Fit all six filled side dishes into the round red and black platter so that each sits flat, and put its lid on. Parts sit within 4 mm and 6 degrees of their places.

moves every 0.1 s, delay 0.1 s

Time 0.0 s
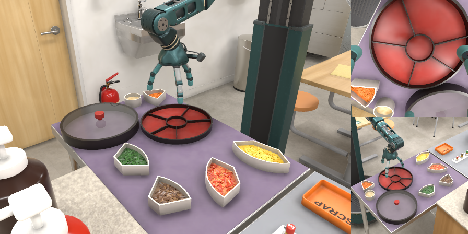C530 R500604480500600500429500430148t500416653i573542653m427542653e533521507

hold
B503500503
B512500511
B525500522
B538501533
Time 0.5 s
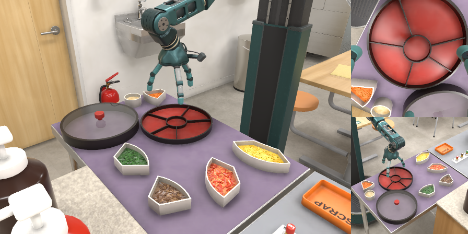C530 R500603476500600500430500429148t500416653i573542653m427542653e533521505

R498503495 B548502542
B557503550
B563503554
B567503557
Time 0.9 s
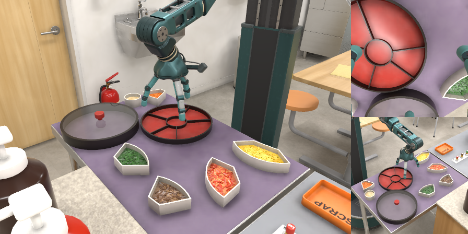C530 R498604448500600500439500420148t500416653i573542653m427542653e528521484

B567504558
B566504559
B563503554
B557503547
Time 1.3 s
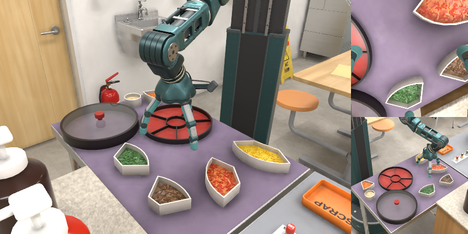C530 R501604411500600500454500411148t500416653i573542653m427542653e525521452

B548502541
B537502532
B525501520
B512501510
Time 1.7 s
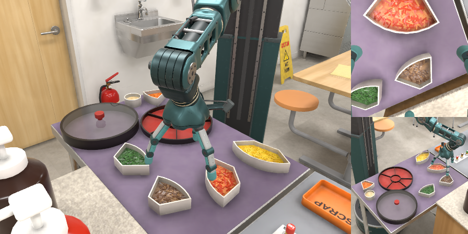C530 R507604386500600501464501407148t500416653i573542653m427542653e526521428

R499498504
hold
hold
hold
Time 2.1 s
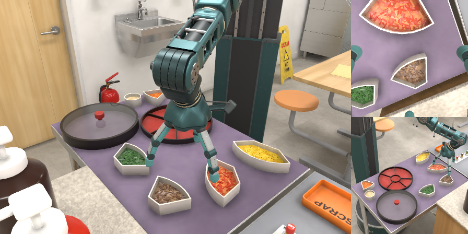C530 R507604386500600500465500407148t500416653i573542653m427542653e526521424

hold
hold
hold
hold
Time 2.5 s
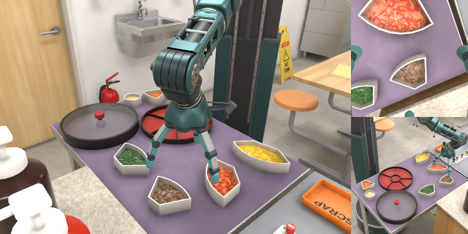C530 R507604385500600500465500406148t500416653i573542653m427542653e526521424

B500500500
hold
R498501498499502502500
R494503496498506504500
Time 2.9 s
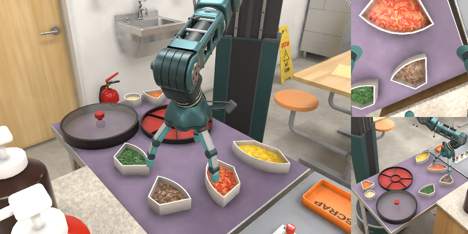C530 R507604385499600500464499407148t500416653i573542653m427542653e526521425

R491504495497510505500
R488504493495514507500
R485504492494517509500
R482505493493521511500
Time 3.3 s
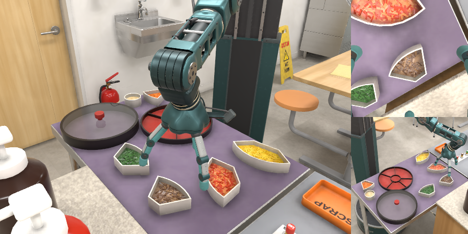C530 R503605383491599496450491414148t500416653i573542653m427542653e526522425

R480504493492525511500
R480504494491529511500
R479502495491532510500
R480502498491535509500
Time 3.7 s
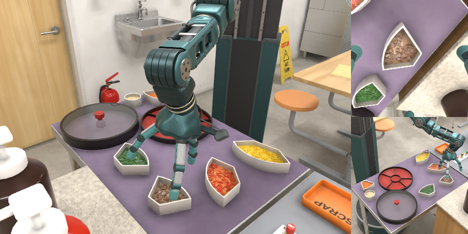C530 R494607380472596492425473439148t500416653i573542653m427542653e525527430

R481500500490538508500
R485500502490540506500
R489499504490542503500
R493499506490542500500
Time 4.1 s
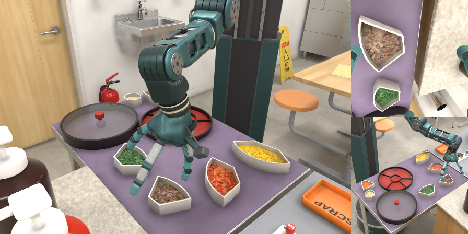C530 R486607380460592499409460491148t500416653i573542653m427542653e525532435

R497499507490542498500
R501498506490541496500
R504498504490539493500
R508497503490537491500
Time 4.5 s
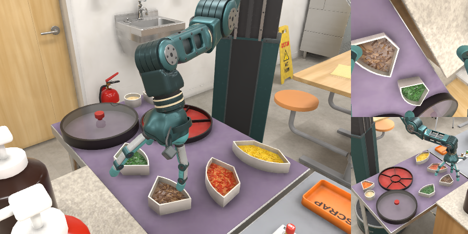C530 R486606383466594508420466549148t500416653i573542653m427542653e526538442

R510497501491534490500
R511496500491531489500
R511495498492527489500
R510495498493522490500
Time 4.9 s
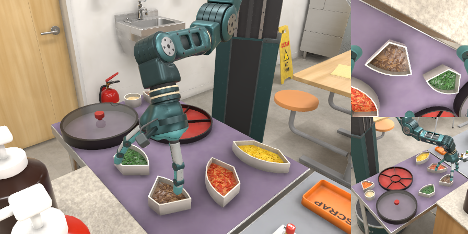C530 R490605383484598507449485585148t500416653i573542653m427542653e527543448

R509494497494518491500
R508495497495515492500
R506496497496511494500
R503498499498506496500
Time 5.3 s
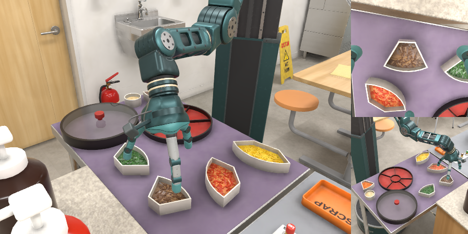C530 R494603382498600501471498596148t500416653i573542653m427542653e529545451

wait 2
R500500500500500500500
hold
Rt500502500i499499500m501499500
R500505500t500507500i494497500m506497500
R500512500t500512500i490494500m510494500
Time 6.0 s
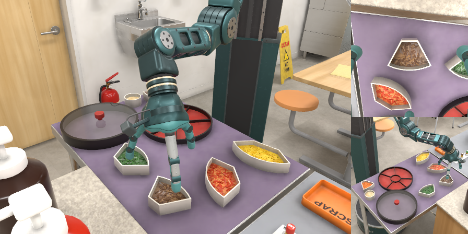C530 R495602381500600500474500597148t500416653i572542653m428542653e529545452

R500516500t500511500i490494500m510494500
R500517500t500508500i491495500m509495500
R500517500t500505500i491495500m509495500
R501517500t500504500i491495500m509495500
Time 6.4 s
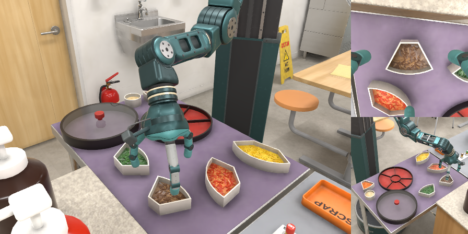C530 R495608381500600500474500597124t500430653i561535653m439535653e529545452

R501517500499500500500t500506500i491495500m509495500
R500517500t500507500i492495500m508495500
R499517500t500508500i496498500m504498500
R500517500t500508500i497498500m503498500
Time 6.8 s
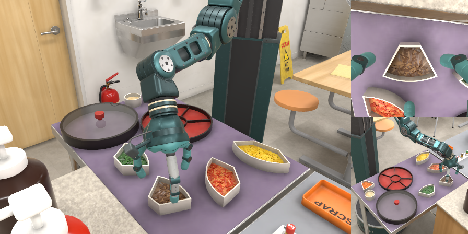C530 R495615381500600500474500597102t500437653i550529653m450529653e528545451

R500517500t500499500i497498500m503498500
R500516500t500509500i482490498m518490498
R500515499t500501500i499500500m501500500
R500514500t500503500
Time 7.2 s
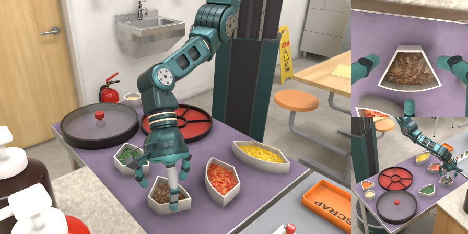C530 R495623381500600500474500597080t500445653i539523652m461523652e526543449

R500509500i509505500m492505500
Ri504502500
hold
hold
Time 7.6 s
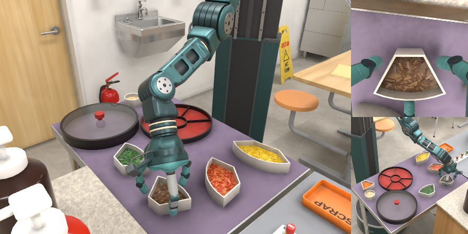C530 R495626381500600500474500597091t500445653i547527653m454527652e526542448

Rt500501499i499499500m502499500
Rt500504499i496498500m504497500
Rt500505500
Rt500505500i496498500m504497500
Rt500505500i496498500m504497500
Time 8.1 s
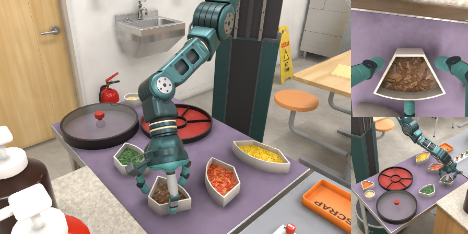C530 R495626381500600500474500597084t500450652i544525653m457525652e526542448

Rt500505500i496497500m504498500
Rt500505500i496497500m504498500
Rt500505500i496497500m504498500
Rt500501500i495497500m504498500
Rt500502499i497498499
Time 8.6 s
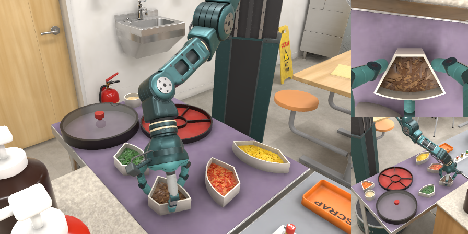C530 R495626381500600500474500597073t500455653i539522653m461522653e526542448

Rt500509498i489494497m511494497
Rt500516497i481489495m519489495
Rt500518496i478487493m522487493
R500495499
R500489499500500501500
R500481500i479488494
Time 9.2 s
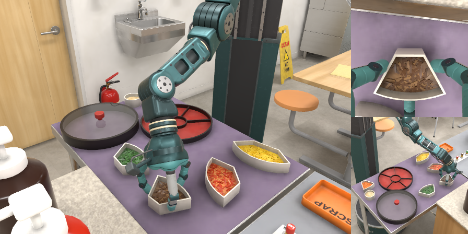C530 R495625381500600500474501597070t500457652i537522652m463522652e526542448

R501475501
R501474505
R502478511501501500500
R505485523
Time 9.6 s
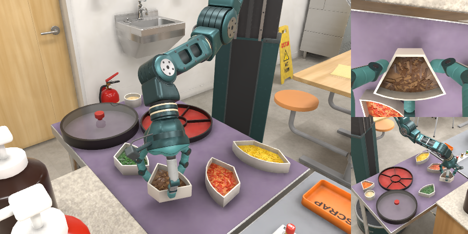C530 R495615382499600499474500597070t500457652i537522652m463522652e529545452

R507490535500502500500
R510493548500502499500
R512493556500502499500
R514493561500503500500
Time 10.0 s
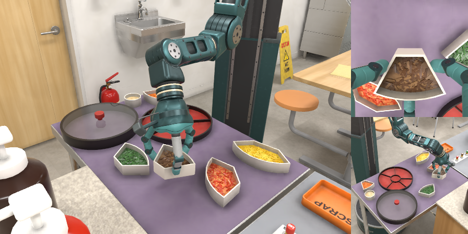C530 R499611398500600500477500597070t500457652i537522652m463522652e536553464

R514494562501503500500
R513496562501503500500
R512497561501503500500
R513500562
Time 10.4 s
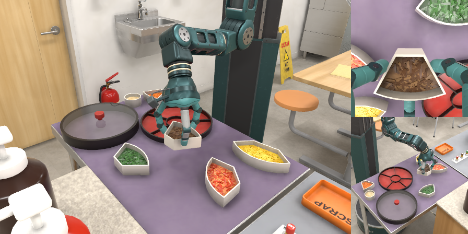C530 R505609424500600500481500598070t500457652i537522652m463522652e549558483

R513501562501502500500
R513503562501503500500
R513505562500503500500
R513507562501503500500
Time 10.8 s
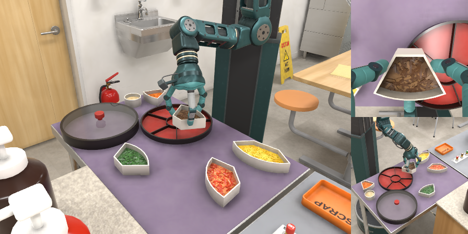C530 R511610453500600499485501599070t500457652i537522652m463522652e570557495

R512508562501503500500
R511508557501502500500
R510508550501502500500
R508507539
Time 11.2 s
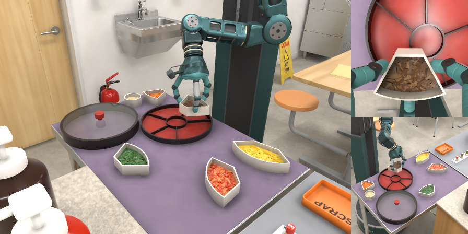C530 R516612473500600499488501599070t500457652i537522652m463522652e580555489

R505506528501501500500
R502504516
hold
hold
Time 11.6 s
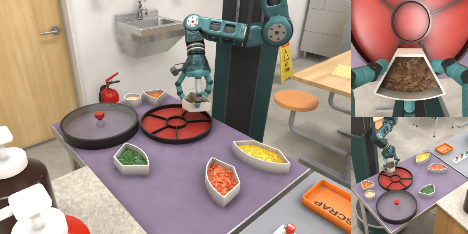C530 R519614483500600499490501599070t500457652i537522652m463522652e580555481

hold
hold
R499506501
R499513502500501499500
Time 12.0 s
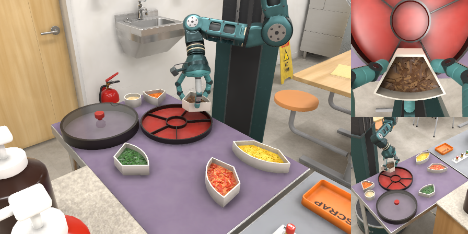C530 R518615484500600500490500599070t500457652i537522652m463522652e580555481

R500516502
R499514501
R500512500
R500510500
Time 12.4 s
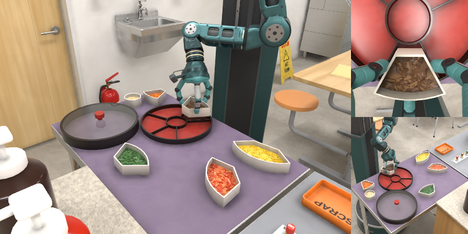C530 R518621484501600500491500600070t500457652i537522652m463522652e578555481

R500509500
R500508500
R500506500m521487494
Rm521487494
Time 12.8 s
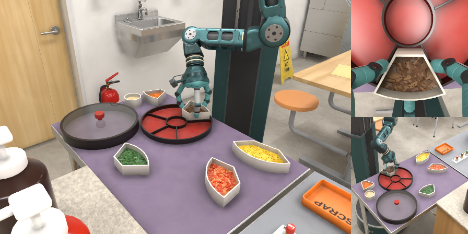C530 R518625484501600500491500600070t500457652i537522652m463522652e578555482

Rm521487494
Rm521487494
Rt500513497i484491496m516490496
Rt500504499i495497499m505496499
Rt500499500i501500500m499500500
Rt500499500
Rt500498500i501501500m499501500
Rt500498500i502501500m498501500
Rt500497500i503502500m497502500
hold
Rt500498500
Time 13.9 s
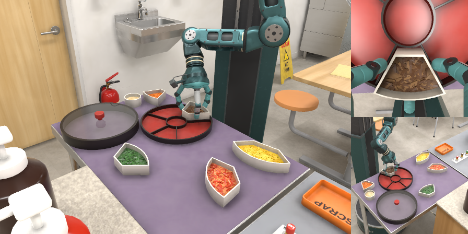C530 R518625484501600500491500600078t500453652i541524652m459524652e578555482

hold
R500499500
R500492500
R500484500500500501500
R499477500
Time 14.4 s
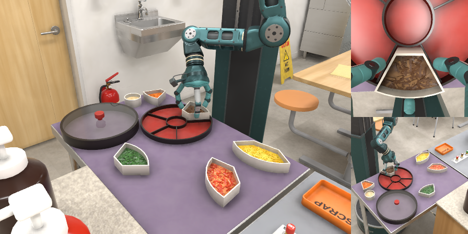C530 R518623484500600500491500600080t500452652i542524652m458524652e578555482

R498475502500502500500
R492480508500506500500
R485487514500510500500
R476492522500516500500
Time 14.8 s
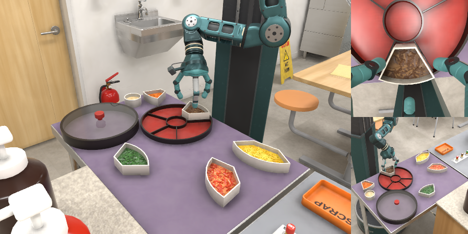C530 R516614486500600500496500600080t500451652i542524652m458524652e578555481

R468495529500521499500
R461498536500526499500
R457500540500529500500
R456503541501530500500
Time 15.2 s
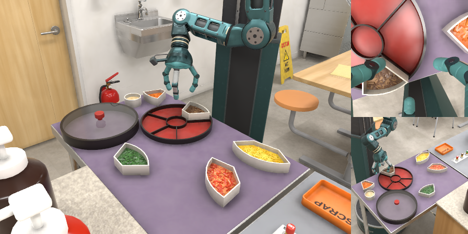C530 R503612499501600499528501596081t500451652i542524652m458524652e566558483

R458507540501529500500
R463509535501525501500
R469509529501521501500
R477507521501515501500
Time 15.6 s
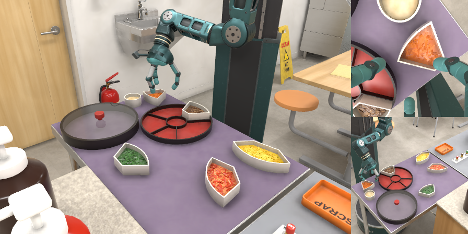C530 R486615515500600499562500578081t500451652i542524652m458524652e553559491

R485505514500511501500
R493503507
hold
R500500500501500500500
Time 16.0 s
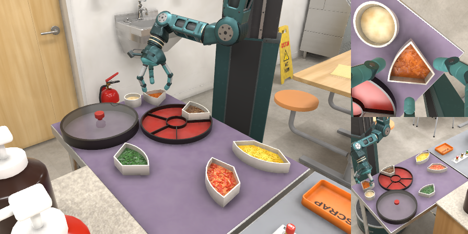C530 R481617520500600499572501569081t500451652i542524652m458524652e547558495

hold
hold
R500507500t500503500i498499500m502499500
R500514500t500504500i495497500m505497500
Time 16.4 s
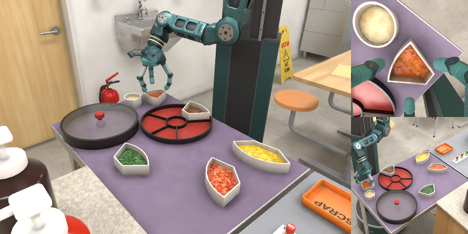C530 R481617520500600500572500569080t500452652i542524652m458524652e548558495

R500516499t500514498i482490497m518490497
R500515500t500501500i499499500m501499500
R500513500t500498501m497502501
R500511500
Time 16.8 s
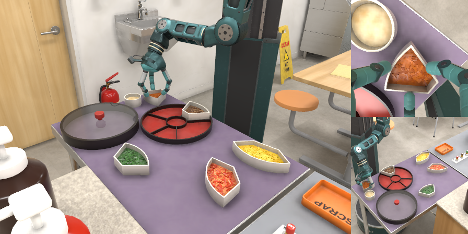C530 R481624520500600500572500569063t500459652i534519652m466520652e547558495

R500507500
hold
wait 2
Rt500506500i496498500m505497500
hold
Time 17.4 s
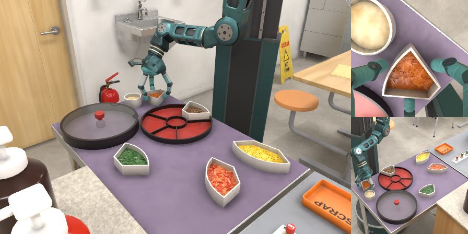C530 R481626520500600500572500569073t500455653i539522652m461522653e547558495

Rt500506500i496498500
Rt500506500i496498500m505497500
Rt500501499i496498500m501500499
Rt500504499m504498499
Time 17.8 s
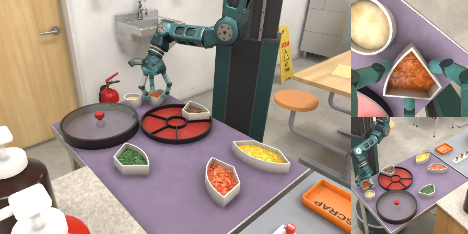C530 R481626520500600500572500569062t500462653i535520652m466520653e547558495

Rt500510497i489494497m512493496
Rt500517495i482489494m520488493
R500497500t500518494i479488492m522487492
R500491500
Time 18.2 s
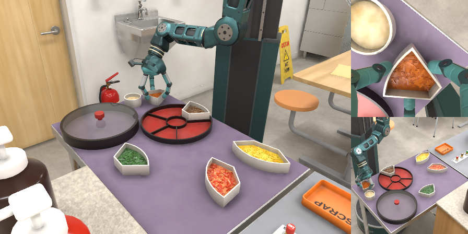C530 R481626520500600500572500569059t500463652i534519652m467519652e547558495

R500483500t500517495
R500475499
R501473496500499501500
R502477490500498500500
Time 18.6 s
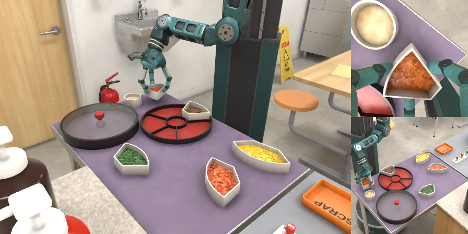C530 R481618520500600500572500569059t500463652i533519652m467519652e548558494

R504483479500496500500
R507488465500494500500
R510492452500492500500
R512493443500491500500
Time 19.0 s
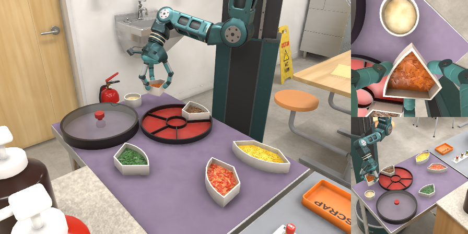C530 R483612509499600500567500574059t500463652i533519652m467519652e552559491

R513495438500490500500
R513497436499490500500
R513501436499490500500
R513505435499489500500
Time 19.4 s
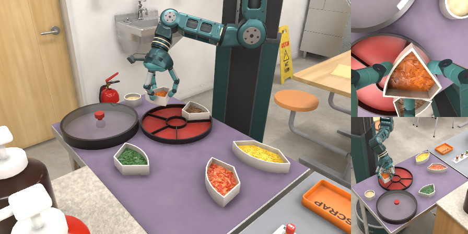C530 R488610480500600501555500584059t500463652i533519652m467519652e564558488

R512508439499490500500
R511509445499491500500
R509508455499493500500
R506506467499495500500
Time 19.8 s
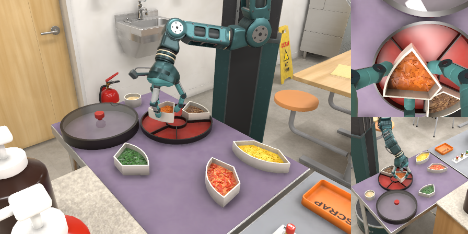C530 R492613460500600501544499590059t500463652i533519652m467519652e565558491

R503504481499497500500
R501502492
hold
hold
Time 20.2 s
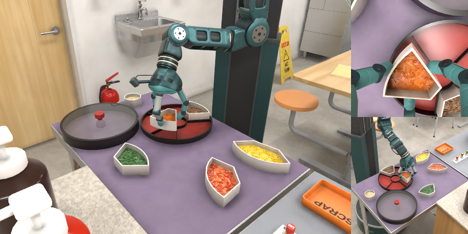C530 R494615453500600501541500591059t500463652i533519652m467519652e563558492

hold
R499506499
R498513499499500500500
R498516499
R499515500
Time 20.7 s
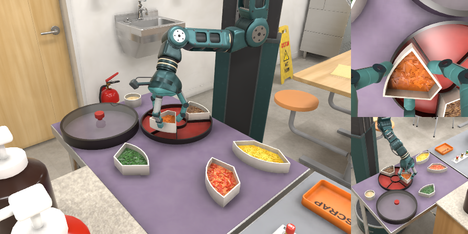C530 R493617452500600500541500591059t500463652i533519652m467519652e562558492

R500512500
R500510500
R500509500
R500509500
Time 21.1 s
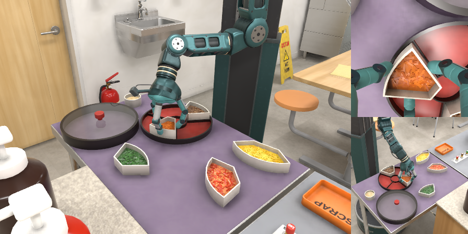C530 R493623452500600499541501591059t500463652i533519652m467519652e562558491

hold
hold
hold
hold
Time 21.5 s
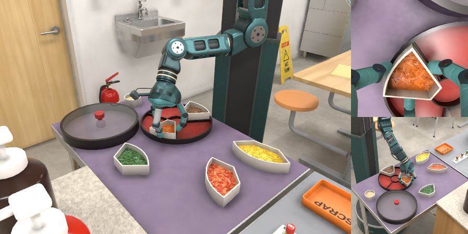C530 R493625452500600499541501591059t500463652i533519652m467519652e562558491

R500501500t500509498i489494497m511494497
Rt500499500i499500500m501500500
Ri501500500m499500500
Rt500499500i501501500m499501500
Rt500499500i501501500m499501500
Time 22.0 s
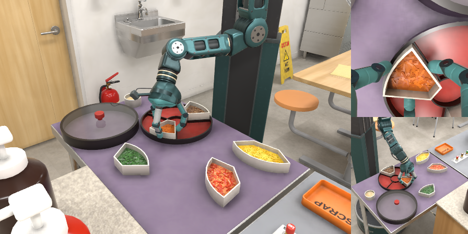C530 R493625452500600499541501591064t500461652i535520652m465520652e562558491

R500500500t500498500i502501500m498501500
Rt500490500i507504500m493504500
Rt500486500i512507500m489507500
Rt500483500i515509500m485508500
Rt500487500m488507500
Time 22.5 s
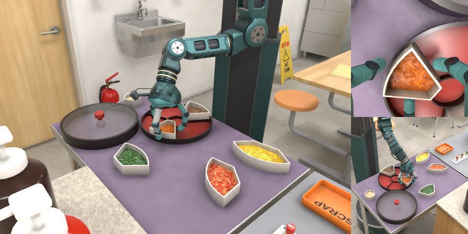C530 R493625452500600499541501591084t500449652i544525652m457525652e562558491

Rm493504500
hold
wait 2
R500495500
R500487500501500500500
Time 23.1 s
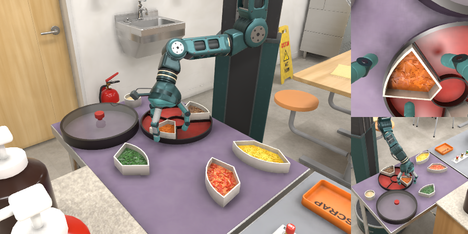C530 R493625452500600499541501591104t500439652i552530652m448530653e562558491

R500479499
R499474498501498499500
R496475494500492499500
R492480488500483500500
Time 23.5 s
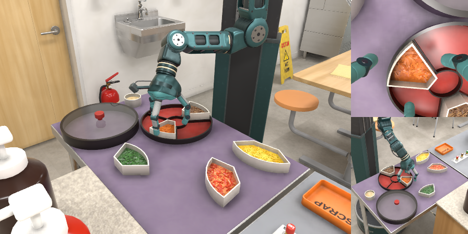C530 R493618452500600500540500592104t500439652i552530652m448530653e562558491

R488486481500475500500
R485489476500469500500
R483491473500466499500
R483492472500465499500
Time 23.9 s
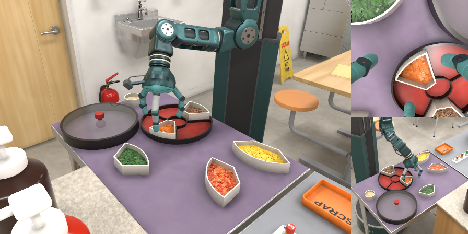C530 R488611445499600501509500600104t500439652i552530652m448530653e551559487

R483493473500466499500
R483495474499466500500
R483497474499465500500
R483499473500465500500
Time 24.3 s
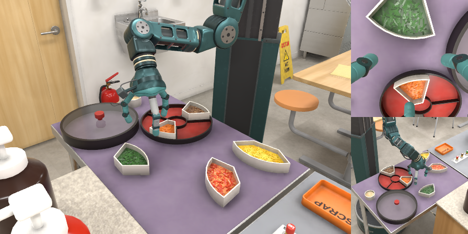C530 R481608434500600501460499592104t500439652i552530652m448530653e534555478

R484501473500466500500
R484503474500467500500
R486503477500470499500
R489502482500477499500
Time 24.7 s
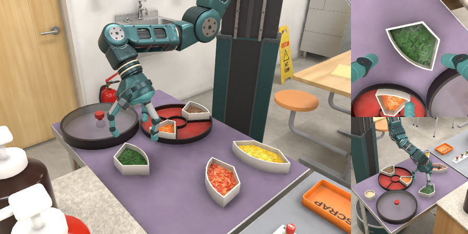C530 R474609423500600500421499562104t500439652i552530652m448530653e518547467

R493502490500486500500
R497501496500494500500
hold
hold
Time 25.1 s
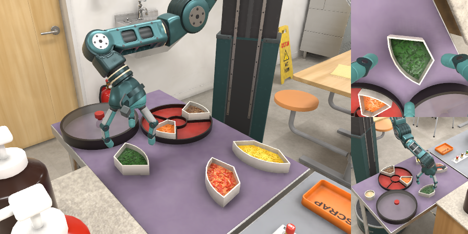C530 R471609418500600501409500542104t500439652i552530652m448530653e509539460

hold
R500503500
R500509500e501510501
R500516500e501519501
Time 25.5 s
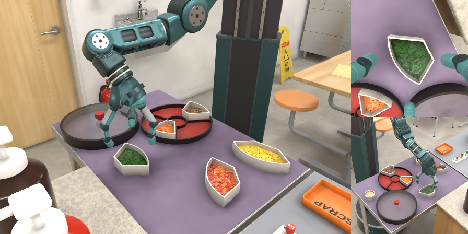C530 R471610418500600501409500542104t500439652i552530652m448530653e509539460

R501520500e502523501
R500516500e501517500
R500509500e501510500
Re500503500
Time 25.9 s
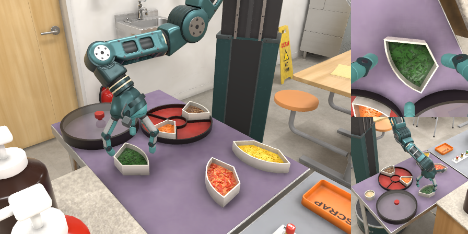C530 R471617418500600501409500542104t500439652i552530652m448530653e510547460

hold
hold
hold
R500507499499499501500
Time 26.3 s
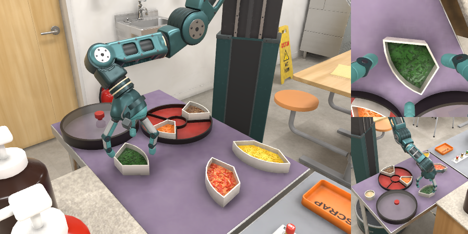C530 R471617418500600501409500542104t500439652i552530652m448530653e510547460

R500514499
R500516499
R500514499
R500513500
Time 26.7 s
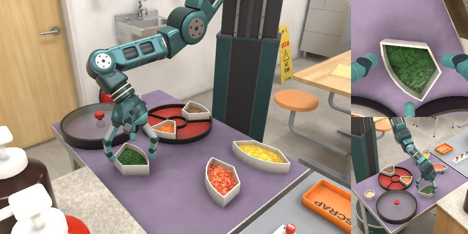C530 R471622418500600500409500541104t500439652i552530652m448530653e509547459

R500511501
R500506501
hold
hold
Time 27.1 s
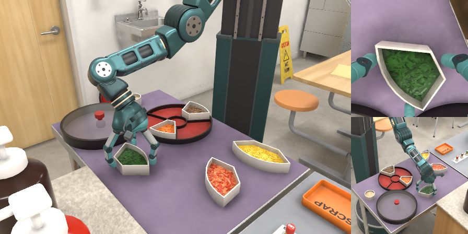C530 R471626418500600500409500541104t500439652i552530652m448530653e507545458

Rt500505500i497498500m502499500
Rt500507500i495497500m504498500
hold
Rt500502500i495497500m504498500
Rt500496500i499500500m504498500
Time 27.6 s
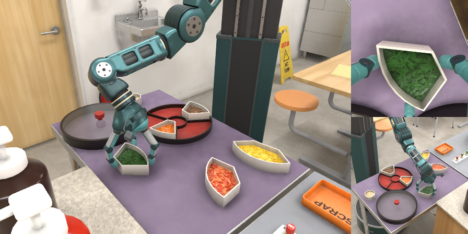C530 R471626418500600500409500541096t500445653i549528652m451528652e507545459

Rt500497500i499499500m501500500
Rt500504500i490494500m509495500
Rt500513499i482489498m517490498
Rt500517498i476486496m523487496
hold
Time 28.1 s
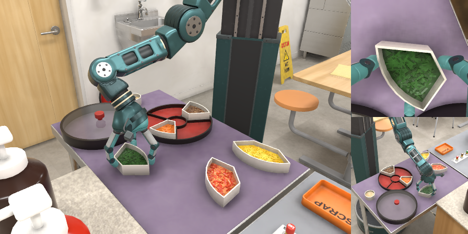C530 R471626418500600500409500541093t500445652i547527652m453527653e507545459

Rt500514499i476486496
Ri477487496
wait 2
R500498499e499495499
R500491499e499489499
R500482500m521489497e499482499
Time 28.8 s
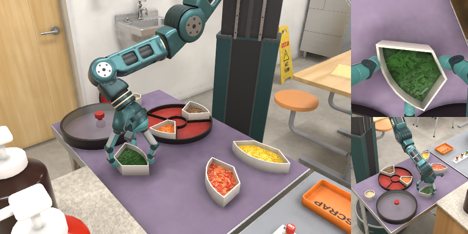C530 R471626418500600500409500541091t500447652i547527652m454526652e507545458

R500476501m521489497e501479500
R500473501m521490497e502479501
R500474500m521490497e502480501
R501478500m521490497e500479500
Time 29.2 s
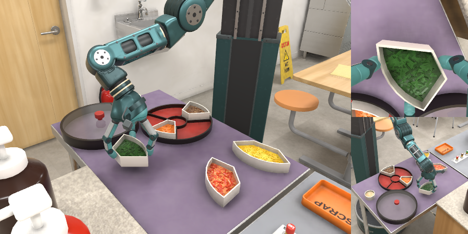C530 R471617418500600500409500541090t500447652i548527652m455526652e508537459

R500486500m521490497e498478498
Rm522491497e497487498
Ri476487496m522491496
Ri476487496m522491496
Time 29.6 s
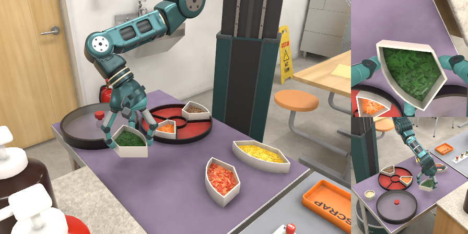C530 R471611418500600500409500541090t500447652i548527652m455526652e507529458

Ri476487496m522491496
Ri476487496m522492496
R501500502500496500500i476487496m522492496
R501501507500489500500i476488496m522492497
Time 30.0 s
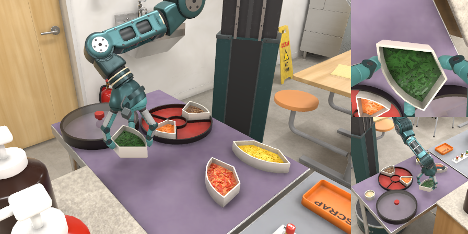C530 R471611418500600500409500541090t500447652i548528652m455526652e507529458

R501502512500481501500i476488496m522492497
R500502517500474501500i476488496m522493496
R499502520500469501500i476488496m522493496
R497501520500467501500i476488496m523493496
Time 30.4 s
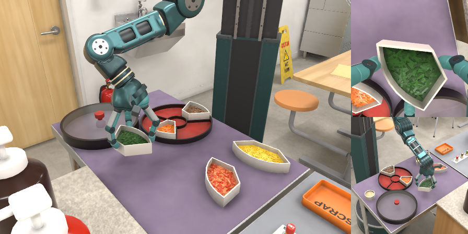C530 R471612422499600499402499518090t500447652i548528652m455526652e506529458

R495500518500467501500i476488496m523493497
R493499516501466501500i476488496m523494497
R492499516501466501500i475488496m523494496
R491499515501467500500i475488496m523494496
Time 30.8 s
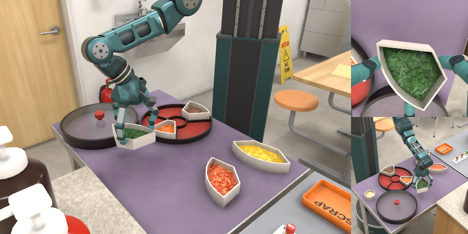C530 R469612430498600498404497470090t500448652i548528652m455526652e505528458

R491499515501467500500i475488496m523494497
R491498514501466501500t501512499i475488496m523494497
R494499516501466501500i475488496m523494497
R497499518501467500500i475488496m523495497
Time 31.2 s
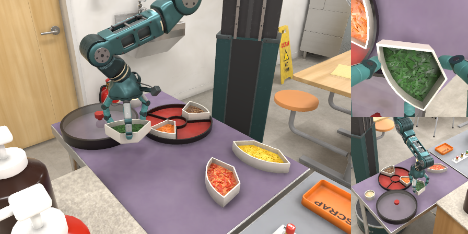C530 R465612437498600498429498430090t500448652i548528652m455526652e505528457

R501500521501467500500i475488496m523495497
R506500524501467500500i475488496m523495497
R512500527501467500500t501511499i475488496m523495497
R517499530501467500500i475488496m523495497
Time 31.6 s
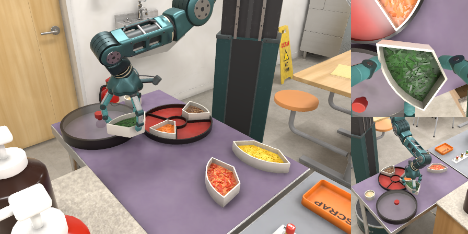C530 R465612445499600499470498405090t500448652i548528652m455526652e515537463

R520499532501466500500i475488496m523495497
R521500533501466500500t501511499i475488496m523495497
R520502532501467500500t501511499i475488496m523496497
R518504530501468500500t501511499i475488496m523496497
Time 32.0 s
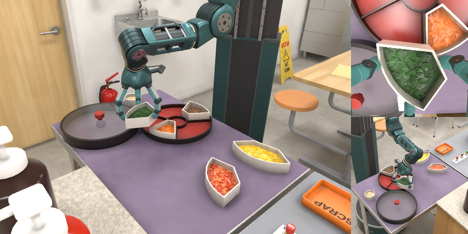C530 R473612458500600499517499401090t500447652i548528652m455526652e532547475

R515505526500472500500t501511499i475488496m523496497
R511505519500479500500t501511499i475488496m523496497
R506503512500487500500t501511499i475488496m523496497
R502501505501494500500i475488496m523496497
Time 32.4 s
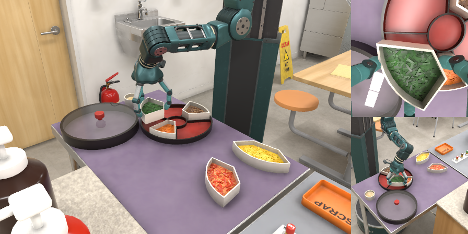C530 R480614469500600500554500416090t500447652i548528652m455526652e547551485

Rt501510499i475488496m523496497
R500500499t501510499i475488496m523497497
Rt501510499i475488496m523497497
Rt501510499i475488496m523497497
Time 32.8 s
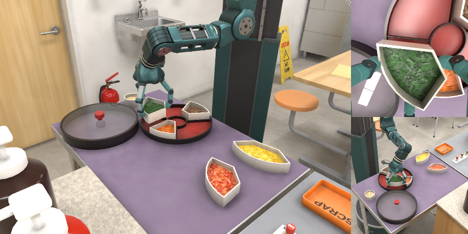C530 R480614470500600501558500419090t500447652i548528652m455526652e549551486

R500500500t501510499i475488496m523497497
R499505499499499500500t501510499i475488496m524497497
R498512498499498499500t501510499i475489496m524497497
R499515498t501510499i475489496m524497497
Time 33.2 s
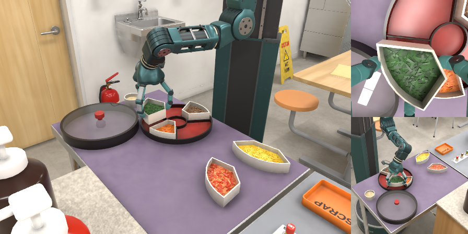C530 R480616470500600500559500419090t500447652i548528652m455526652e549551486

R499515499t501510499i475489496m523498497
R500513500t501510499i475489496m523498497
R501511500t501510499i475489496m523497497
R501509500t501510499i475489496m523497497
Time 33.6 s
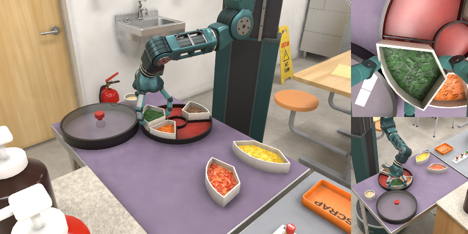C530 R480622469501600500559499420090t500447652i548528652m455526652e547551485

R500508500t501510499i475489496m523497497
R500505500t501510499i475489496m523497497
R500502500t501510499i475489496m523497497
Rt501510499i475489496m523497497
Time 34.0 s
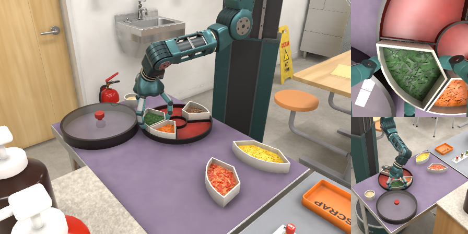C530 R480625469501600500559499420090t500447652i548528652m455526652e547551485

Rt501509499i475489496m523497497
R500500500t501508499i480491497m517495498
Rt500503500i492497500m507499500
Rt500499500i501500500m499500500
hold
Rt500498500i501501500m499501500
Rt500498500i501501500m498501500
Rt500494500i504502500m495503500
Rm495503500
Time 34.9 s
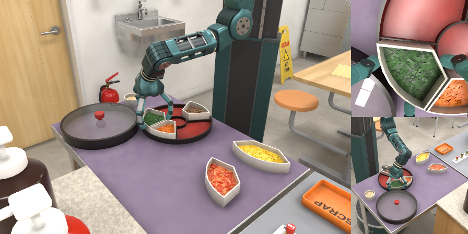C530 R480625470501600500559499420096t500444652i551529652m452528652e547551485

Ri502501500
Rt500499500i499500500
R500499500
R500493500
R500484500500500501500
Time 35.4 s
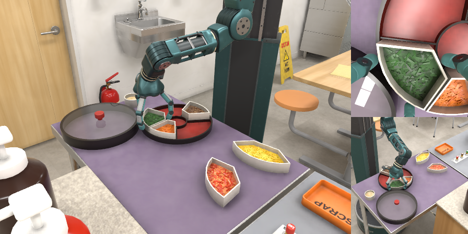C530 R480625469501600500560499420104t500440652i553530652m448530652e547551485

R502477499
R505474498500499501500
R512479493500496500500
R521487487500492500500
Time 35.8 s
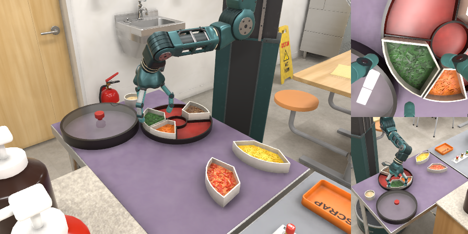C530 R481616469500600500560500420104t500440652i552530652m448530652e549551486

R534493479500488499500
R544494473500484500500
R552494468500481500500
R555495467500480500500
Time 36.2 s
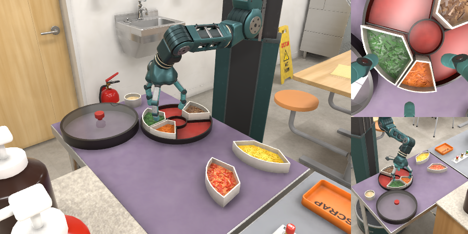C530 R493612461500600500572500430104t500440652i552530652m448530652e557551490

R555497466500480499500
R555499465499480499500
R555501464499480499500
R556503465499480499500
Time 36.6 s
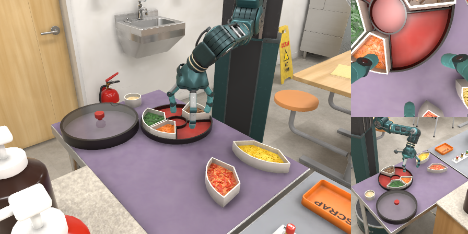C530 R516610447499600501589501454104t500440652i552530652m448530652e560551498

R556505465500480499500
R556507465500480498500
R556508464500480498500
R555509465499481499500
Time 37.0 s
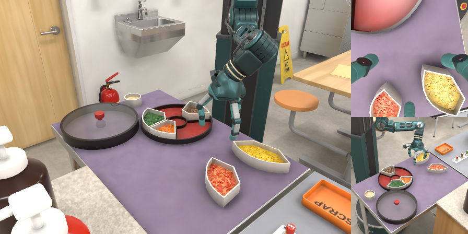C530 R538612433499600501598501481104t500440652i552530652m448530652e555551495

R551510468499482499500
R545509472500484499500
R534507478500488499500
R523505485500492499500
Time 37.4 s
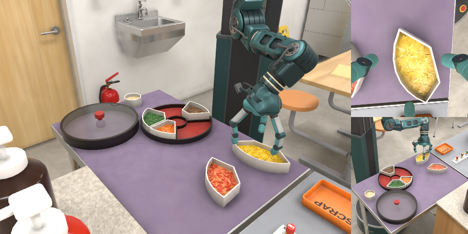C530 R559616420499600500600501506104t500440652i552530652m448530652e557551483

R512503492500496499500
hold
hold
hold
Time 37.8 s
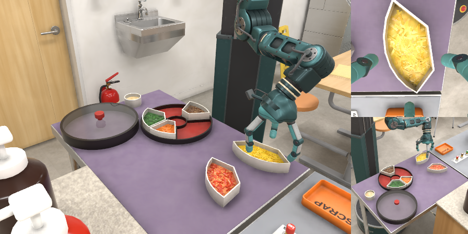C530 R565617415499600501599501514104t500440652i552530652m448530652e560551478

hold
R499507501499500500500
R499514501
R499517501
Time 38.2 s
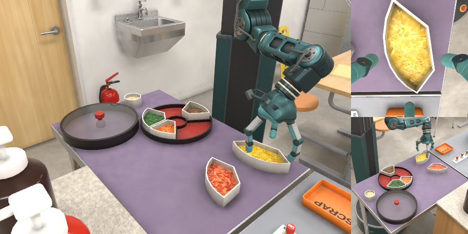C530 R565619416500600500599500514104t500440652i552530652m448530652e559551479

R500515500500500499500
R500513500
R500510500
R500506500
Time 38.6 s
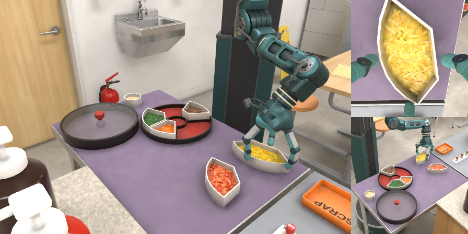C530 R565625416501600500599500514104t500440652i552530652m448530652e560551478

hold
hold
hold
Rt500505500i495497500m504497500
hold
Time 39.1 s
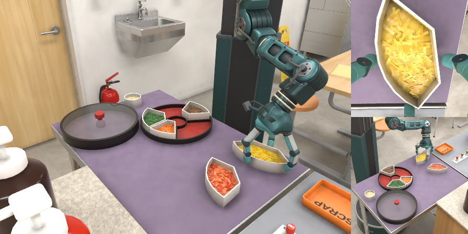C530 R565626416500600500599500514104t500440652i552530652m448530652e560551478

Ri495497500m504497500
Rt500497500i495497500m504497500
Ri499500500m504497500
Rt500501500i496498500
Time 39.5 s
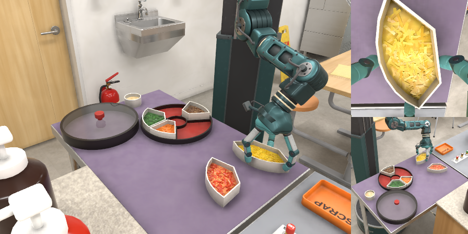C530 R565626416500600500599500514095t500442652i547527652m452528652e560551478

Rt500510500i488493499m512493499
Rt500517499i480488497m519489497
Rt500517498i477487496m521488496
Ri476486495
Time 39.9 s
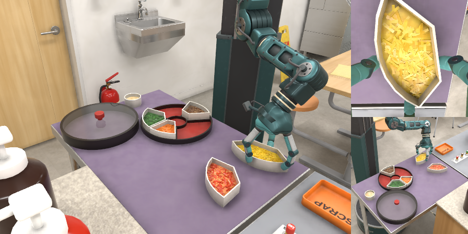C530 R565626416500600500599500514088t500446653i546527652m457525652e560551478

R500497500
R500491500t500513499i477487496
R500483500500500501500m519490497
R500476500m519490497
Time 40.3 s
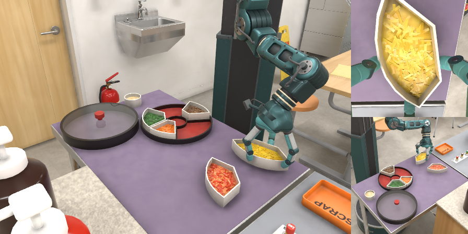C530 R565624416500600500599500514087t500447652i546527652m457525652e560551478

R499474497500501500500i476487496m519491497
R496478493500503500500m519491497
R491485485500509500500m519492497
R486492475500515500500m519492496
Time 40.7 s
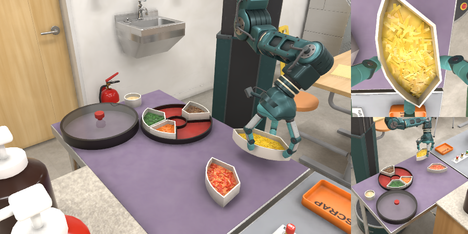C530 R564615414500600499599500511087t500448652i547527652m458524652e559551478

R482496465500522500500m519492496
R479498460500528500500m519493496
R479498461499533500500m519493496
R482497468499534500500m519493496
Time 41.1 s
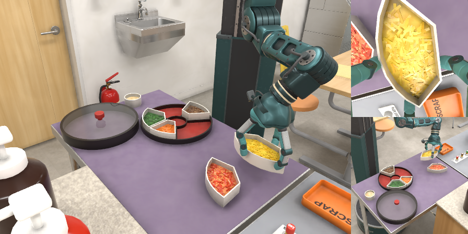C530 R556613400500600499597500477087t500448652i547527652m458524652e561547463

R485497475499534500500i475487496m520494497
R488498481500534500500i475487496m520494497
R490498485500535499500i475487495m520494496
R492498488499535499500i475487495m520495496
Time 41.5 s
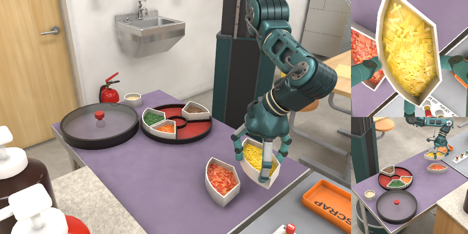C530 R550613390500600498574499433086t500448652i547527652m458524652e559539444

R493498490499534499500i475487495m520495496
R494499493500534499500i475487495m520496496
R494499495500535499500i475487495m520496496
R494499497500535499500i475487495m520496496
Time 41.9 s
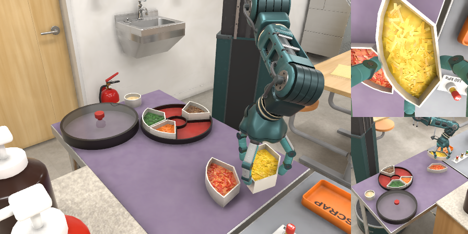C530 R547612386500600497533497406086t500448652i547527652m458524652e555531433

R495499498500534499500t501511499i475487496m520496497
R496499499500534499500t501511499i475487496m520497497
R496499501500535499500t501511499i475487496m520497497
R495499502500535499500i474487495m521497496
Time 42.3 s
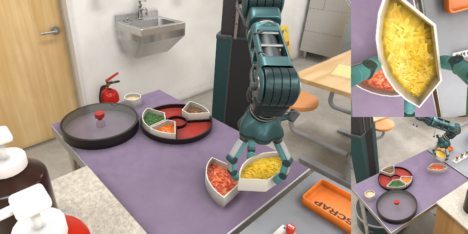C530 R545612385500600497484497401086t500448652i547527652m458524652e550527429

R495499504500534499500t501510499i474487495m521497497
R495500505500534499500t501510499i474487495m521497497
R495500507500534499500t501510499i474487495m521498497
R495499509500535499500t501510499i474487495m521498497
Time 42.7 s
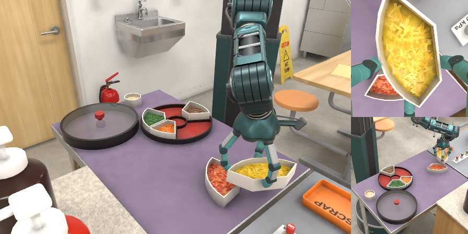C530 R543612387499600498434498425086t500448652i547527652m458524652e545533437

R494499512500535499500t501510499i474487495m521498497
R493499515500534499500t501510499i474487495m521498497
R493500520500534499500t501510499i474487495m521499497
R492499525500534499500t501509499i474487495m521499497
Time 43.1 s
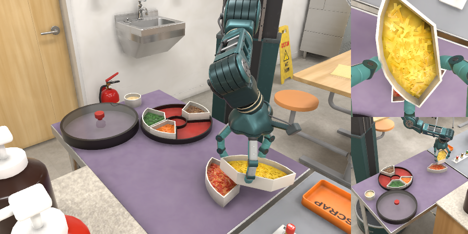C530 R541612392499600498408499460086t500448652i547527652m458524652e543539446

R490499532500535499500t501509499i474487495m521499497
R489499539500535499500t501509499i474487495m521499497
R488499546500534499500t501509499i474487495m521499497
R487499553500534500500t501509499i474487495m521499497
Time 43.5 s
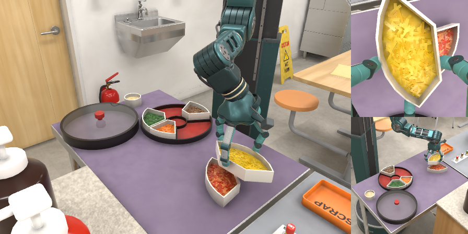C530 R537612406500600498400500509086t500448652i547527652m458524652e546548466

R486499558500534500500t501509499i474487495m520499497
R485499562500534500500t501509499i474487495m520499497
R485500561500534500500t501509499i474488495m520499497
R485502558501534500500t501509499i474488495m520499497
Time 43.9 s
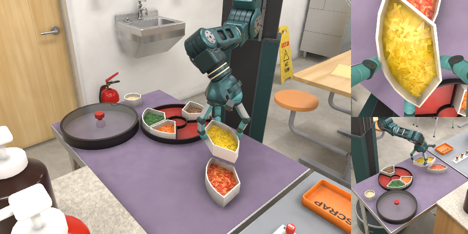C530 R532611430500600498417501555087t500448652i547527652m458524652e556551490

R485503552501534500500t501509499i474488495m520499497
R485503546501534501500t501509499i473488495m520499497
R485504540501533501500t501509499i473488495m520499497
R485505535501533501500t501509499i474488495m520499497
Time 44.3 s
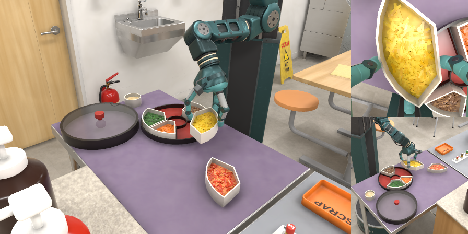C530 R526613451501600499453502588087t500448652i547527652m458524652e573549500

R487505527501529501500t501509499i474488495m520499497
R490504520501522501500t501509499i473488495m520499497
R493502512501514501500t501509499i473488495m520499497
R496501505t501509499i473488495m520499497
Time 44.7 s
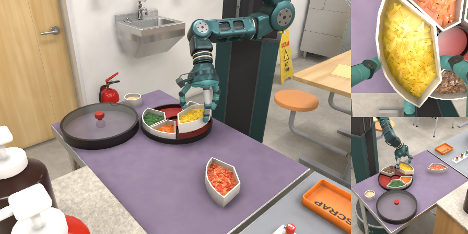C530 R522614462500600499489501599087t500448652i547527652m458524652e583547496

Rt501509499i473488495m520499497
Rt501509499i473488495m520499497
Rt501509499i473488495m520499497
R501501501t501509499i473488495m520499497
R503504502t501509499i473488495m520499497
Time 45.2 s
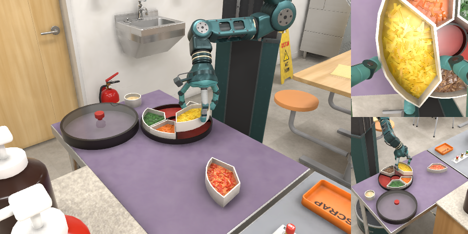C530 R521615462500600500492500600087t500448652i547527652m458524652e583546496

R504508503501500500500t501509499i473488495m520499497
R502512501t501509499i473488495m520499497
R501513500t501509499i473488495m520499497
R500511500t501509499i473488495m520499497
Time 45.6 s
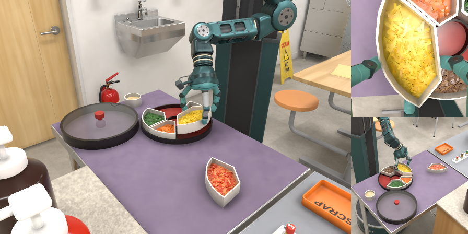C530 R523618463500600501492499600087t500448652i547527652m458524652e584546496

R500509500t501509499i473488495m520499497
R500508500t501509499i473488495m520499497
R500508500t501509499i473489495m520499497
R500508500t501509499i473489495m520499497
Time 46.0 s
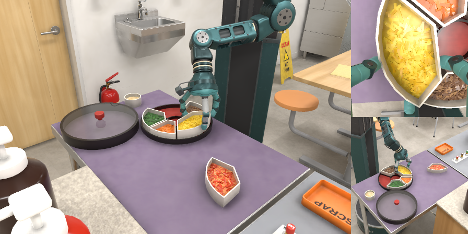C530 R522622463500600501492499600087t500448652i547527652m458524652e583547496

R500506500t501509499i473489495m520499497
Rt501509499i473489495m520499497
Rt501509499i473489495m520499497
Rt501509499i473489495m520499497
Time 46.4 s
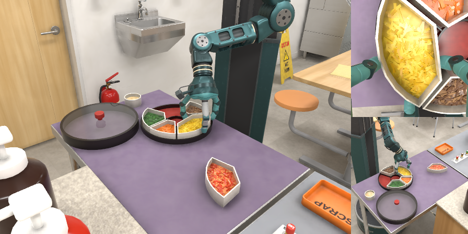C530 R523625463500600500491500600087t500448652i547527652m458524652e582547496

Rt501509499i473489495m520499497
R499500500t501504500i486494499m510498499
Rt500501500i500500501m500500501
R500500500t500499500i501500500m499500500
Rt500498500i501501500m499501500
Rt500498500i501500500m498501500
Rt500497500i501501500m498501500
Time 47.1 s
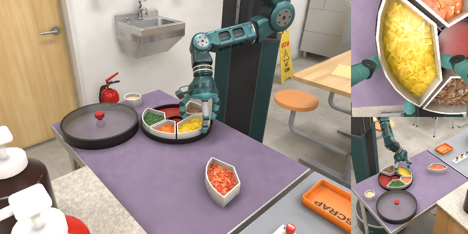C530 R523625463500600501491499600092t500446653i550529653m456525653e582547496

Rt500494500i505503500m492505500
hold
Ri502501500
Ri499499500
R500496500
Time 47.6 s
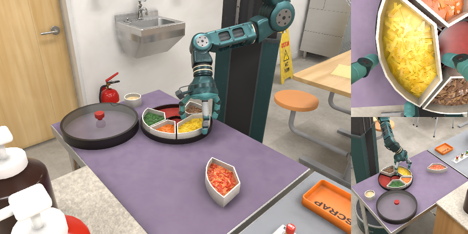C530 R523625463500600501491499600104t500440653i554531653m449530653e582547496

R500488500499500500500
R500480500
R500474498500499500500
R501476492500495500500
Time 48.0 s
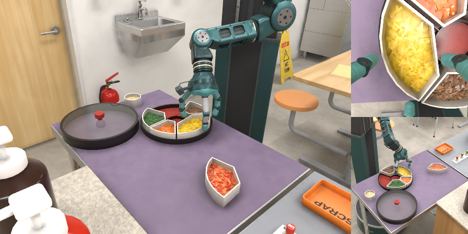C530 R522620463500600500491500600104t500440653i552530653m448530653e584546495

R502483483500489500500
R502490472500483499500
R503493460500476499500
R504494451500471500500
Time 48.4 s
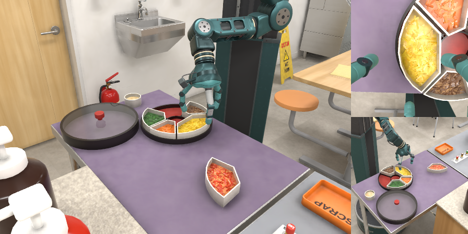C530 R523613457500600500478500597104t500440653i552530653m448530653e580547499

R505496445500468500500
R505499443499466499500
R505501442499465499500
R505504443499465499500
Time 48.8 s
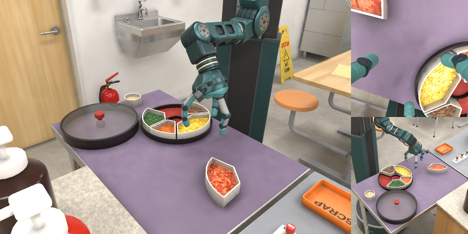C530 R525611435499600500438499578104t500440653i552530653m448530653e561551495

R505508443500466500500
R504510446500468500500
R504510452499472499500
R503508463499477499500
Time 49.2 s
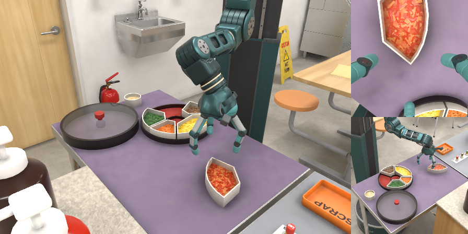C530 R527614412499600501408499540104t500440653i552530653m448530653e546550474

R503506474499484499500
R502503485500491500500
R501501494500496500500
hold
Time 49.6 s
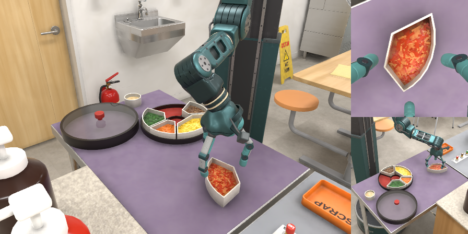C530 R528617400500600500401500516104t500440653i552530653m448530653e540545460

hold
hold
R499508500
R499514500
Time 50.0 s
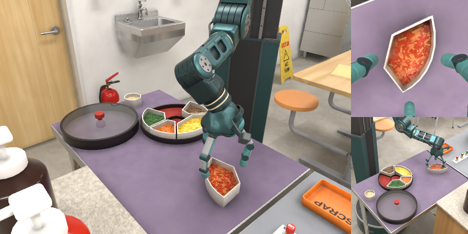C530 R528617400500600500401500515104t500440653i552530653m448530653e540545459

R499517500
R500515500499501500500
R500513500
R500511501
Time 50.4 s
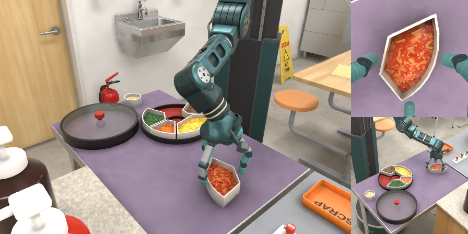C530 R527623400500600500401500515104t500440653i552530653m448530653e539544458

R500507500
hold
hold
hold
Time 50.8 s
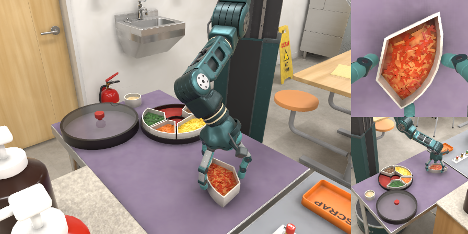C530 R527626400500600499401500516104t500440653i552530653m448530653e538543457

Rt500505500i497498500m504498500
hold
Ri496498500m504498500
Rt500502500i496498500m504498500
Ri496498500m504498500
Rt500497500i496498500m499500500
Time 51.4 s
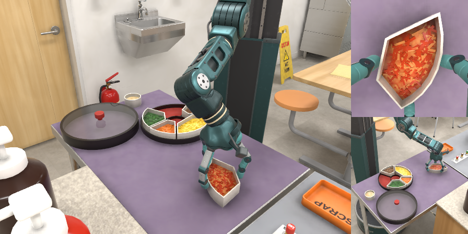C530 R527626400500600499401500516095t500444653i548528653m452528653e539543457

Rt500502500i495497500m505497500
Rt500510499i487493498m514492498
Rt500518498i479488496m522487496
Rt500518498i479488496
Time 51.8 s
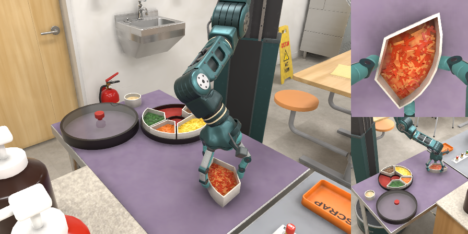C530 R527626400500600499401500516090t500444652i545526652m456526652e539543457

R500497500
R500492500501500500500t500518498i481489497
R500484500
R500477500i482488497
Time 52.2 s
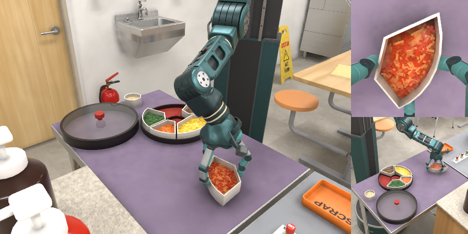C530 R527624400500600500401500516088t500444652i544525652m457525652e539544457

R499474502
R498476507500502500500i482488497m518489497
R496482515500506500500i482488497m518489497
R493489526500511499500i482488497m518489497
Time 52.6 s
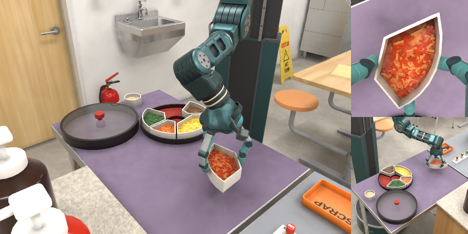C530 R527614401500600500402500518088t500444652i544525652m457525652e540545461

R488492537500515499500i482487497m517489497
R485492548500519500500i482487497m517488497
R483493555501522500500i482487497m517488497
R482494558501523500500i482487496m517488497
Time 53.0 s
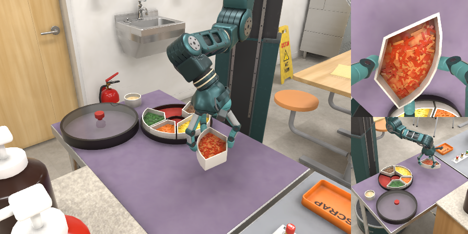C530 R521610421501600500410501544088t500444652i544525653m457525652e547550479

R482495558501524501500i483487496m517488497
R482496559501524501500i483486496m517488497
R481499559501524501500i483486496m517488497
R481501559500524501500i483486496m517488496
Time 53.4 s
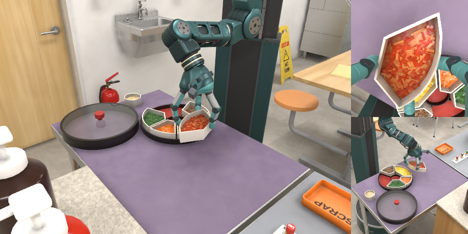C530 R515609442501600500427501568088t500444652i544525652m457525652e556551489

R481503559501524500500i483486496m517488496
R481504559501523500500i483486496m517487496
R481506559501523501500i483486496m516487497
R481508559501524501500i484485496m516487497
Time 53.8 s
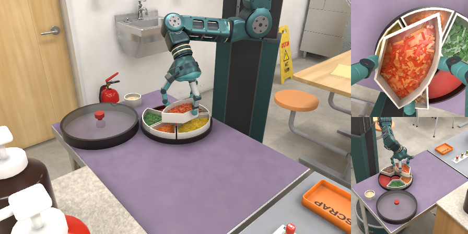C530 R508610467501600499454501589088t500444652i544525652m457525652e564551490

R482508555502522500500i484485496m516487497
R484508548502519500500i484485496m516487497
R487507539501515500500i484485496m516487497
R491506528501511500500i484485496m516487497
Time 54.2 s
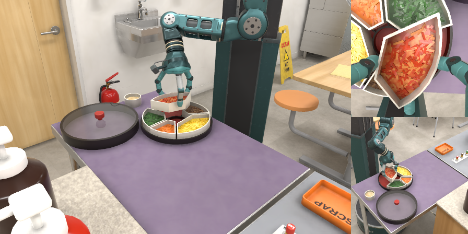C530 R502613488501600499483501598088t500444652i544525652m457525652e562551487

R494503516501506501500i484484496m516487497
R497501507i484484496m516486497
Ri485484496m516486497
Ri485484496m516486497
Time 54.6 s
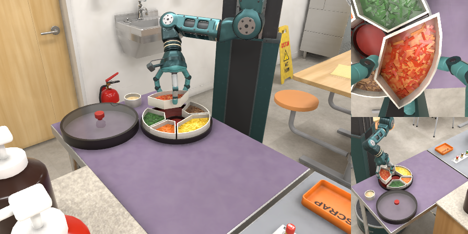C530 R499614494500600500490500600088t500444652i544525652m457525652e559551488

Ri485484496m515486497
R500502501i485484496m515486497
R500506502499499501500i485484496m515486497
R500511502498498501500i485484496m515486497
R500513501i485483496m515486497
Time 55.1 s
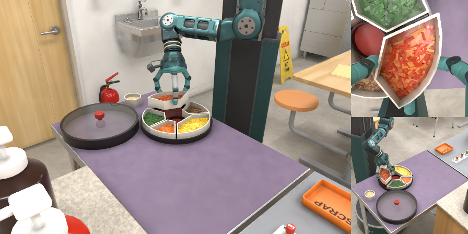C530 R499616494500600500490500599088t500444652i544525652m457525652e559551488

R500513501i485483496m515486497
R500511500i485483496m514486497
R500509500i485483496m514486497
R500507500i486483496m514486497
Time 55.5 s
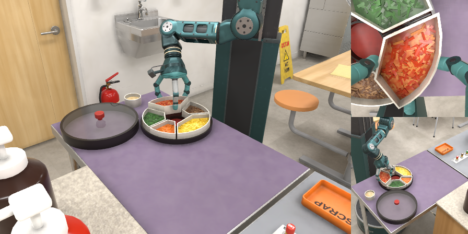C530 R499621495499600498488502599088t500444652i544525652m457525652e558551488

R501507500i486483496m514486497
R501507500i486483496m514486497
R500506500i486483496m514486497
Ri486483496m514486497
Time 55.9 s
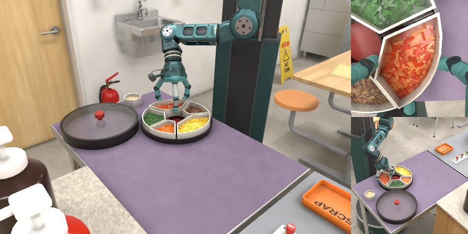C530 R500624495499600498488501599088t500444652i544525652m457525652e557551488

Ri486483496m513486497
Ri486483496m513486497
Ri486483496m513486497
R500500500t500509499i493492499m507493499
Rt500499500i500500501m500500501
Ri501500500m499500500
Rt500499500i501501500m499501500
Rt500499500i502501500m498501500
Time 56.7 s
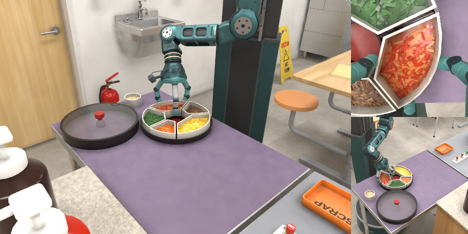C530 R499625495499600499488501599091t500441652i545526652m456526652e557551488

Rt500498500i502501500m498501500
Rt500495500i507504500m493504500
Rt500496500
Rt500499500m495503500
Rt500502500
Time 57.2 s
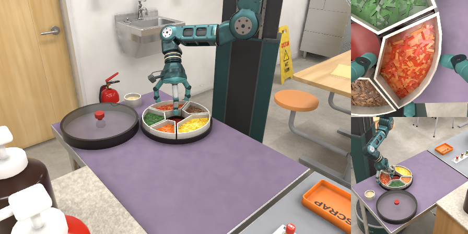C530 R499625495499600498488502599104t500437652i551530652m449529653e557551488

R500496500
R500489500501500499500t500502500
R500481500502500499500
R499475500
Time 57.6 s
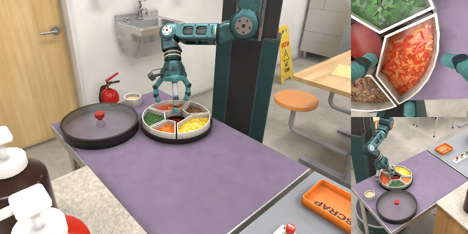C530 R499622495500600499488501599104t500439652i552530652m448530653e557551488

R494476502500501500500
R486483505500502500500
R474490510500504500500
R462494515500507500500
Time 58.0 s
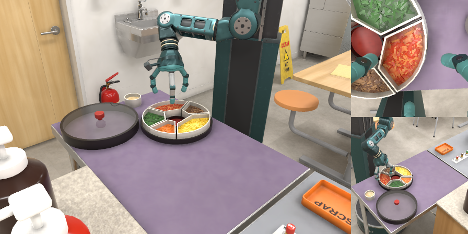C530 R496614496500600500490500600104t500439652i552530652m448530653e556551489

R453497519500509500500
R447501520500509500500
R448504520500509500500
R454506518500508500500
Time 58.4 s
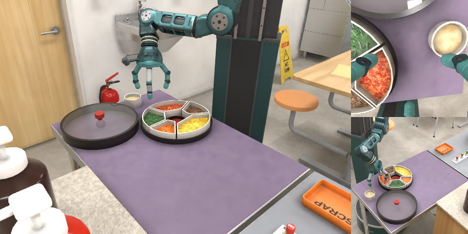C530 R476613504500600500502500600104t500439652i552530652m448530653e540550495

R464506514500506500500
R475505510500504501500
R486504505500503501500
R494502502
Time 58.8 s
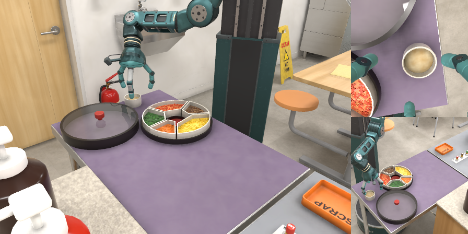C530 R463616510501600500511500599104t500439652i552530652m448530653e524545502

R499500500
hold
hold
Rt500515500m510494500
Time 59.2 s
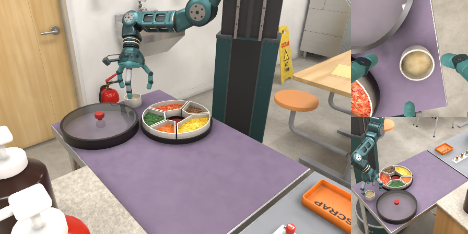C530 R462616510500600500512500599104t500439652i552530652m448530653e523544503

hold
Rt500514500m510494500
Rt500511500m509495500
Rt500511500m508496500
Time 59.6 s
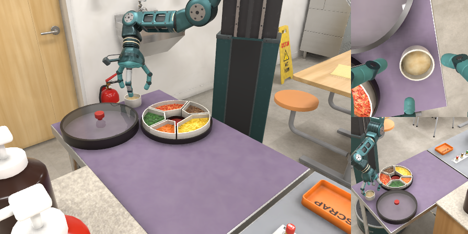C530 R462616510500600500511500599086t500455652i552530652m458524653e523544503

hold
hold
hold
hold
R500507500
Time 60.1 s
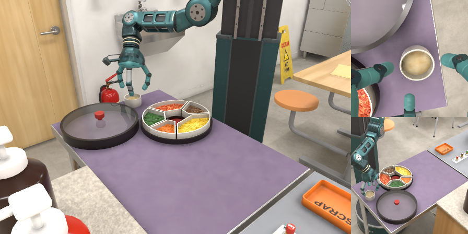C530 R462616510500600500511500599074t500465652i552530652m465520653e523544502

R501514500
R500517500
R500515500
R500513500
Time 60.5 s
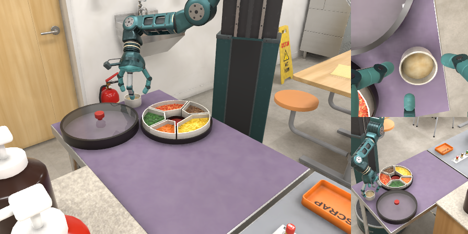C530 R462620510500600500511500599074t500465652i552530652m465520653e522543503

R501511500
R500506500
hold
hold
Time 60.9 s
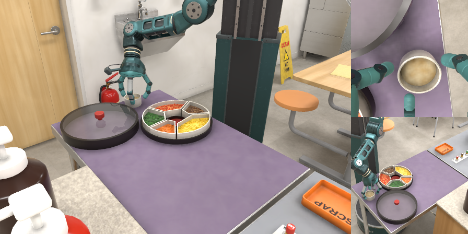C530 R462625510500600500511500599074t500465652i552530652m465520653e520542504

hold
Rt500504500i494496500m504498500
hold
Rt500504500i494496500
Rt500505500i495497500m504498500
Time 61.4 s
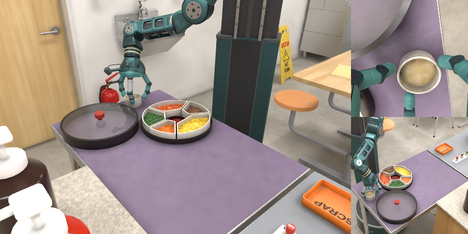C530 R462625510500600500511500599065t500469652i547527652m468518653e520542504

Rt500505500
Rt500504500m504498500
Rt500505500i496498500m504498500
Rt500505500i495497500
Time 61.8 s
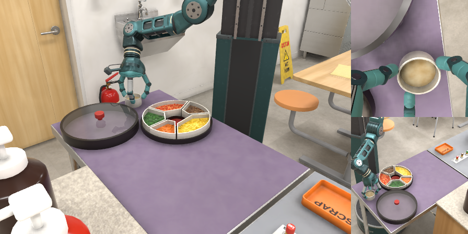C530 R462625510500600500511500599060t500472653i545526652m470517653e520542504

Rt500506500i494497500m504498500
Rt500506498m505497499
Rt500506498
Rt500505497m506497498
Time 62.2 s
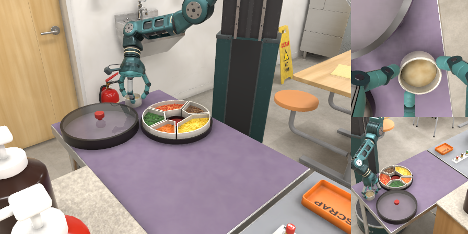C530 R462625510500600500511500599057t500475653i546526653m471517653e520542504

R500499500
R500495500501500500500
R500489500
R500481500
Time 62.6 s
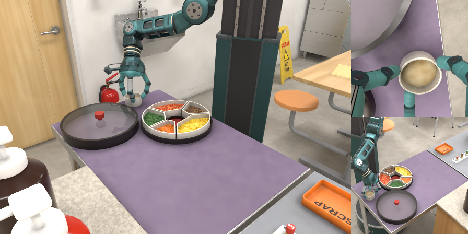C530 R462623510500600501511499599057t500475652i546527653m472516653e521543503

R501476499
R503475497
R507479493
R515485486
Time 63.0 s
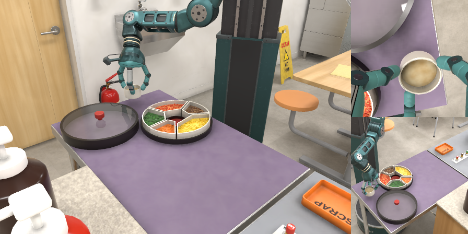C530 R463614509500600501511499599057t500475652i546527653m472516653e524544502

R524490479500501500500
R533493470
R539494463500501500500
R543496460500502500500
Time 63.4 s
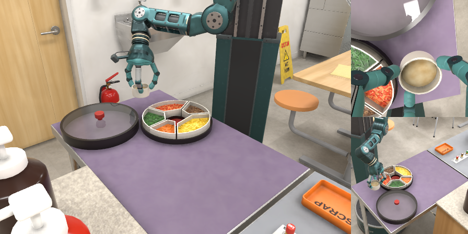C530 R473610499500600501512499599057t500475652i546527653m472516653e536549496

R544499460
R544503460
R542505461499501500500
R538507464499502500500
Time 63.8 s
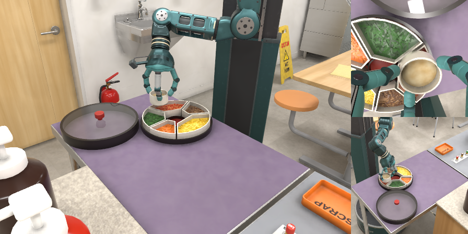C530 R493610480500600501515499599057t500475652i546527653m472516653e561551488

R533507469
R524506477
R516505485
R508503493500501500500
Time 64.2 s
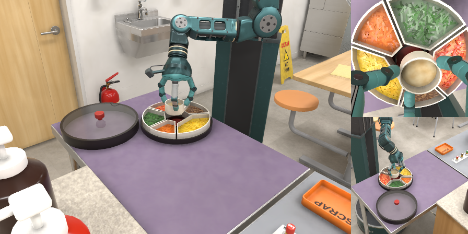C530 R503613470500600501516499599057t500475652i546527653m472516653e571550489

hold
R500499500
hold
R500501500499499500500
R499506499499497500500
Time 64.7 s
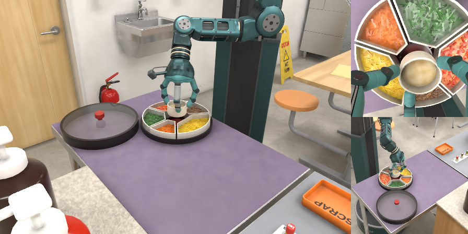C530 R504613469500600501517499599057t500475652i546527653m472516653e573550490

R499510499499495499500
R499513499
R499514500500498500500
R500513500
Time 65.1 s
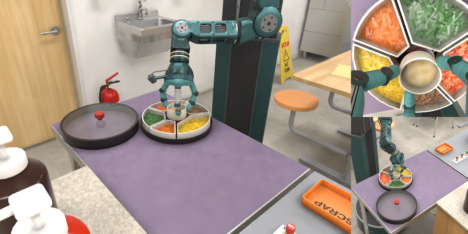C530 R504617469501600500512500599057t500475652i546527653m472516653e571550490

R500510500
R500509500
R500508500
R500505500
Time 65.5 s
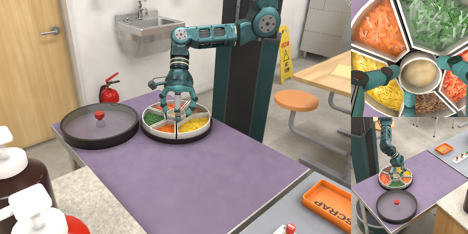C530 R504622469500600500511500599057t500475652i546527653m472516653e570550490

hold
hold
hold
Rt500496500i506503500m497502500
Rt500495500m496502500
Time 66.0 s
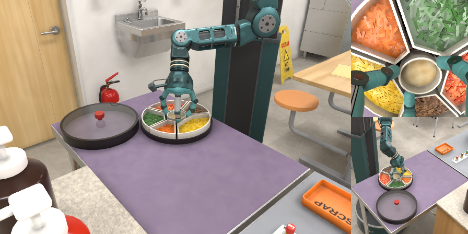C530 R504623469500600500511500599057t500475652i546527653m472516653e570550490

Ri506504500
R499500500t500497500
Rt500499500i506504500m501500500
Rt500502500m502499500
Rt500504500m503498500
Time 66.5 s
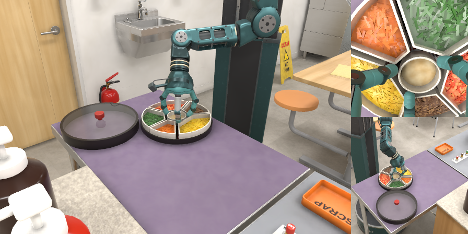C530 R504623469500600500511500599062t500471652i547527653m469518653e570550490

Rm502499500
Rt500501500m500500501
Rm499500500
Rt500499501
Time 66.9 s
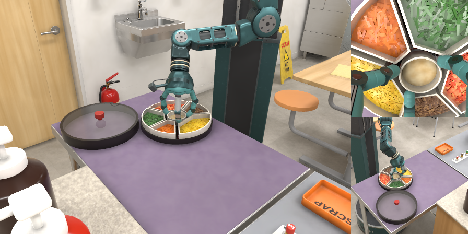C530 R504623469500600500511500599060t500474652i547527653m470517653e570550490

Rt500499500
hold
R499495500
R498488500
R498482500
R499479501i504503499
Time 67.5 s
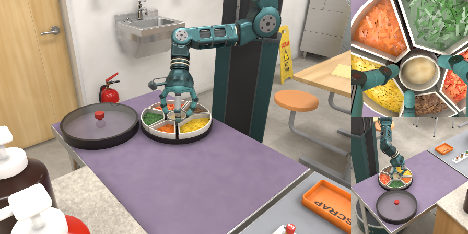C530 R504621469500600500511500599062t500473652i549528653m470517653e571550490

R500480501i502501499
R501484500i499499500
R501491500i498499500
Ri498499500
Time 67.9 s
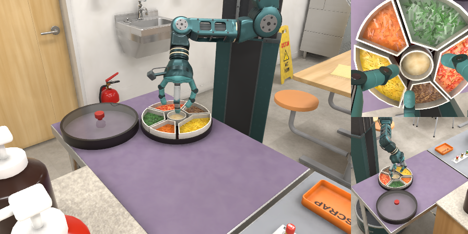C530 R504613469500600500511500599064t500473652i552530653m470517653e571550490

hold
hold
R491499499500501500500t500499501i496497500m506497500
R482497499500502501500i491495500
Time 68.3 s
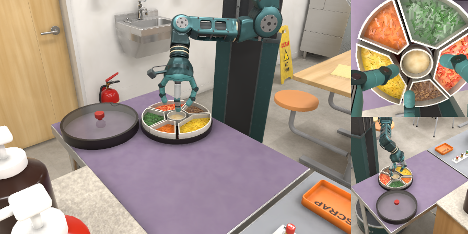C530 R504612469500600500511500599063t500473652i551529653m470517653e572550490

R470494499500504501500i490494500m505497499
R461492499500506500500i490494500
R449491498500508500500i490494500
R441492498500509500500i490494500
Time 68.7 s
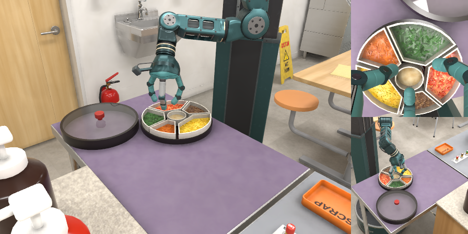C530 R488609468500600500519500598049t500472653i538522653m476514652e557551489

R437494498500509500500i489494500
R436497498500509500500i489494500
R436501498500509500500t500504498i496498498m505497498
R437504498500509501500t500500499i496498500m500500501
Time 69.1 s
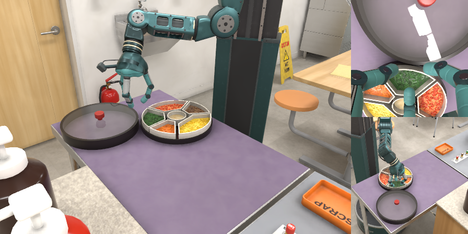C530 R464608468500600500531500595041t500472653i527515653m476514652e539550488

R443505498500508501500t500499500m499501501
R451506499500507501500
R463505499500505501500
R475504499500504501500
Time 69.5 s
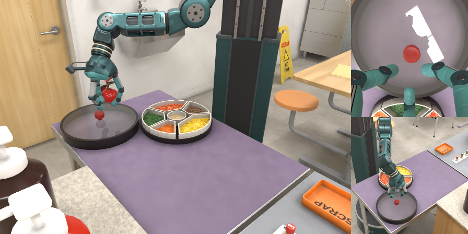C530 R442610468500600500541500591039t500472652i525514653m476514653e516542487

R488502499
hold
hold
hold
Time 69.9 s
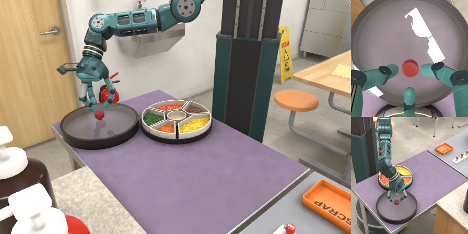C530 R437611468500600500543500590039t500472652i524514653m476514653e509537487

hold
R500507501
R501514502
R501517502
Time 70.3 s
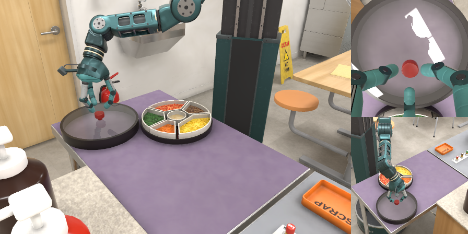C530 R437613468500600500543500590039t500472652i524514653m476514653e509538487

R500515501
R500513500
R500511500
R500507500
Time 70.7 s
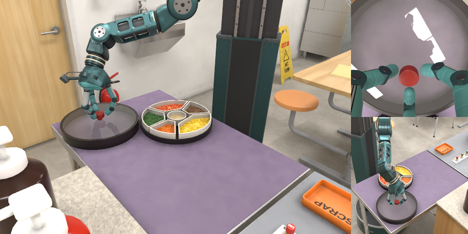C530 R437619468500600500543500590039t500472652i524514653m476514653e506536487

hold
hold
hold
Rt500505500i495497500m505497500
hold
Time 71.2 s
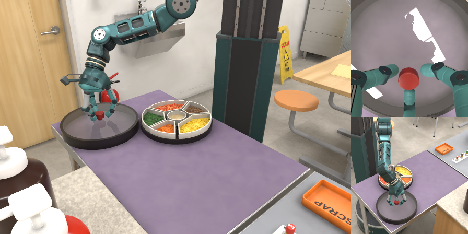C530 R437620468500600500543500590039t500472652i524514653m476514653e505535487

Rt500505500i495497500m505497500
Rt500505500i495497500m505497500
Rt500500499i495497500m501500500
Rt500502499i498499499m503498498
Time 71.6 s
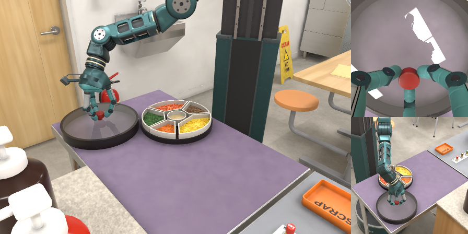C530 R437620468500600500543500590028t500477653i519511653m480511654e505535487

Rt500510496i489494494m513493493
Rt500517493i481489489m521488489
R500497499i481489489m520488489
R500491500
R499483500t500517492i480489488m521488488
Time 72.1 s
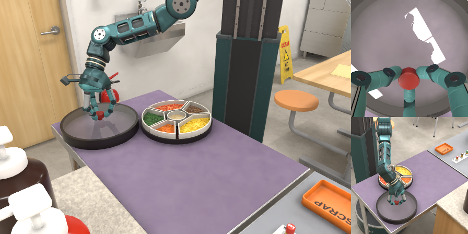C530 R437620468500600500543500590025t500478652i518510652m482510652e506535487

R500475500t500519491i478487486m523486486
R504472500500500499500t500521490i476486484m525485484
R509474501t500522489i475485483m526484483
R519480502
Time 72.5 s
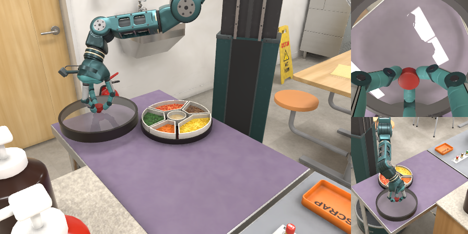C530 R438611468500600500543500590025t500478652i517510652m482510652e510538487

R532486502i475485484m526484483
R545490503
R555492504
R561493505
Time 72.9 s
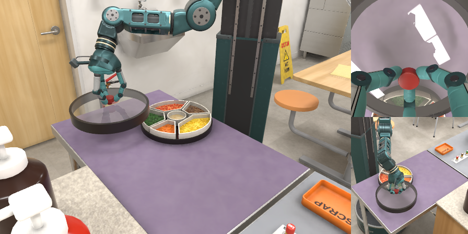C530 R450605469500600500543500590025t500479652i517510652m482510652e523545488

R563496505
R562499505
R562503505
R559505505
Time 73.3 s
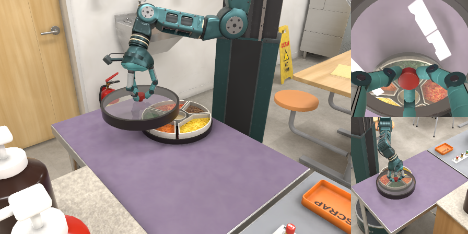C530 R475604470500600500543500590025t500479652i517510652m482510652e549551489

R553507504
R542506503
R530505502
R518503502
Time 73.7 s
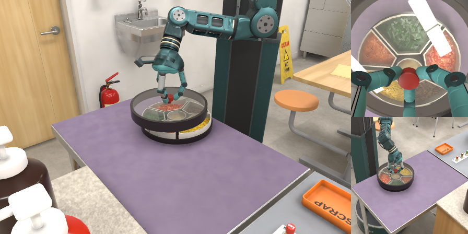C530 R497607472500600500543500590025t500479652i517510652m482510652e571550489

R507501501
R501499500
hold
hold
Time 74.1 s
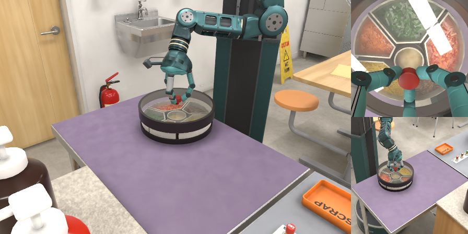C530 R502608472500600500543500590025t500479652i517510652m482510652e576549489

R500505500i475485484m526484483
R500510500i475485484m526484483
R500512500i475485484m526484483
R500511500499500501500i475485484m526484483
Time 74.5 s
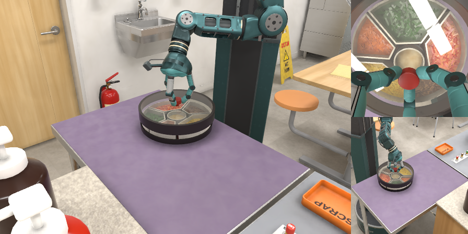C530 R502610472501600500543500590025t500479652i517510652m482510652e575549489

R500510500i475485484m526484483
R500508501i475485484m525483483
R500507501i475485484m525483483
R500506500i475485484m525483483
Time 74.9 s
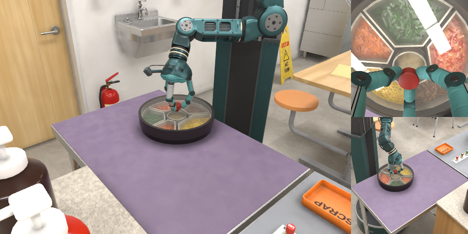C530 R502615472500600499543501590025t500479652i517510652m482510652e575549489

R500504500i476485484m525483483
Ri476485484m525483483
Ri476485484m525483483
Ri476485484m525483483
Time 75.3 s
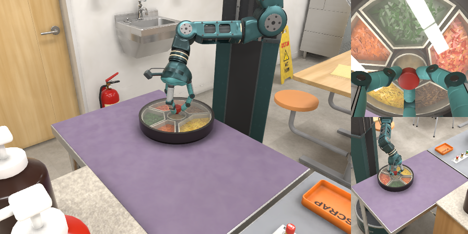C530 R502617472500600499543501590025t500478652i517510652m482510652e575549489

R500500500t500517492i481488489m520487489
Rt500506498i493496497m507495497
Rt500499500i501500500m499500500
Rt500499500
Rt500498500i501501500m499501500
Rt500498499i501501499m499501499
Rt500495499i505503499m495503499
Rt500490500i510506500m490506500
Rt500485500i514508500m486508500
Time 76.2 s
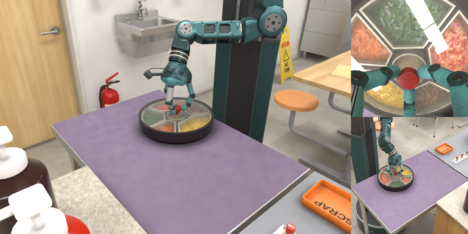C530 R502617472500600499543501590033t500474652i520512652m479512652e575549489

Rt500487500i513508500m487507500
Rt500492500i509505500
Rm496502500
R500498500
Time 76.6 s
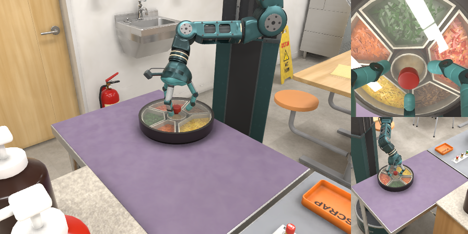C530 R502617472500600499543501590065t500459652i535520652m464521652e575549489

R500490500
R500481500501500500500
R500469500
R500460500
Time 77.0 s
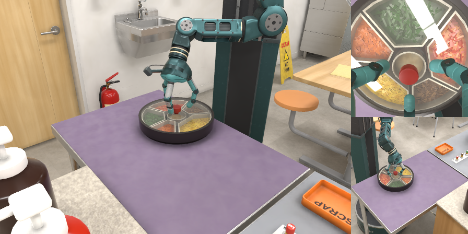C530 R502613472500600499543501590068t500458652i537521652m463521652e576549489

R500456500
R500458500
R500466500
R500475500
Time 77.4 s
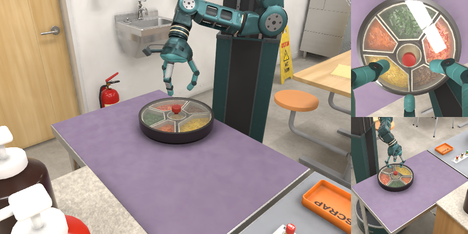C530 R502596472499600500543500590068t500458652i537521652m463521652e575549489

R500487500
hold
hold
hold
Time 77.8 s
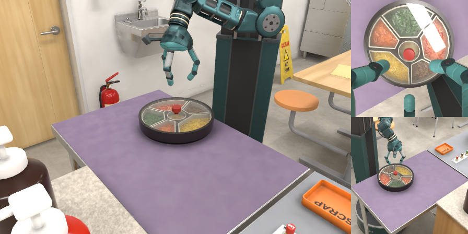C530 R502589472500600500543500590068t500458652i537521652m463521652e573550489

hold
hold
hold
hold
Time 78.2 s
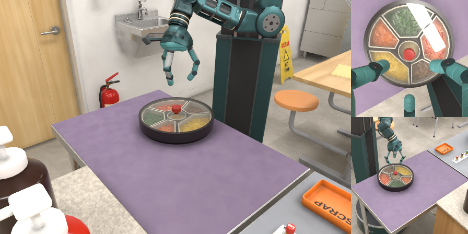C530 R502589472500600500543500590068t500458652i537521652m463521652e573550489

hold
hold
hold
hold
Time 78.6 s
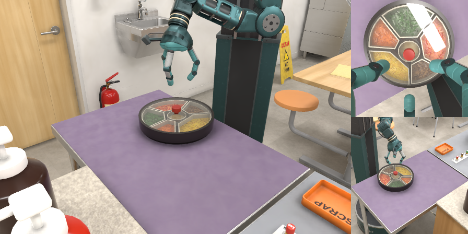C530 R502589472500600500543500590068t500458652i537521652m463521652e573550489

done
